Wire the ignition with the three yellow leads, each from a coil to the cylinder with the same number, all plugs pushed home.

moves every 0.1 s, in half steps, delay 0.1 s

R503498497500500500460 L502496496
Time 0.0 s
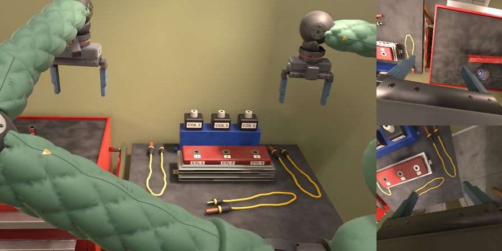C529 R589623519500600500600500499110e710588489 L435612493500600500400500501110e431578368

R498502495499504502460
R490512489497508503460
R476528480493518506460
R463542475490528508460
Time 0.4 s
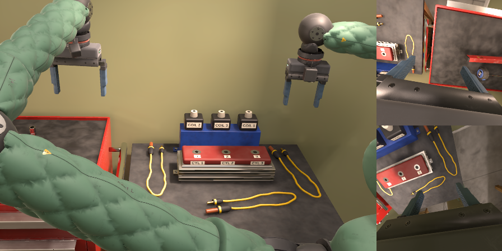C529 R587625517499600498600501494067e710589490 L435612493500600500400500501110e431578368

R453556468486534511472
R443566461483542514500e476534524
R438570457480546515500e476534524
R436572456480546515500e476538524 L503496497
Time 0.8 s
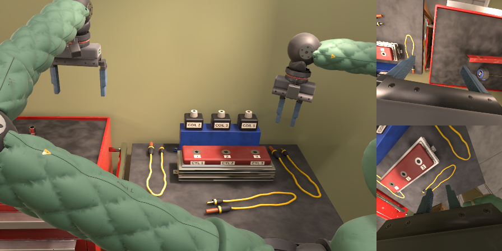C529 R575638510488599488593507465031e706594493 L435612493500600500400500501110e431578368

R437572459482546516500e476542524
R437572459482546516500e476544524
R437570461482546516500e477540522
R437570461481546518500e473538521
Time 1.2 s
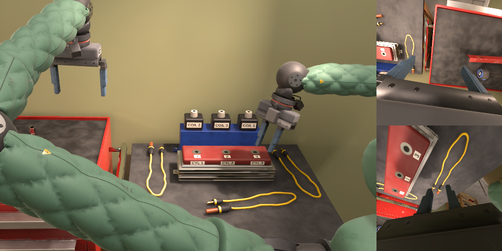C529 R561655502472594481575509434031e702601498 L435612493500600500400500501110e431578368

R435572460481546518500e471536520
R436570462482546516500e468530518
R439566464483544514500e464526517
R449556468485538513500e463518514
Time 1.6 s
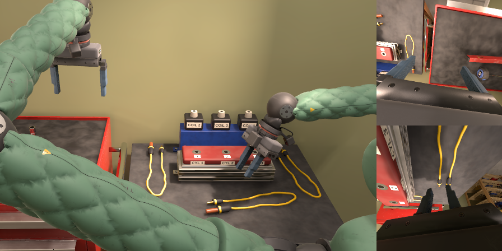C529 R546671494455587481546505411031e697607501 L435612493500600500400500501110e431578368

R461542478489528510500e469512510
R476526485492518507500
R487514490496512505500
hold
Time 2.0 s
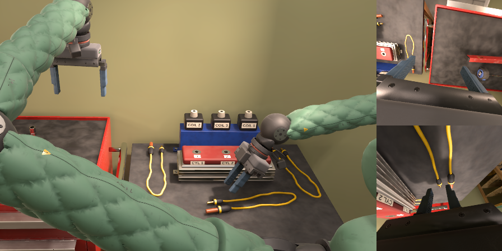C529 R538680490447583484529500404031e692608503 L435612493500600500400500501110e431578368

hold
R503498499
hold
hold
R503496497
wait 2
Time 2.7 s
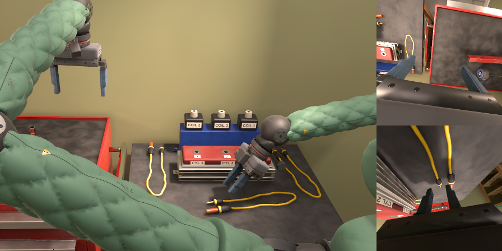C529 R538680489445582484527500404031e691608503 L435612493500600500400500501110e431578368

hold
R495506496
R487516494
R479528493
R475536491
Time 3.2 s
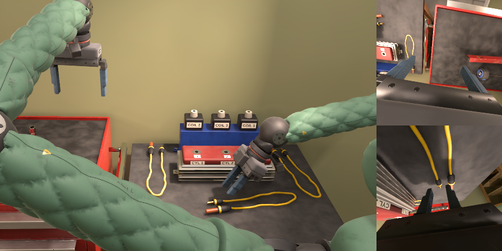C529 R537682489445582484527500404031e689608503 L435612493500600500400500501110e431578368

R477536492
R482526492
R488516492
R495508496
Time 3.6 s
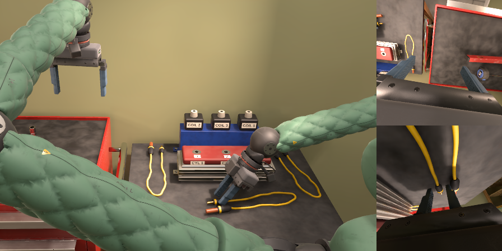C529 R531690488445582484527500404031e683611505 L435612493500600500400500501110e431578368

R499502497
hold
R501496498499498502469
hold
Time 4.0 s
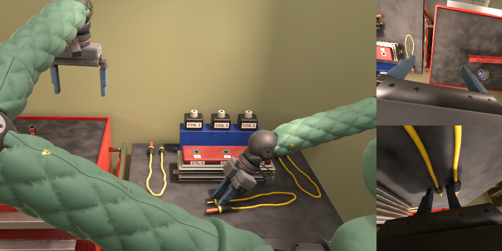C529 R530692487445582485527500404031e682612505 L435612493500600500400500501110e431578368

R503498499500500500500
hold
hold
hold
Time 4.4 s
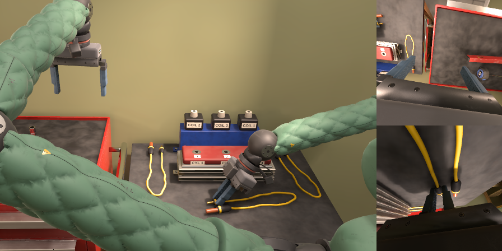C529 R530691487445582484528500404015e682613506 L435612493500600500400500501110e431578368

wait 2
R505488498
R507478499502500501500
R511462505507496499500e498482495
R514446513513490495500e501472492
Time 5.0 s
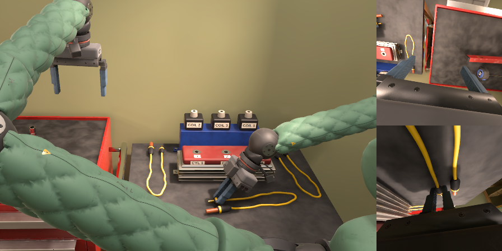C529 R531690488445582484528500404015e683612505 L435612493500600500400500501110e431578368

R514430524524480491500e494464489
R512418532532472488500e487454485
R510412542541464486500e478442481
R507410547548458482500e473436477
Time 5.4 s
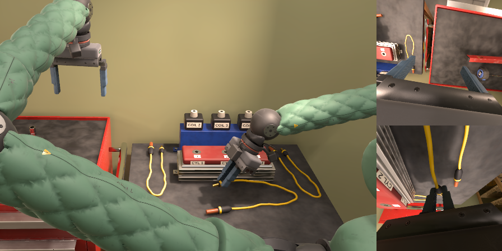C529 R533675493452587491542514410015e683601502 L435612493500600500400500501110e431578368

R508406552552456482500e470434474
R508408552552456482500e473438472
R508414556553454480500e475444473
R507424562553454480500e478454477
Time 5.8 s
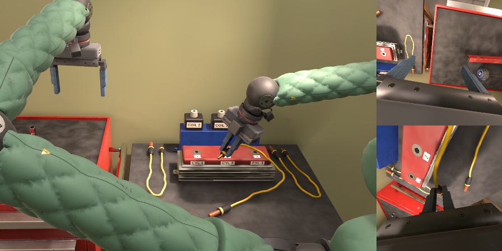C529 R535656504464593512571535439015e680586495 L435612493500600500400500501110e431577368

R506438575554456482500e482466481
R504458585551456483500e485480489
R505474596554454482500
R504484605555454481500
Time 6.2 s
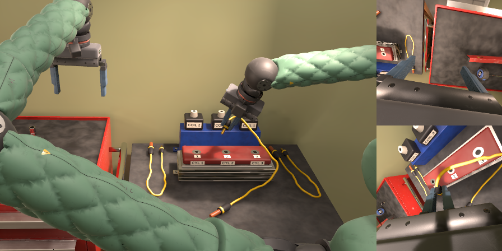C529 R535644518469589533589540476015e678577490 L435612493500600500400500501110e431577368

R503490606555456481500
R502492604552456482500e494512508
R502494599551456484500e498516510
R502494593549460485500e499522513
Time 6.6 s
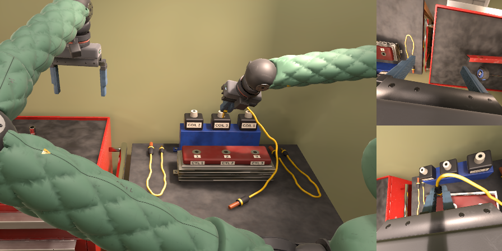C529 R536641542466576555594526522015e678577491 L435612493500600500400500501110e431577368

R503498576539466487500e498526514
R500502553528476491500
R501506527518486495500
R502506510
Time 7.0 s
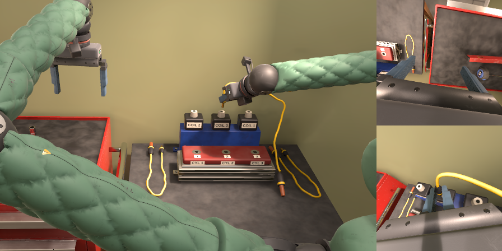C529 R536641562455560567584502554015e680581492 L435612493500600500400500501110e431578368

R502502501
R503500499500500500500
hold
hold
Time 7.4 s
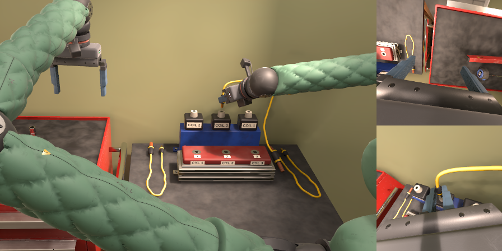C529 R535643563454558567582499557015e680582493 L435612493500600500400500501110e431578368

R502496496
R502496496
R502496496
R502494496
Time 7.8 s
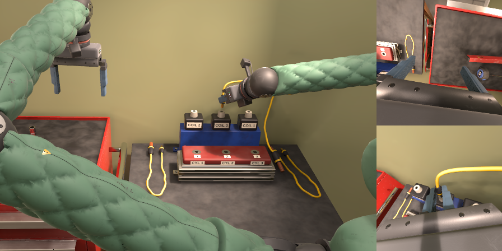C529 R536643563454558567582499557015e680582493 L435612493500600500400500501110e431578368

hold
hold
hold
R503504499502498501500
R503510499504498500500
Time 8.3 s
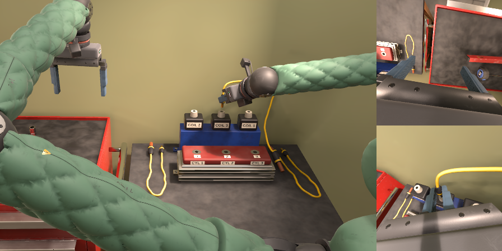C529 R535643563454558567582499557015e680582493 L435612493500600500400500501110e431578368

R503512499
R503512499
R503512499
R503512499
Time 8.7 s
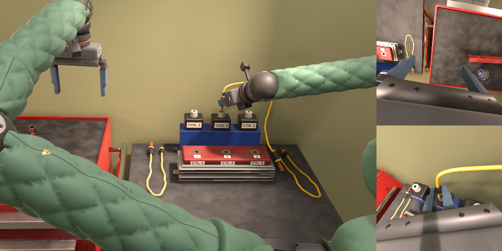C529 R535646564454557568582498557015e680584494 L435612493500600500400500501110e431578368

R502514496
R502520496
R503524499498500499500
R503528499495500498500
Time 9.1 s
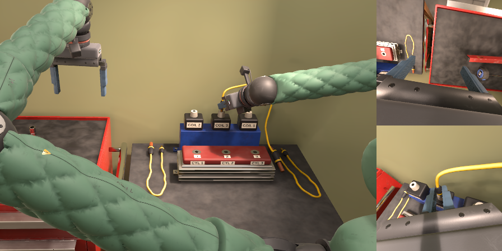C529 R535649564453556569582498557015e680586495 L435612493500600500400500501110e431578368

R503532499492500494500
R500540500490500493500
R500534500
R501532498
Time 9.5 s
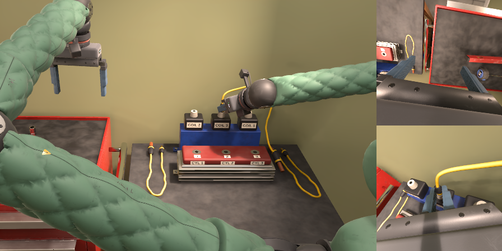C529 R535651564454557568582498557015e680587496 L435612493500600500400500501110e431578368

R503522499495500496500e483504503
R503510497498500499500e487500501
R503500497500500500500e490502502
R503492497
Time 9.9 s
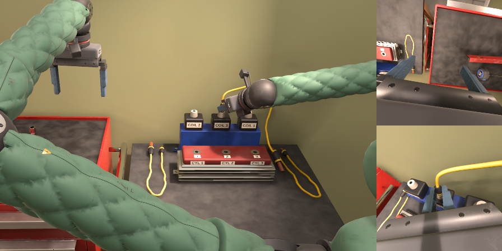C529 R535651564453557568582499557015e680587496 L435612493500600500400500501110e431578368

R502490496500500500500
hold
hold
hold
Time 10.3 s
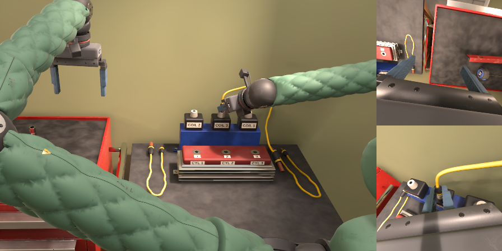C529 R535651564454557568582499557015e680586495 L435612493500600500400500501110e431578368

R502496496500500500500
hold
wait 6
R502496496500500500516
hold
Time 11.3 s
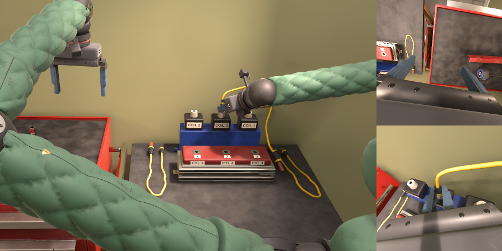C529 R535651564454557568582498557015e680586495 L435612493500600500400500501110e431577368

hold
R503498499
hold
R508492493502500501500
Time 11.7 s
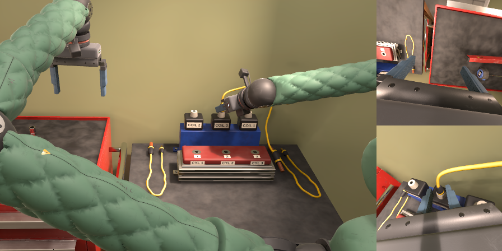C529 R535651564454558568582498557031e679586495 L435612493500600500400500501110e431577368

R514480482
R523468469
R529462456
R529464460
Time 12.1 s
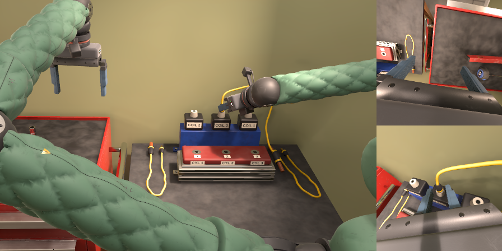C529 R538648560454557568582498557031e683583494 L435612493500600500400500501110e431577368

R523472469
R513482480
hold
hold
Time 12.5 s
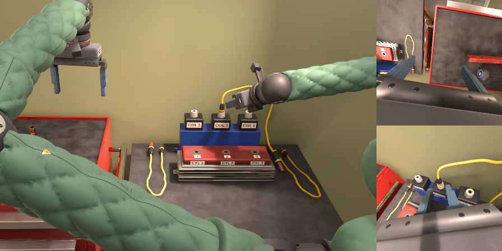C529 R542642554454557568582498557031e688579490 L435612493500600500400500501110e431577368

hold
hold
hold
R503496497
hold
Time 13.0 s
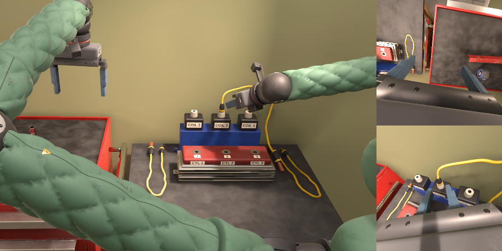C529 R542642554454557568582498557031e688579490 L435612493500600500400500501110e431577368

hold
R505498498499500502497
R515506496494500499497
R527518493486500496500
R549532489475500491500
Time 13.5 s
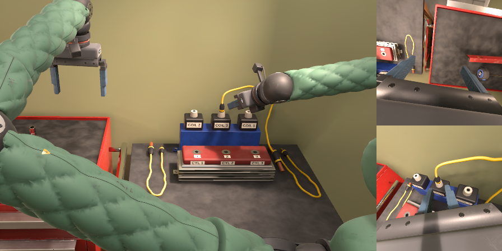C529 R544644553454560566582500557028e690579490 L435612493500600500400500501110e431578368

R568546485464500488500
R586558479452500485500
R598570476444500484500
R601570475444500484500
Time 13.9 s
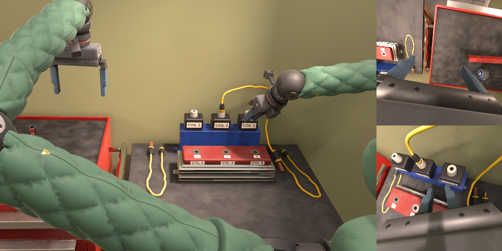C529 R557653550460577549582507556028e699582490 L435612493500600500400500501110e431577368

R599568474445500482500e544566520
R589558477448500483500e531560518
R573548478458500486500e521554516
R556536483467500490500e511542514
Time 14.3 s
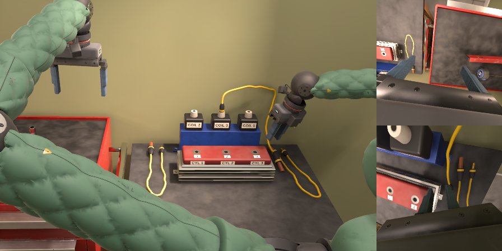C529 R580670545471595509584521550028e711595492 L435612493500600500400500501110e431578368

R535520490481500494500e501528512
R520506496491500496500
hold
hold
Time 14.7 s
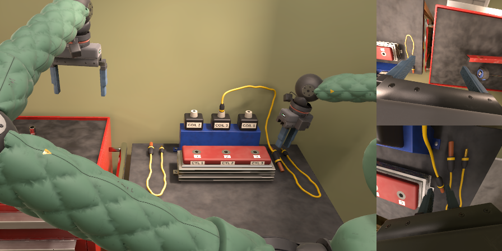C529 R587674543475597497585523547028e715600493 L435612493500600500400500501110e431578367

hold
hold
hold
R501498498
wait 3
R499508497
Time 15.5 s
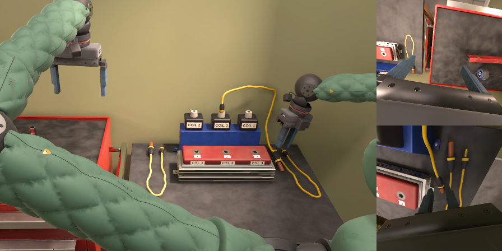C529 R587674543475597497585523547028e715600493 L435612493500600500400500501110e431578368

R496520498
R495534498503500499500
R492542499
R493540497
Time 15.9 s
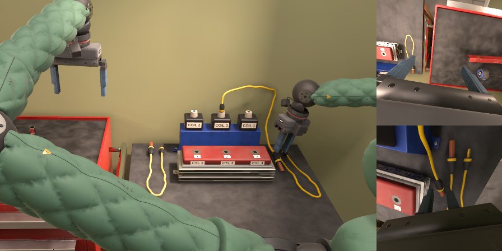C529 R586679543476597497585522547028e713602495 L435612493500600500400500501110e431578368

R495532498e481518513
R496520498
R499510497
hold
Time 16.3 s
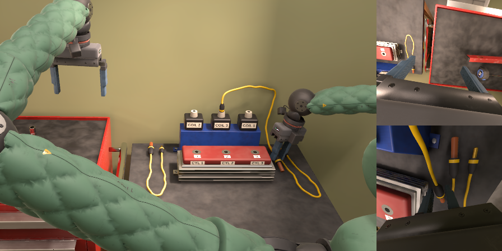C529 R584687543476597498585522547028e711605496 L435612493500600500400500501110e431578368

hold
R501496498500500500472
hold
hold
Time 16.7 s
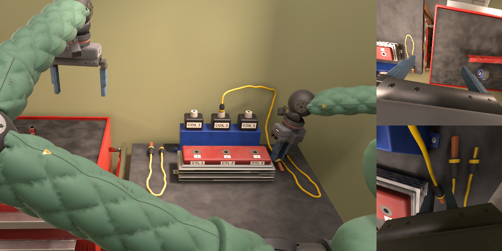C529 R584687543476597498585522547020e711606496 L435612493500600500400500501110e431578368

hold
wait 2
R503488499
R503476497502500501500
R503458499505498504500
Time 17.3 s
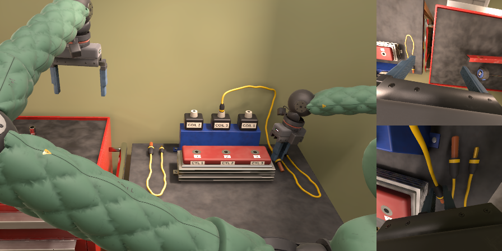C529 R584687543476597498585522547018e711605496 L435612493500600500400500501110e431578368

R502442501512494508500
R496424505523488517500e523480484
R487410505533482524500e531480479
R479406502542478530500e540492479
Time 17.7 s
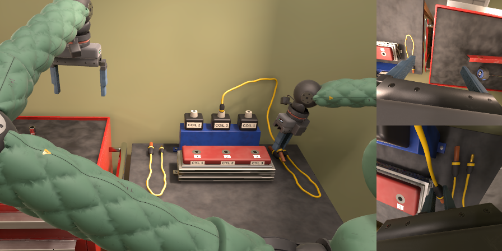C529 R583677544472596504583523552018e716601493 L435612493500600500400500501110e431578368

R470408498548476535500e544502480
R461424485551474538500e541512486
R452448470551474538500e529520493
R446474458548476535500e518530504
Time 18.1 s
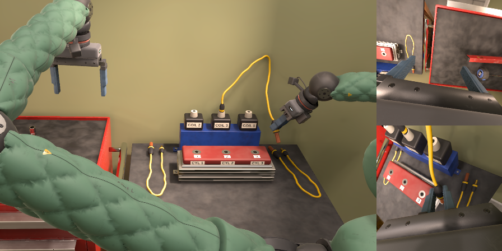C529 R576656543445578529565518574018e726599487 L435612493500600500400500501110e431578368

R446492449543476530500
R450504449536480527500
R462510457528484521500
R478510470519490515500
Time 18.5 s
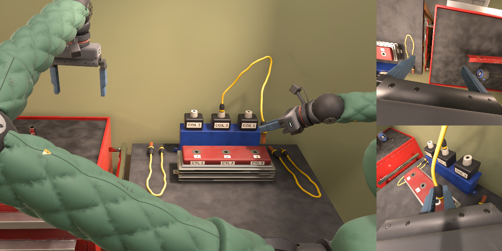C529 R564654534424551539548504588018e730608489 L435612493500600500400500501110e431578368

R488506484511494509500
R497502492
hold
hold
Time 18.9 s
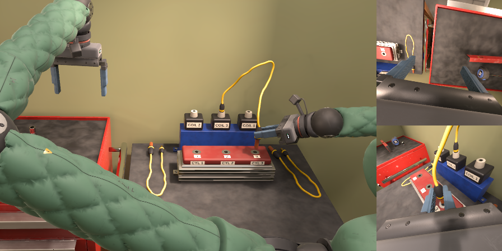C529 R561656530418542539543499590018e731619492 L435612493500600500400500501110e431578368

hold
hold
R503498499
hold
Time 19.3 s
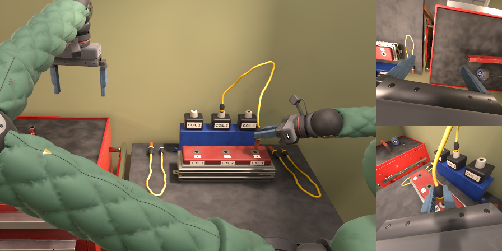C529 R561656530418542539543499590019e731620492 L435612493500600500400500501110e431578368

hold
R501502498502500501500
R499508497
R501510498502500501500
R501510498
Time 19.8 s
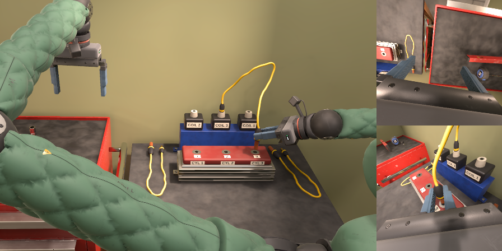C529 R561657530418542540543499590019e730621493 L435612493500600500400500501110e431578368

R501510498
R502512496
R503514497
R503518499
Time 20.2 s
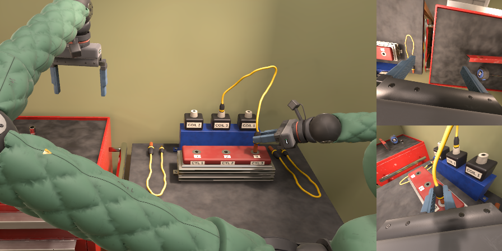C529 R560660530418541540543499590019e730625493 L435612493500600500400500501110e431578368

R501520498e492516507
R501520498
R501522498
R501526498
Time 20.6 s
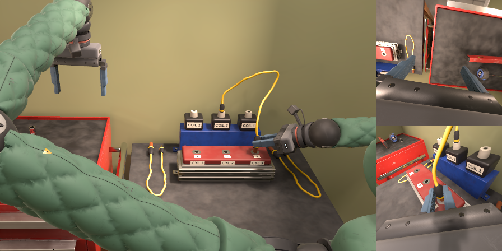C529 R561664530418541540543498590019e731628494 L435612493500600500400500501110e431578368

R500528500499500497500
R499538502497500492500
R497546501495500491500
R497540501495500491500
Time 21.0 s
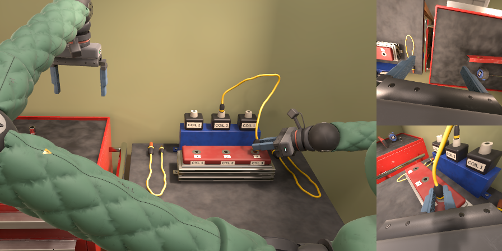C529 R561666530418540540543498590019e730631495 L435612493500600500400500501110e431578368

R497534501
hold
R500526500
R500516500499500497500
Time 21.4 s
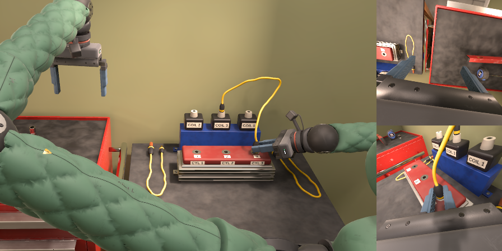C529 R561668530418542540543498590019e730632495 L435612493500600500400500501110e431578368

R501504498500500500500
R501494498
R501492498502500501500
hold
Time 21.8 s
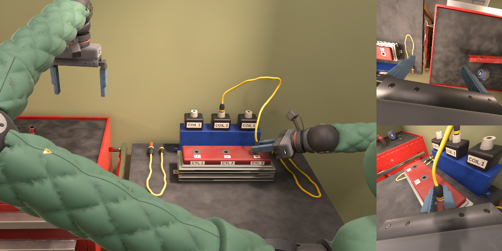C529 R561668530418542539543499590019e730632495 L435612493500600500400500501110e431578368

hold
hold
R502496496500500500500
hold
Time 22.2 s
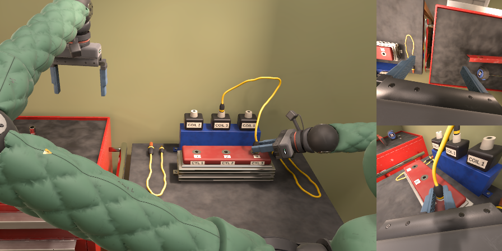C529 R561668530418542539543499590019e730632495 L435612493500600500400500501110e431578368

hold
hold
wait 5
R502496496500500500516 L509506504502500501461
R503496497 L519518517506500501460
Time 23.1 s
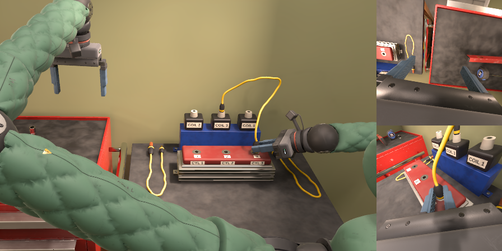C529 R561668530418542539543499590019e730631495 L435612493500600500400500501110e431578368

R512488492502500501500 L529532533511498500460
R525480487 L539546544513498501460
R545472483 L549560557517498501461
R560464479 L558570566520498500500
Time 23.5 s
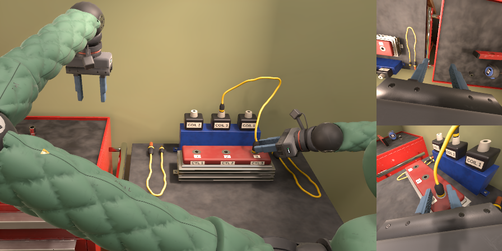C529 R564666528418541540543498590035e733630493 L442621502499600508400499500040e429580371

R572454477 L559570568522498501500e492514551
R581446480 L559572568522498501500e495508555
R587436486 L559572568522498501500
R583432491 L557572569522496501500
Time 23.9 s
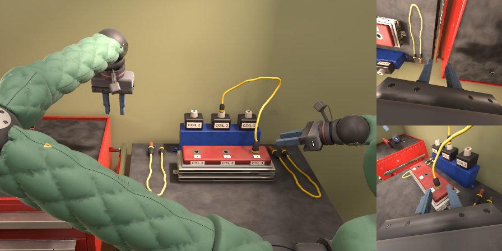C529 R578657524418541540543498590035e747621482 L453636515499598521400499499031e428583379

R574440496e548432432 L558574572522496499500
R561450497e538442440 L558572570522498499500
R545462498e523458458 L557570569522498501500
R529474498e513474475 L557570569522498501500
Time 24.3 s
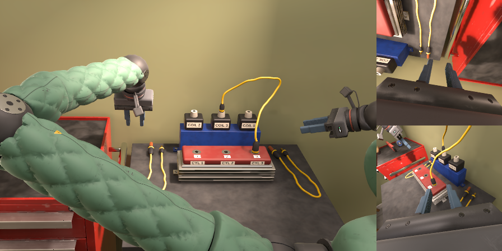C529 R595643523418541540543498590035e759607466 L467654533497593537400499496031e428584392

R514488498e504488491 L558572570522498501500
R505496498e497500503 L557568569522498501500
Re495502506 L552560560520498500500
L544550548515498500500
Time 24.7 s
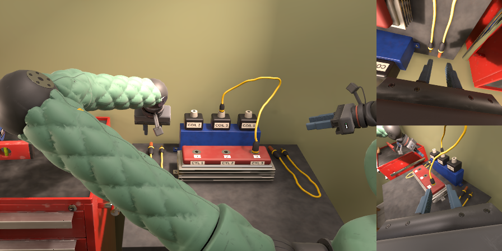C529 R598641524418542540543498590035e762604462 L479671549496586551400499494031e433580409

L533534534511500500500
L521520521509500500500
L509506509
hold
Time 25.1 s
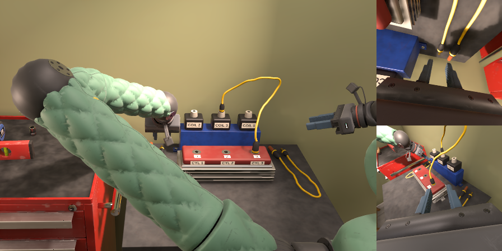C529 R598641524418541540543498590035e762604462 L485678556496582557400500493031e438579420

hold
hold
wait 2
L502494496
L502492495
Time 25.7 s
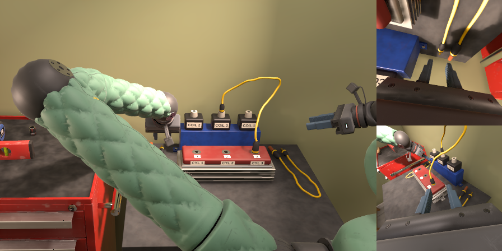C529 R598641524418541540543498590035e762604462 L485678556496582557400500493031e438579420

hold
hold
hold
L502508501
L502520501
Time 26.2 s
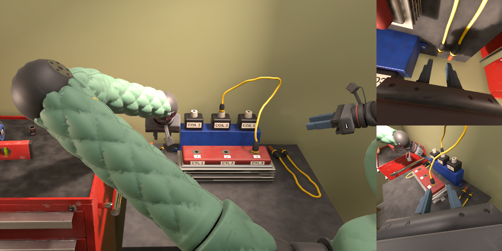C529 R598641523418541540543498590035e762604462 L485678556496582557400500493031e438579420

L502536501500498500500
L500546500
L500542500
L501534498
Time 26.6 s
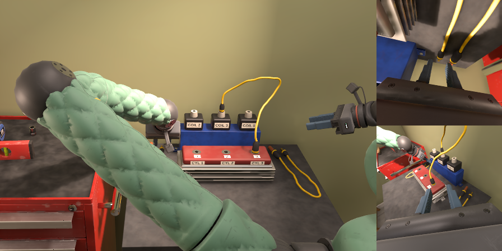C529 R598641524418542540543498590035e762604462 L485686556495582557400500492031e438581424

L503520497e509506528
L503510497
hold
L501498498
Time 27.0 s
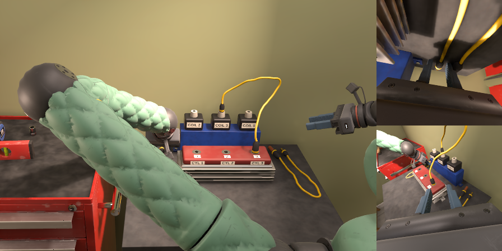C529 R598641523418542540543498590035e762604462 L485692557495582557400500492031e438583427

L499496497500500500469
hold
L501496498
hold
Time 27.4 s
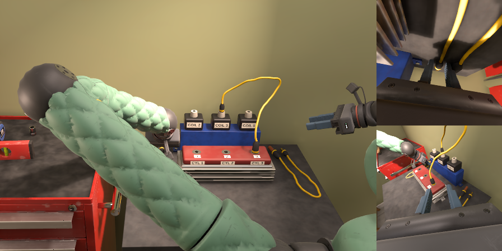C529 R598641523418542540543498590035e762604462 L485692557496582557400500492016e438583427

hold
hold
L503486497
L503476497
L503462497498494495500
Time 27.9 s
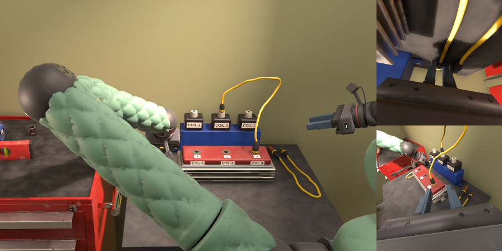C529 R598641524418542540543498590035e762604462 L485691557495582557400500492015e438583426

L503450497495488487500
L508440497488478477500
L511434496484468467500
L512436497481460459500
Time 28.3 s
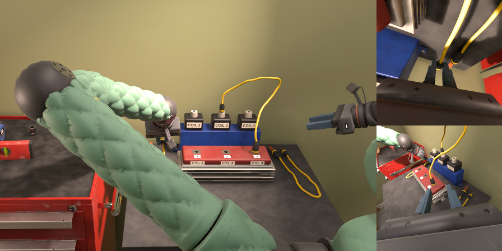C529 R598641523418541540543498590035e762604462 L486683556498584554401507485015e438580423

L517438497477456453500
L519436497477452448500
L519438497477452448500
L519436497476454450500
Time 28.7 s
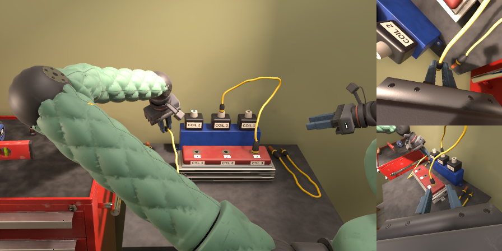C529 R598641524418542540543498590035e762604462 L489668556514590540422535448014e436583420

L519432497475452447500
L519434497476452450500
L520434500477452448500
L523438502477452448500
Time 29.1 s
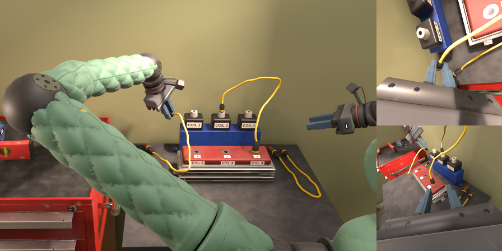C529 R598641524418541540543498590035e762604462 L493655556536587533464545419014e433586419

L528444506476452450500
L537454510476452450500e489532515
L547466512477452448500e477558518
L550482516477454448500e478564521
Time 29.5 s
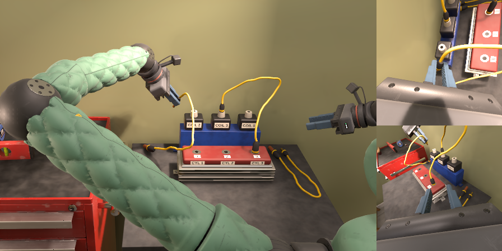C529 R598641523418542540543498590035e762604462 L497644557553578534506537407014e431589417

L552492517479458453500e483558523
L547500512484464462500e488550523
L535502509489474471500e494530519
L521504503494486484500
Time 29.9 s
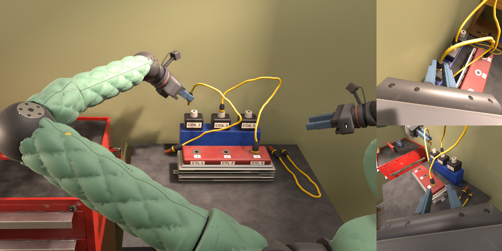C529 R598641524418542540543498590035e762604462 L509641562566561544549508413015e426602419

R502498496 L511504500497492492500
L507502499
hold
hold
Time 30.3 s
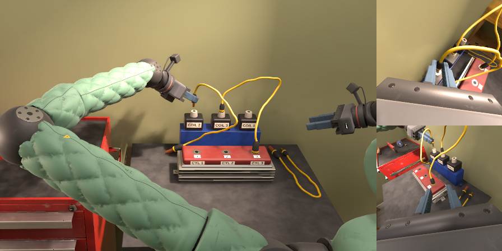C529 R598641523418541540543498590035e762604462 L512643563568557547556501417015e426603420

L502496496
hold
hold
hold
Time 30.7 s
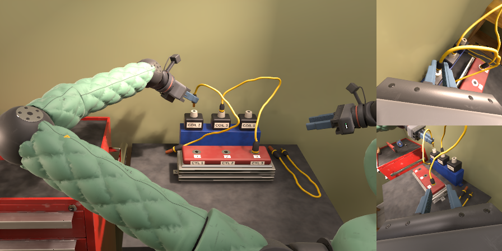C529 R598641523418541540543498590035e762604462 L512643563568557547556501417015e426603420

hold
hold
hold
hold
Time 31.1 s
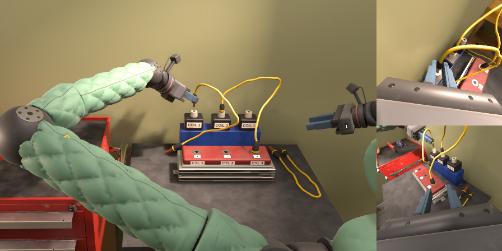C529 R598641523418541540543498590035e762604462 L512643563568557547556501417015e426603420

hold
hold
hold
hold
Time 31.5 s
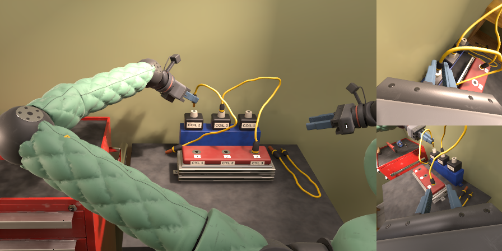C529 R598641523418541540543498590035e762604462 L512643563568557547556501417015e426603420

hold
hold
L505500494498500499500
L506504492
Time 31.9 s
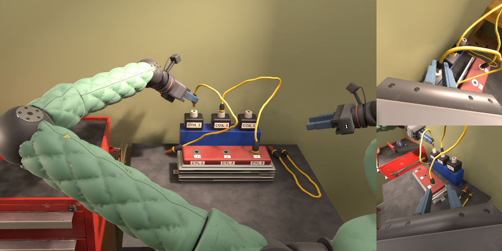C529 R598641523418541540543498590035e762604462 L512643563568557547556501417015e426603420

L504506495499500497500
L503508497
L502512496
L502512496
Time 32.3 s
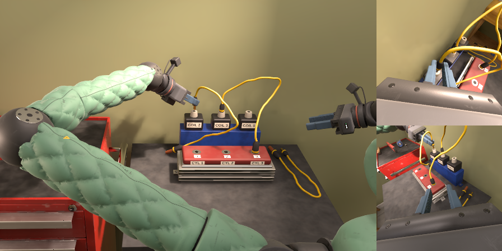C529 R598641523418542540543498590035e762604462 L513646562569556546556500417015e425604420

L501516498
L501520498
L503532499496500505500
L503542499492500507500
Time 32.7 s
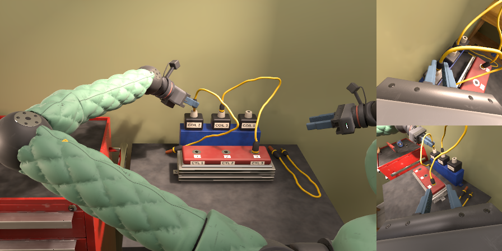C529 R598641523418541540543498590035e762604462 L512647562569555547556500417015e424606420

L504554500491500509500
L504564500489502510500
L504566500486502511500
L505536498490502507500
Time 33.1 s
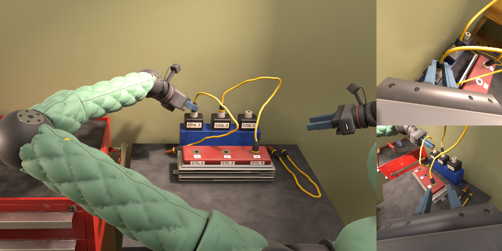C529 R598642523418541540543498590035e762604462 L512651562567556548557501418015e425606421

L505520498497500503500
L503508497498500499500
L503498497
L503490497501500498500
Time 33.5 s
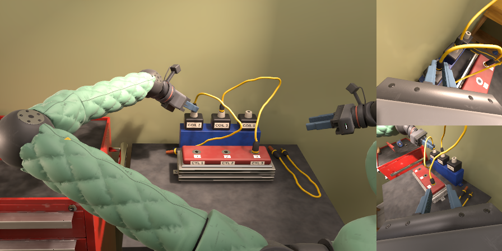C529 R598642524418542540543498590035e762604462 L512651562568557546556500417015e425606421

L503488497501500498500
hold
hold
hold
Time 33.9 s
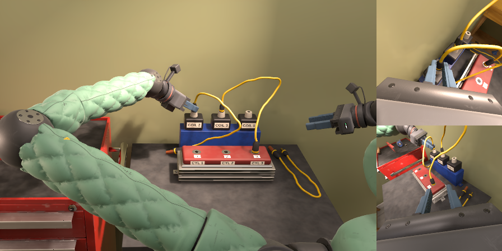C529 R598641524418542540543498590035e762604462 L512651562568557546556499417015e425605421

hold
hold
L502496496500500500500
hold
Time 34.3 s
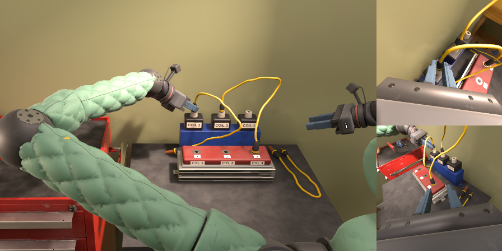C529 R598641523418542540543498590035e762604461 L512651562568558546556499417015e425605421

hold
hold
L501496498500500500500
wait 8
L502496496500500500516
hold
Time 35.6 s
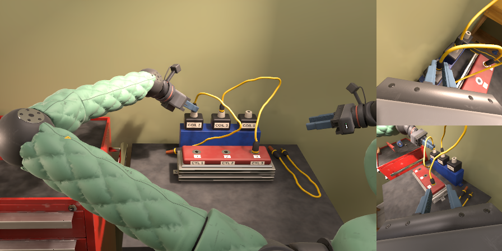C529 R598641523418541540543498590035e762604462 L512651562568558546556499417015e425605421

hold
hold
hold
hold
L498492495
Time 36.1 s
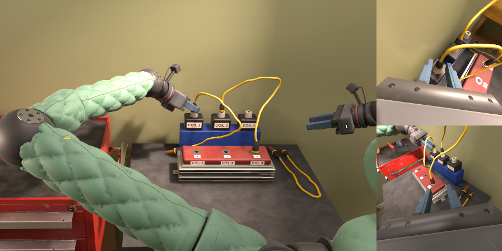C529 R598641523418541540543498590035e762604462 L512651562568558546556499417031e425605421

L490480489503500499500
L479468479
L466460469501500498500
L464460468
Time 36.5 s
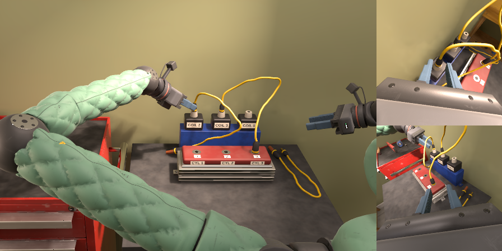C529 R598641523418541540543498590035e762604462 L508647559568557546556500417031e423606417

L469470475
L482480486
L494490493
hold
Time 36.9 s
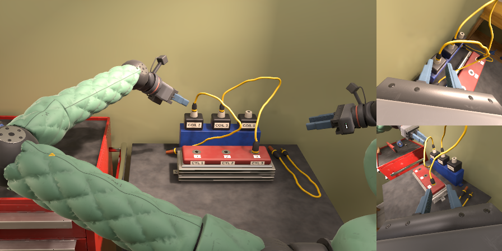C529 R598641523418541540543498590035e762604462 L503642555569556546556500417031e421609411

hold
L502496496
hold
L502498496499500502506
L500508496499502508500
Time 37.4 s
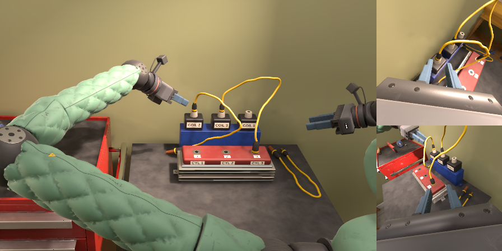C529 R598641523418541540543498590035e762604462 L502642555568556546556500417031e420610410

L497522492498508514500
L493544486496514529500
L488564484492520542500
L485580480490524552500
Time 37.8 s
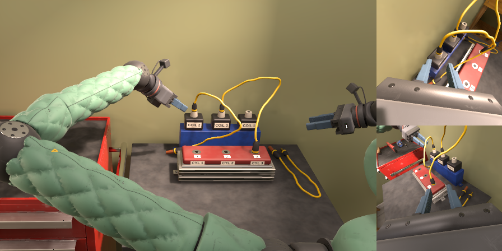C529 R598641523418542540543498590035e762604462 L501648554563566541551505414037e422606412

L480594476488528560500
L479586478490526557500
L480572480491524551500
L485554485494518539500
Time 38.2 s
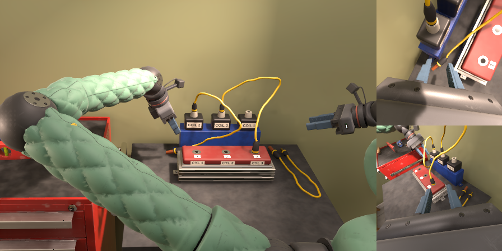C529 R598642524418541540543498590035e762604462 L497668550537589525529514405037e430593420

L492534490496512524500
L496514494499506513500
hold
hold
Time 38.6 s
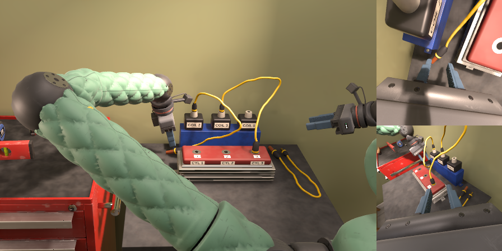C529 R598642523418541540543498590035e762604462 L494677548521596519516516403037e435587425

hold
hold
hold
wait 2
L506508501
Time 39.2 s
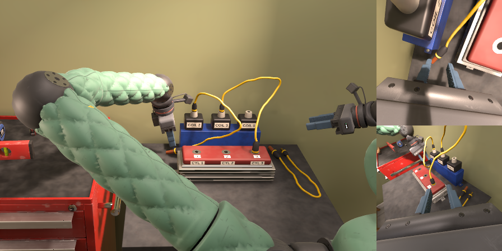C529 R598641523418541540543498590035e762604462 L494677548520596519516516403037e435587425

L509520504
L513534506499498502500
L516540507
L517538506500500500500
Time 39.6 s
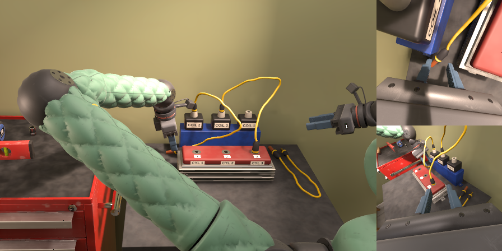C529 R598641523418542540543498590035e762604462 L496681549520596519516516403037e437587428

L514530504
L508518501
L504508500500500500500
hold
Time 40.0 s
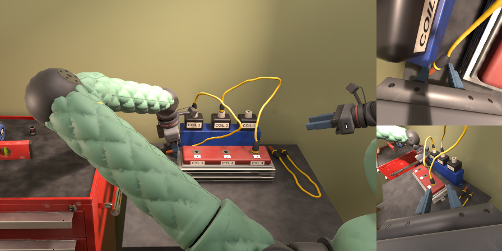C529 R598641523418542540543498590035e762604462 L498689550520596519517515403037e438588433

hold
L503496499500500500463
hold
hold
L502496496
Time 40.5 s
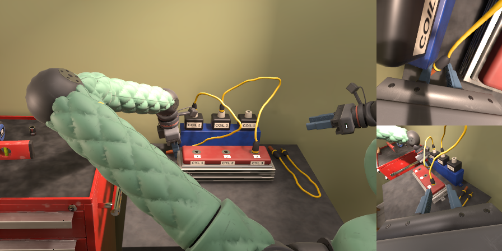C529 R598641523418541540543498590035e762604462 L499690551520596518517515403022e439588434

hold
hold
hold
hold
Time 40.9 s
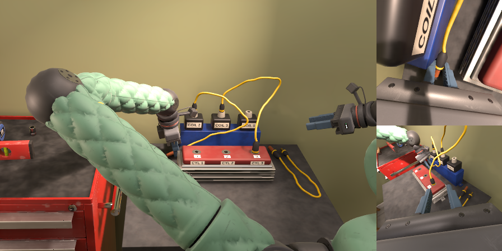C529 R598641523418541540543498590035e762604462 L499690551520596518517515403018e438588433

hold
hold
L499496497
hold
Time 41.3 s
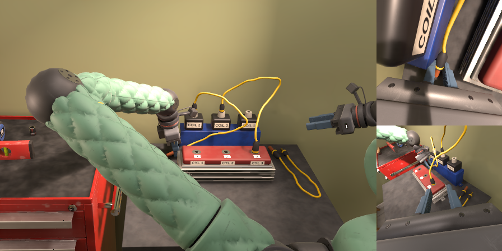C529 R598641523418541540543498590035e762604462 L499690551520596518517515403018e438588433

hold
hold
hold
L500488496
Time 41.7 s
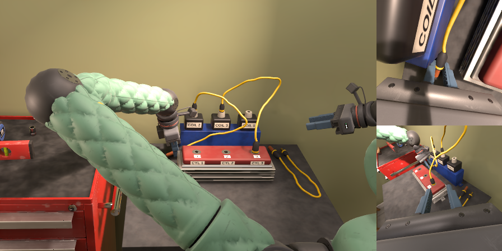C529 R598641523418541540543498590035e762604462 L498690550520596518517515403018e438588433

L498476495
L496462489502498496500
L494446484503496493500e482512477
L497432477507490485500
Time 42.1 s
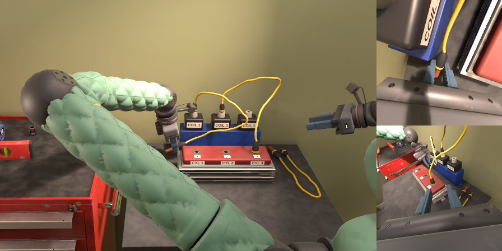C529 R598642524418541540543498590035e762604462 L498685550521596519517515403018e437588430

L503420469511484476500
L511416461515480467500
L519416458517476462500
L534426458519474458500
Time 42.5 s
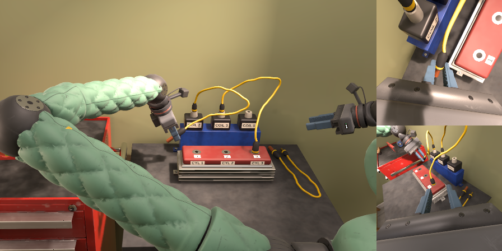C529 R598641523418541540543498590035e762604462 L498670543534589529531519407018e427595414

L549440459519474458500
L568454460520474456500
L578468463519476458500
L565482472515480467500e489536484
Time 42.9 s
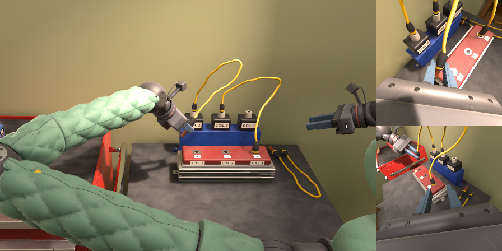C529 R598641523418541540543498590035e762604462 L510656534554566552558517420018e417611397

L549490483510486478500e495512496
L543494487509488480500e503494503
L542494488510490483500e515444505
L540496489509490484500e538380508
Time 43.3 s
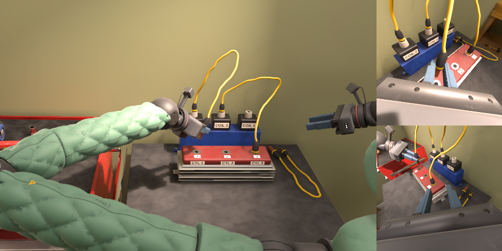C529 R598642524418542540543498590035e762604462 L521654530558551564569511428018e415616393

L533496491507492485500e561344516
L529498493506492487500
L526502496505492489500
L525504498505494489500e558414541
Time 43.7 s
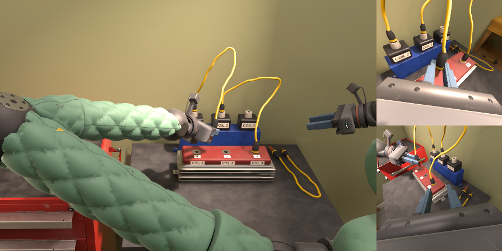C529 R598641523418541540543498590035e762604462 L528654529558542570574507433018e427585394

L525502498508494488500e553434543
L526502496508492488500e548448545
L533506495507490485500e539464555
L541512496507490484500e530482566
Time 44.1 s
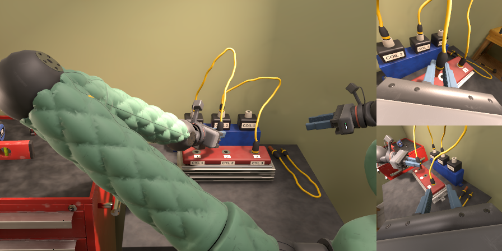C529 R598642524418542540543498590035e762604462 L532656529558534574578503437018e439569401

L531514499508492488500e511506558
L516512498503494493500e496520538
L505504498502498496500
hold
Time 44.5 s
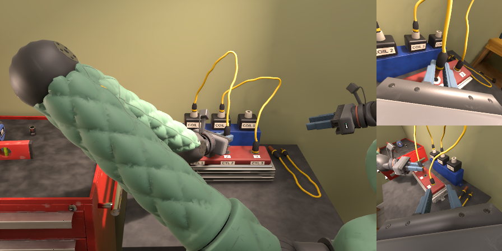C529 R598642524418542540543498590035e762604462 L539659529556526579582498443018e443567410

hold
hold
hold
hold
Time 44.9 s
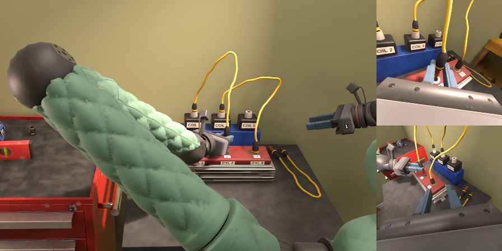C529 R598641523418541540543498590035e762604462 L539659529556526579582498442019e442568410

L503504497e494514517
L506510496e488524521
L503512497498500499500e485528519
L502512496e486526518
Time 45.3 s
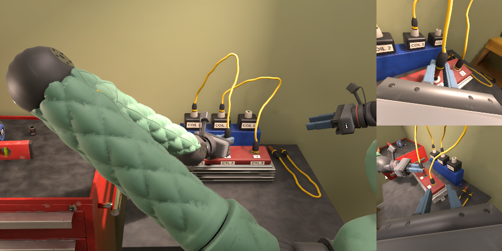C529 R598641523418541540543498590035e762604462 L539661529556526579582498442019e441570411

L502512496
L503512497
L503512497
L503516499
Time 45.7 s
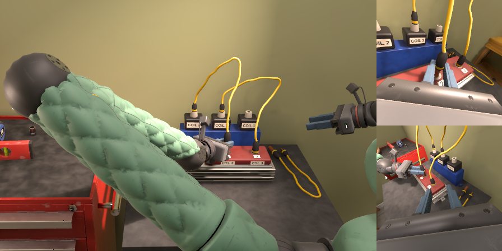C529 R598641523418542540543498590035e762604462 L539665529556526579582497442019e439574413

L501516498
L502512496
L502508496
hold
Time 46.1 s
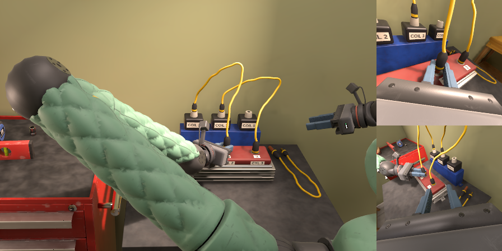C529 R598641523418542540543498590035e762604462 L539669529556526579582497442019e438576415

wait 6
L502496496500500500510
hold
hold
hold
hold
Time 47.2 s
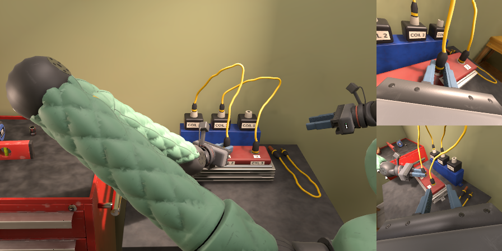C529 R598641523418542540543498590035e762604462 L539669529556526579582497442019e438576416

hold
L503496499499500502500
L503492499495500506500
L501488498489502510500
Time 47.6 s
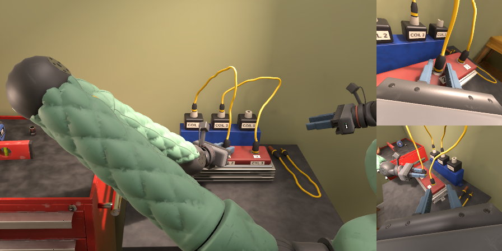C529 R598641523418542540543498590035e762604462 L539669529556526578582498442029e438575416

L501482498483502514500e534454498
L501480498481500518500e538450497
L502484496485500515500e540454503
L502488496490500508500e533466508
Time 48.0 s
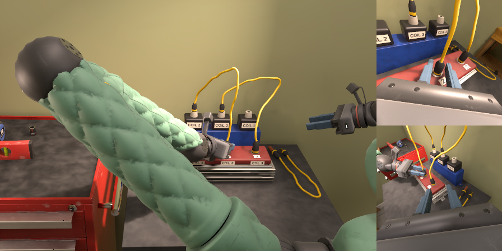C529 R598641523418541540543498590035e762604462 L539666529553541574581499442029e445565413

Le519484511
L501496498499500502500
L501498498
L501496498500500500471
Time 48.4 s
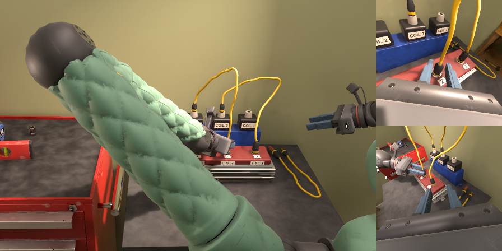C529 R598642523418541540543498590035e762604462 L539665529551547572581500442029e450559412

hold
hold
hold
hold
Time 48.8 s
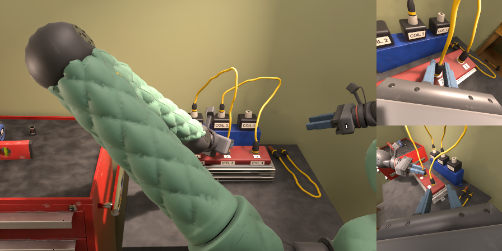C529 R598641523418541540543498590035e762604462 L539665529551547572581500442019e450559412

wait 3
L502496496502502501500
L502496496501502503500
L503504499498500504500
L504514500496500505500
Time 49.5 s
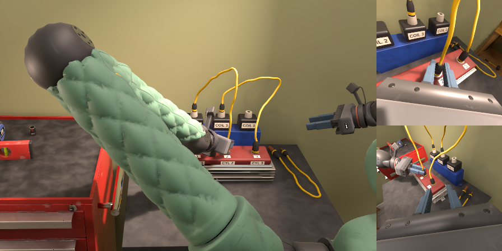C529 R598642523418541540543498590035e762604462 L539665529552546572581501441019e450559412

L504524502494500504500
L504534502492500503500
L504536502
L504534502
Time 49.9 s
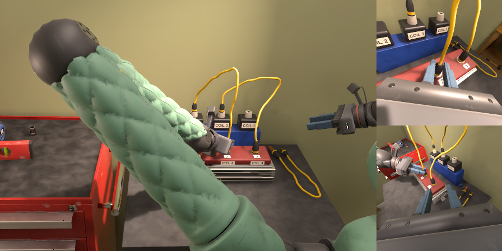C529 R598641523418541540543498590035e762604462 L539665529551547572581501442019e451558414

L502522501495502502500
L501510498497502501500
L501500498500500500500
L502492496
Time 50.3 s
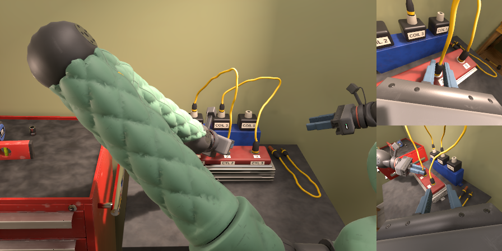C529 R598642524418541540543498590035e762604462 L539665529551547572581501441019e450559413

L502490496
hold
hold
hold
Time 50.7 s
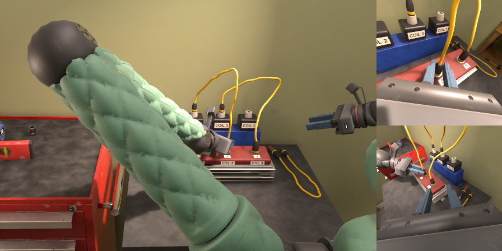C529 R598642524418542540543498590035e762604462 L539665529551547572581501441019e451559412

L502496496
hold
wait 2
R500508509496506498496 L502496496500500500516
R499522522490514493500 L501494494
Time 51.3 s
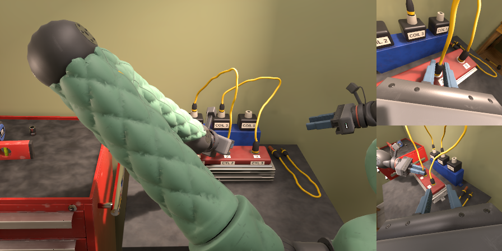C529 R598641523418541540543498590035e762604462 L539665529551547572581501441019e451559412

R497540540482526486500 L493486486
R496552557476536480500 L484478477501500498500
R496568573469546475500e419472558 L471468467
R496578582465552471500e399462564 L459456460
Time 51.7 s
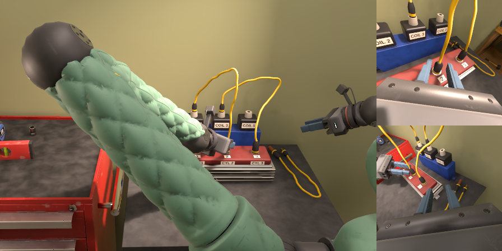C529 R597650532430554547558505581031e755603469 L538663526551547572581501442035e448559407

R496578582466552469500e386464567 L450440460
R499574576467550472500e385474565 L444432468
R501566566470546474500e391484558 L438428481
R503562563471542476500e392494555 L432426491
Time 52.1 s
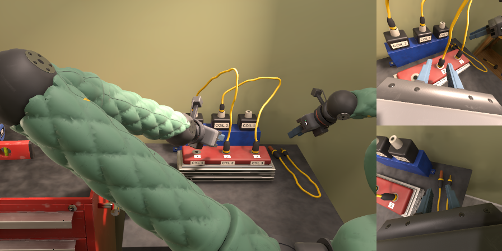C529 R596665548459576551582507556031e733595482 L528653520552546572581501441035e439565385

R504544545478532481500e416502541 L422440498
R503526528486522487500 L412456500
R503512512 L402470500
R503502503499504497500 L393486498
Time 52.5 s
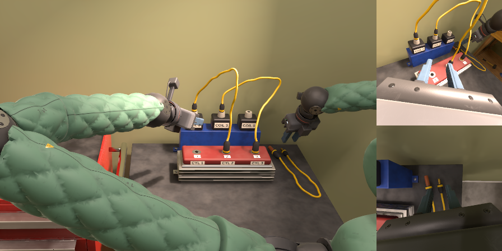C529 R597677560485590542595501530031e716594490 L512640518552547572581501441035e429581367

L402496498
L418498498
L436498500
L459498499
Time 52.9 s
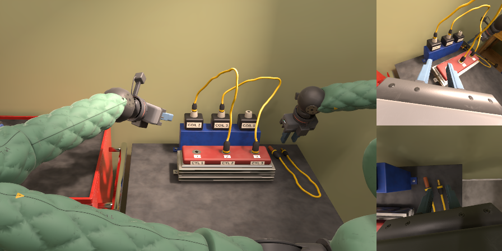C529 R596678561489591541596500527031e715594490 L487637518552546572581501441035e422599358

L481498498
hold
hold
R502506496
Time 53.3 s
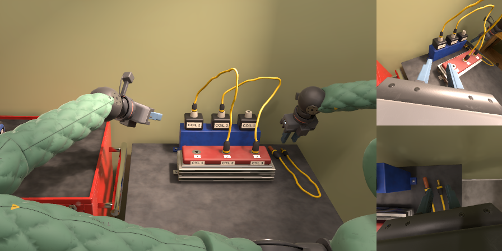C529 R596679561489591541596500527031e715594490 L481638519552546572581501441035e421602357

R501520498
R501536498
R501544498500498500500
R502540496
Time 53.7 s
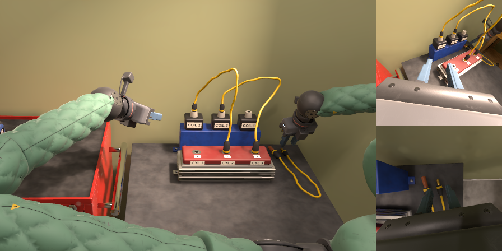C529 R596682561489590541596500527031e714596492 L481638519551547572581501441035e421602357

R502534496
R502520496
R503508499
R503502499
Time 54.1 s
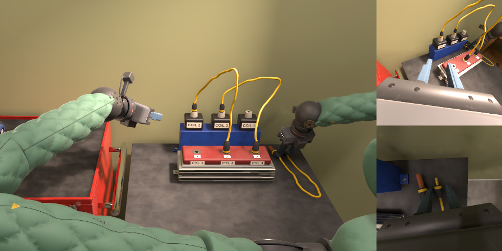C529 R596691561488591541596500528031e714600493 L481638519551547572581501442035e421601357

hold
R501498498500500500469
hold
hold
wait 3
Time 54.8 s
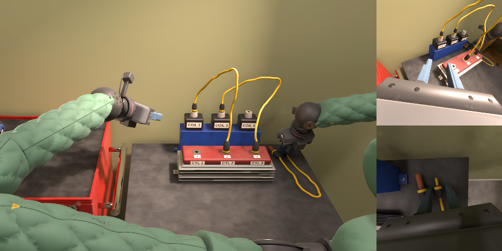C529 R596692561489591541596500528031e714601494 L481638519551547572581501441035e421602357

hold
hold
hold
hold
R503488497e490496502
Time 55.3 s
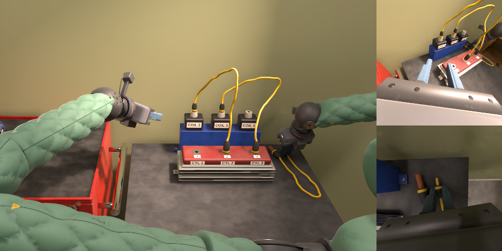C529 R596692561488591541596500528015e714601494 L481638519551547572581501441035e421602357

R503476497499502502500
R502460496496506505500
R499446497489512510500
R497436497481520518500
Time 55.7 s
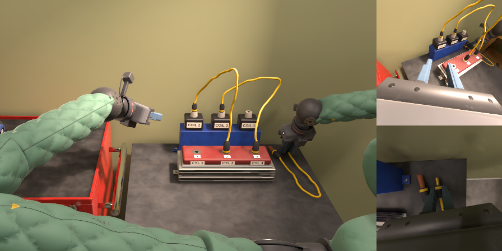C529 R596689561488591540596501527015e715598492 L481638519552547572581501441035e421601357

R496426494473530525500
R494424493466538531500e513512499
R493422492462544536500e513514499
R488422492459546537500e515518500
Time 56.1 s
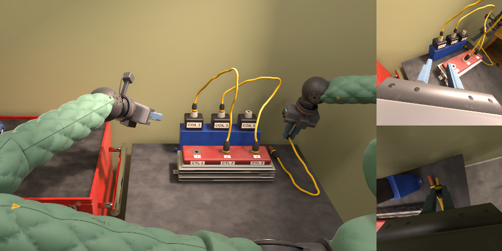C529 R595673560478594525598522502015e719599491 L481638519551547572581501441035e421601357

R490420493459546538500e517522501
R490422493459546538500e519524502
R487422494459546538500e517524501
R478430499460546539500e511526505
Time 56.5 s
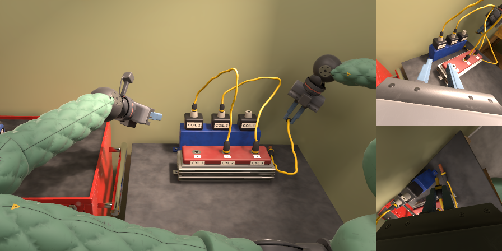C529 R592656559457590507581542458015e725601489 L481638519551547572581501442035e421602357

R468440503459548538500e506526507
R454456506459546538500e493528515 L501496498
R441470509460546539500e485530519
R433482514460546539500e479532521
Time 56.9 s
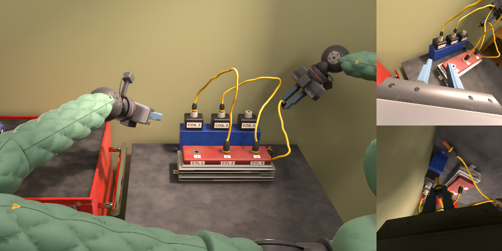C529 R585643560434575501546541421015e727605489 L481638519551547572581501442035e421602357

R427486516460546539500e472528523
R427492516461544537500
R434494514465542535500
R448498514470536528500
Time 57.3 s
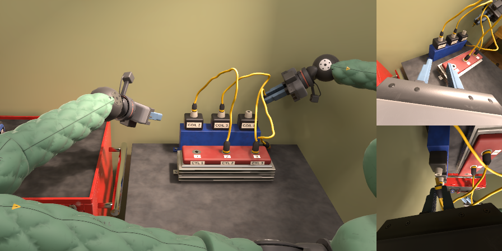C529 R569640564416555507505521402015e723609493 L481638519551547572581501442035e421602357

R461502509478526521500
R479506504487516514500
R493506501495508506500
hold
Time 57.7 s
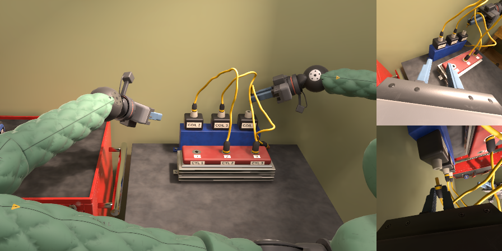C529 R560641567411543516484503401015e719609495 L481638519552547572581501441035e421602357

hold
hold
hold
hold
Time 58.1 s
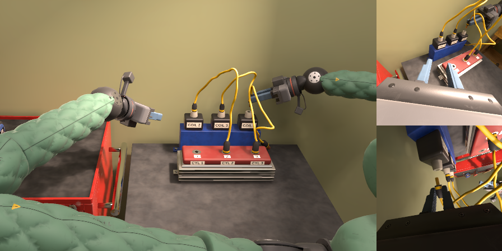C529 R559642567411542517482502402015e719609495 L481638519551547572581501441035e421602357

hold
hold
hold
hold
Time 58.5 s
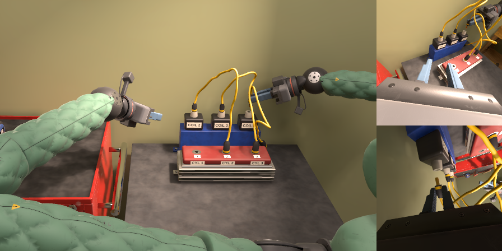C529 R559642567411542517482502402015e719609495 L481638519551547572581501442035e421602357

hold
hold
hold
hold
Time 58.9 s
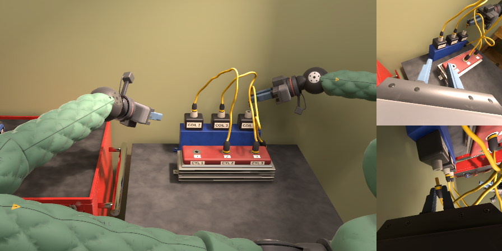C529 R559642567411542517482502402015e719609495 L481638519551547572581501441035e421602357

hold
hold
hold
hold
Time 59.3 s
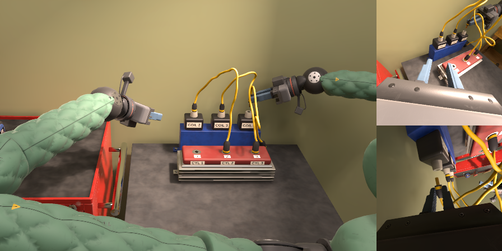C529 R559642567411542517482502402015e719609495 L481638519551547572581501441035e421602357

hold
hold
hold
R497504492497500501500
R495510487495500502500
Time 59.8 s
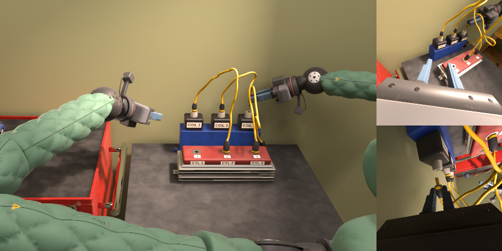C529 R559642567411542517482502402015e719609495 L481638519551547572581501441035e421602357

R498512490
R502510496
R503510497
R502512496
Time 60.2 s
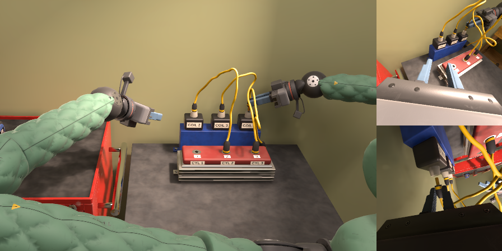C529 R558645565410541516482499402015e719611495 L481638519551547572581501441035e421602357

R501516498
R501522498
R499532497500500496500
R499528497499500493500
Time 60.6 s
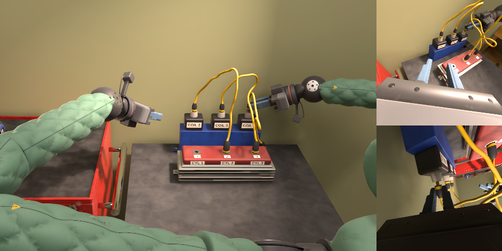C529 R559649566410541517481500402014e719613496 L481637519551547572581501441035e421602357

R499530497497500492500
R499532497497500492500
R499534497498498490500
R497532497
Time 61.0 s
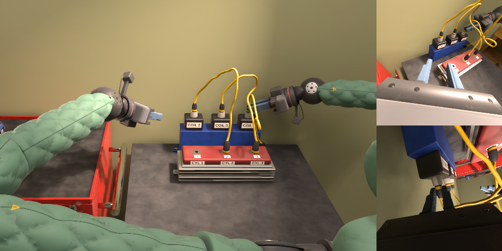C529 R559651566411542517481500402015e718613496 L481637518551546572581501441035e421602357

R499522497498498495500
R499510497499498497500
R501500498498500499500e489498504
R502492496500500500500
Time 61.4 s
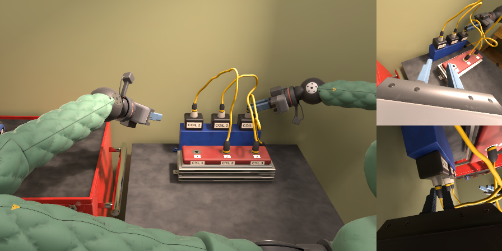C529 R559651566411542517482500402015e719615497 L481638519552547572581501441035e420602358

R500490496
hold
hold
hold
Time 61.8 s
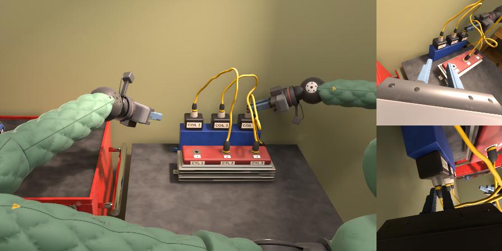C529 R559651566411542517482500402015e718613496 L481638519551547572581501441035e421602357

hold
R502496496500500500500
hold
hold
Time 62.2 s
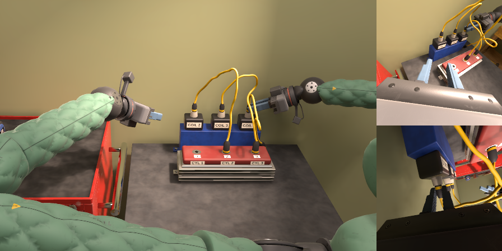C529 R559651566411543517481500402015e718612496 L481637519551547572581501442035e421602357

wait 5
R503496497500500500516
hold
hold
hold
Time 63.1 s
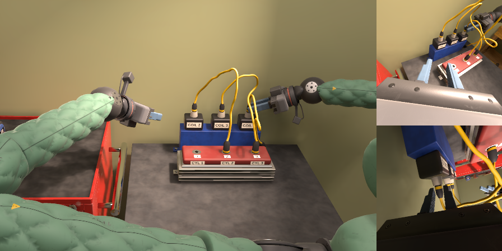C529 R559651565411543517481500402030e718612496 L481638519551547572581501442035e421602357

R501498498
R508492497499500502500
R522484495
R539476491
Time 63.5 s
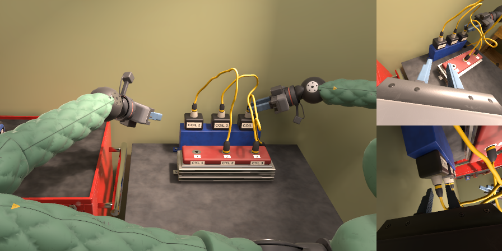C529 R560650565411542517481499402031e719612496 L481638519552547572581501441035e421602357

R554468487
R553472489
R543478491
R525488494
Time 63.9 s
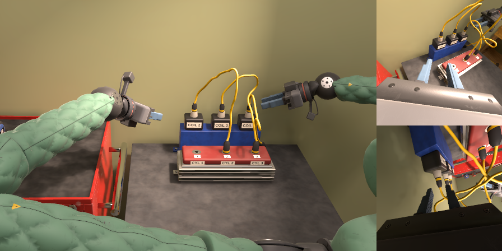C529 R570645563411542517481499402031e728611491 L482637519551547572581501442035e421602357

R510492498
R501496498
hold
R502496496502500501503
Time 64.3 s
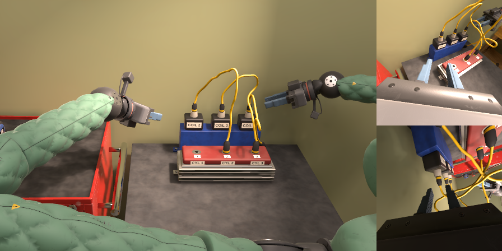C529 R572644563411542517481499402031e730611490 L481638519552547572581501442035e421602357

R504504495504500500500
R509516491511502496500
R514538484520504489500
R517556477529506484500
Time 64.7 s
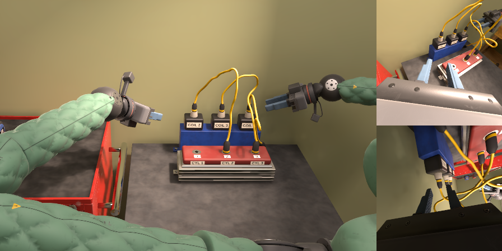C529 R573647562412543520480506402034e731610489 L481638519551547572581501441035e421602357

R518564475533508484500
R516556474531508485500
R515550476526506485500
R516550479526506485500e384362465
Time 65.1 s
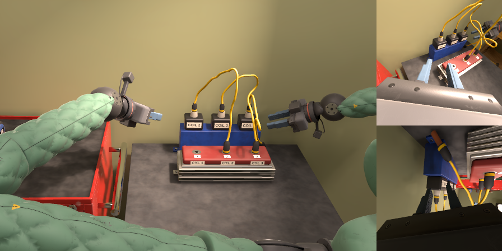C529 R576661557418546535477530407034e725589483 L481637519551547572581501442035e421602357

R518554480527508484500e360374466
R521560477532508482500e352400473
R522554479530508483500e390448490
R519540487523508488500e444490508
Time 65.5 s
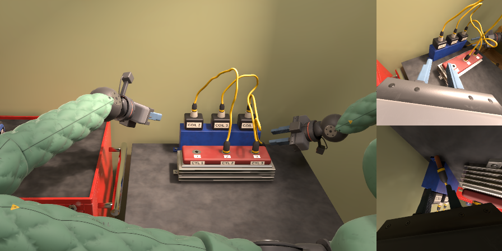C529 R579671553425546547478550416034e699561474 L481638519552546572581501442035e421602357

R512524492511504494500e480510515
Re488510512
R500500496501500498500e490506509
Re491506509
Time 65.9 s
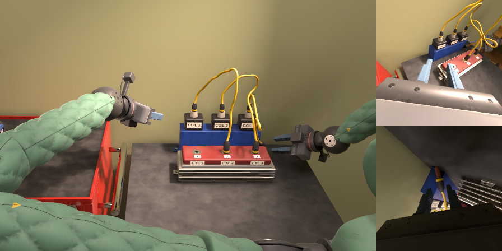C529 R582678552429545555478560423034e693559474 L482638519551547572581501441035e421601357

hold
hold
hold
R496500505e495518515
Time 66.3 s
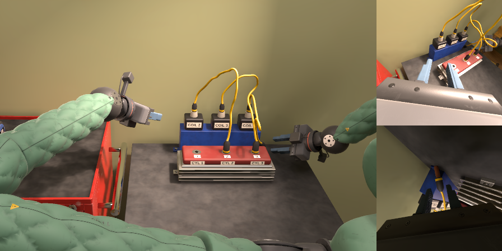C529 R581678551430545555479560423034e692559475 L481638519552547572581501442035e421601357

R485504509e496526524
R476510515e494536532
R471512520e493542536
R472514518e493542536
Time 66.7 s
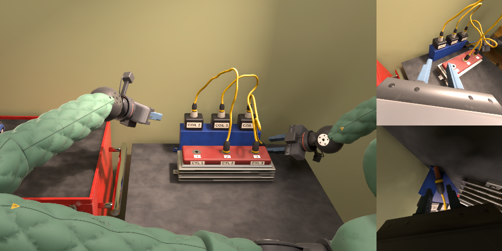C529 R577680554430545555479560423034e692563478 L481638519551547572581501442035e421601357

R478510514
R486504507
R495500502500500500500
R499498502
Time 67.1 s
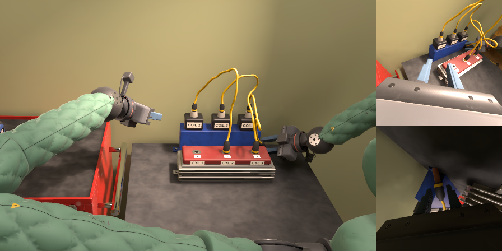C529 R573682557430545555479560423034e690568482 L481638519552547572581501441035e421601357

hold
hold
R503498499500500500466
hold
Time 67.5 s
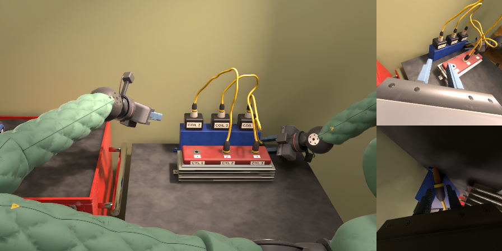C529 R572683558430546554479560423034e690568483 L481638519551547572581501441035e421601357

R502496496
hold
hold
hold
R506490496
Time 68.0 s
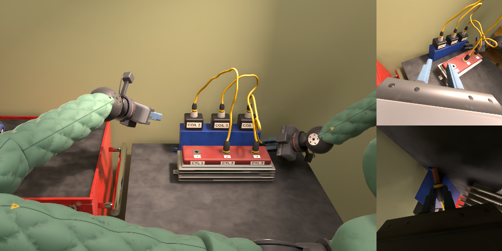C529 R572683557430546554479560423018e690568483 L481638519551547572581501441035e421601357

R510480493
R515468487499502502500
R519456478
R522444461498506505500
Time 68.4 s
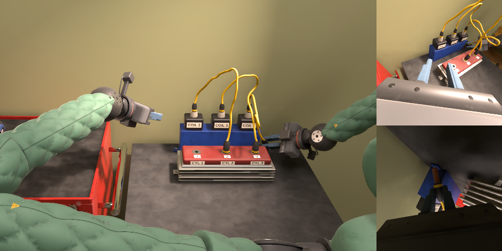C529 R575678556430545555478559423018e692566480 L481638519552547572581501441035e421601357

R523436449496512509500
R517436438493516510500
R510438428492518512500
R500446421492520514500e477448448
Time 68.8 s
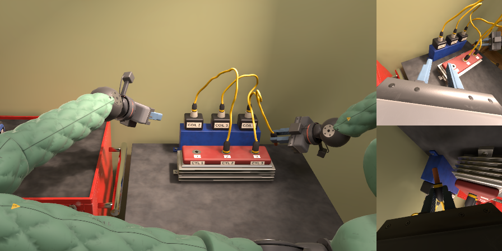C529 R578666546432543559468555423018e694553468 L481637519551547572581501441035e421601357

R488458418491522516500e491472467
R477468415491522516500e482482481
R467474413491522516500e453474479
R455478420492522514500e423468476
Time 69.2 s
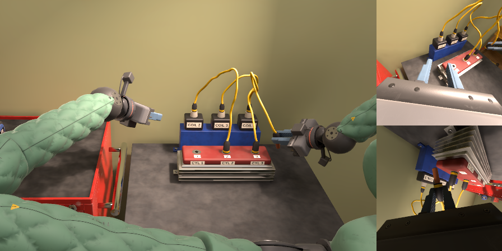C529 R576657528438540567450546426018e692544458 L481638519552547572581501441035e421602357

R442482430492522514500e406472480
R429486444491522516500e395480486
R420488460493522516500e386488491
R415492475493520515500
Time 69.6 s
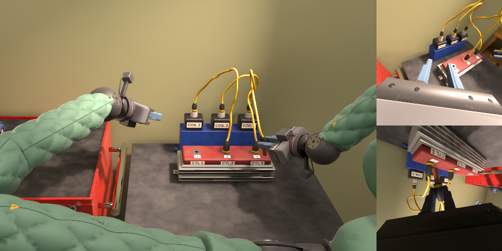C529 R561654512447539575432533435018e673537452 L481638519552546572581501442035e421601357

R409492483491520516500
R406492495491522516500
R405492506493522516500
R410494521493522515500e425546545
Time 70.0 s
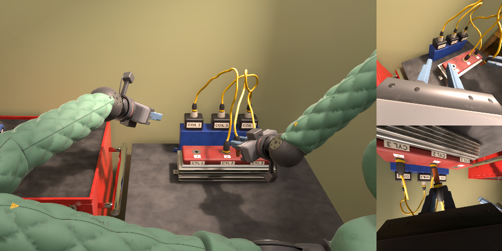C529 R540652510455538581419520445018e651537450 L481638519551547572581501441035e421601358

R414494536492522514500e439556558
R428498549492520514500e437550542
R438500551493518515500e448558551
R454504545497514512500e472568567
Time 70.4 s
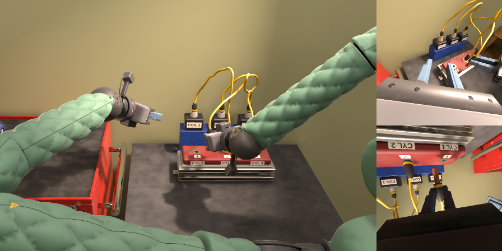C529 R521653520465540585409508459018e637545458 L481638519551547572581501441035e421601358

R470508537496510509500e476558553
R485508524498506505500e476536529
R494504508
R500502500
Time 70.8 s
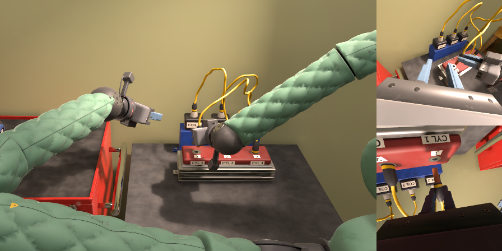C529 R515655527469540586406501465018e633555468 L481638519551547572581501441035e421601357

R503498499500502500500
hold
hold
R499504497e492522518
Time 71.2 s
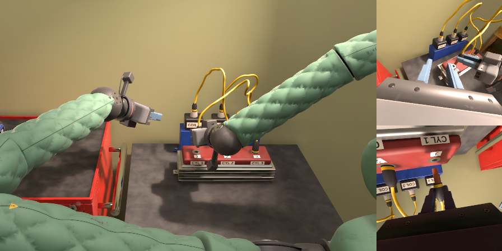C529 R515655527470540586406501466019e632556468 L481638519551547572581501441035e421601357

R495510496e495534531
R497514497e497538536
R501512498501500503500e499534532
R503512499e495528522
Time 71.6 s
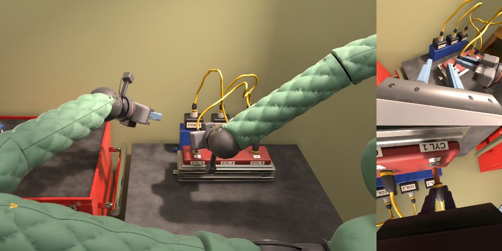C529 R514658527470540586406501466019e633560473 L481638519551547572581501441035e421601357

R503512497e489522515
R502514496
R502520496
R501522498
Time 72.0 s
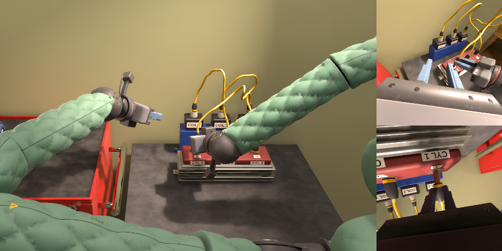C529 R514661527469539587406500466019e633563476 L481637519551547572581501441035e421601357

R501518498
R501526498498498499500e490532522
R500532500e497544531
R500532500495500498500e500546535
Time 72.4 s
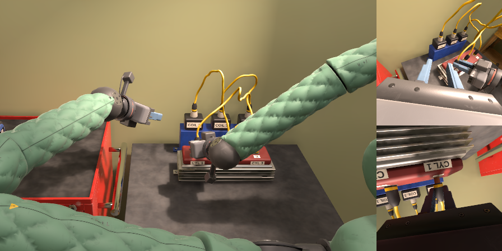C529 R514665527469539587406501466019e632566478 L481637518551546572581501441035e421601357

R501542503491500496500e500548535
R500550504486500496500e495546531
R498550504486500496500
R499536502
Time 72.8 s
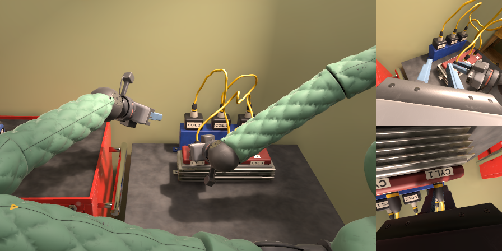C529 R514668527469541586406500467019e634572483 L481638519551547572581501441035e420601358

hold
R500524500495498498500
R500512500498498499500
R501502498498500499500
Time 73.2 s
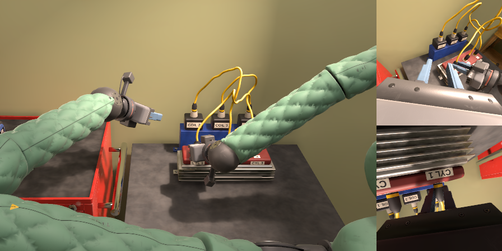C529 R514668527469540586406501466019e634573483 L481638519551547572581501441035e420602358

R501492498500500500500
hold
R503490499
hold
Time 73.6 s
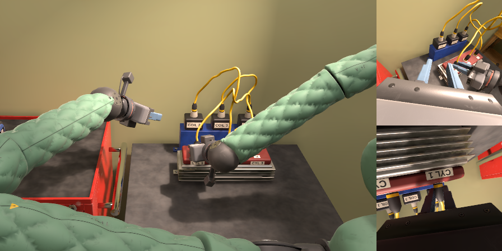C529 R514668527469540586406501466019e634572482 L481638519552547572581501441035e421601358

hold
R503496497
hold
hold
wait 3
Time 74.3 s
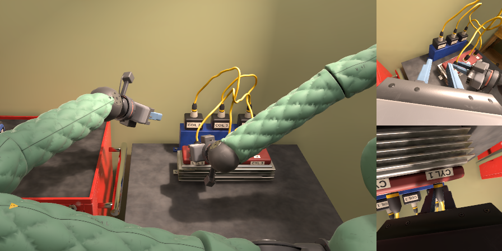C529 R514668527469540586406501466019e634572483 L481638519552547572581501441035e421601357

hold
hold
R503496499500500500516
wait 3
R502498496
R502494490
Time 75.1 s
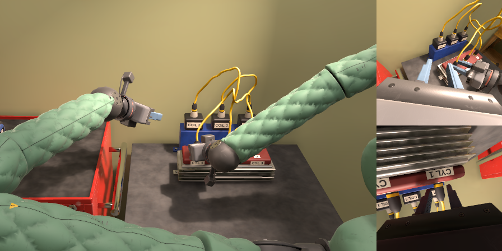C529 R514668527469540586406501466035e635572483 L481638519552547572581501441035e421601357

R506486481
R514474465
R519466447
R518456436
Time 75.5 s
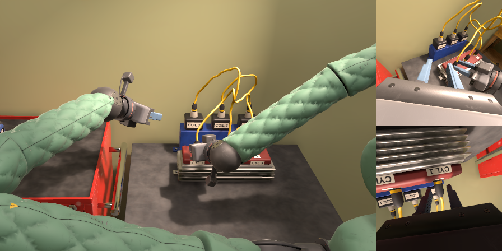C529 R515666523469540586406501466035e636569481 L481638519552547572581501441035e421601357

R517444429
R513434427e505456465
R506428428e502456461
R502424431e502460461
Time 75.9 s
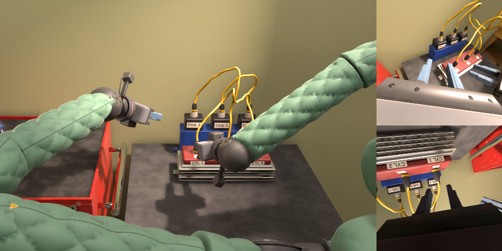C529 R519654508469540586406501466035e639560474 L481638519552547572581501441035e421601357

R502420431e505460460
R502420433e506462461
R502420431
R503428435
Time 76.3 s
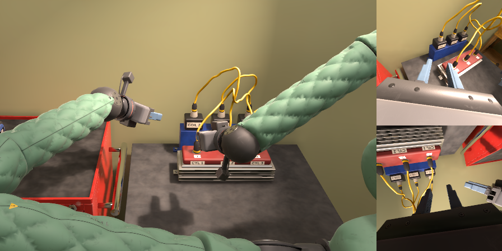C529 R519637493469540586406501466035e642549465 L481638519552547572581501441035e421601357

R501434444
R501450459
R502466472
R501480483
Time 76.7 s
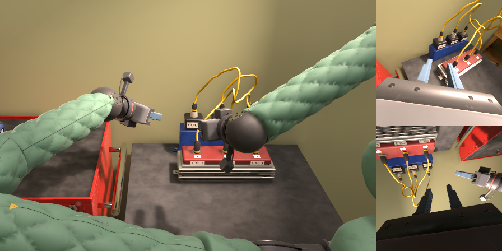C529 R519624481469540586406501466035e645543457 L481637519552547572581501441035e421601358

hold
hold
hold
hold
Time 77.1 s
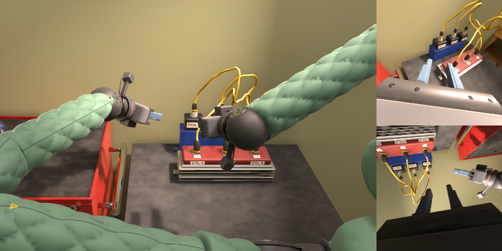C529 R518622479469540586406501466035e646542456 L481638519552547572581501441035e421601358

hold
hold
hold
hold
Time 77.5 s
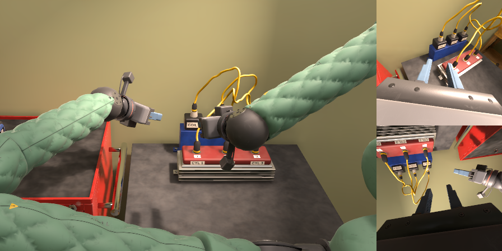C529 R518622479469540586406501466035e646542456 L481638519552547572581501441035e421601358

hold
hold
hold
hold
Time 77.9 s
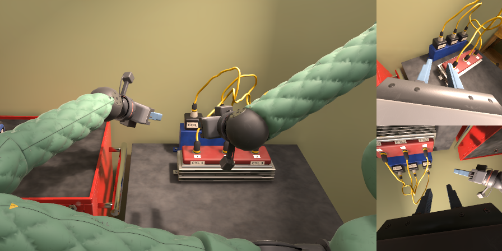C529 R518622479469540586406501466035e646542456 L481638519552547572581501441035e421601358

done
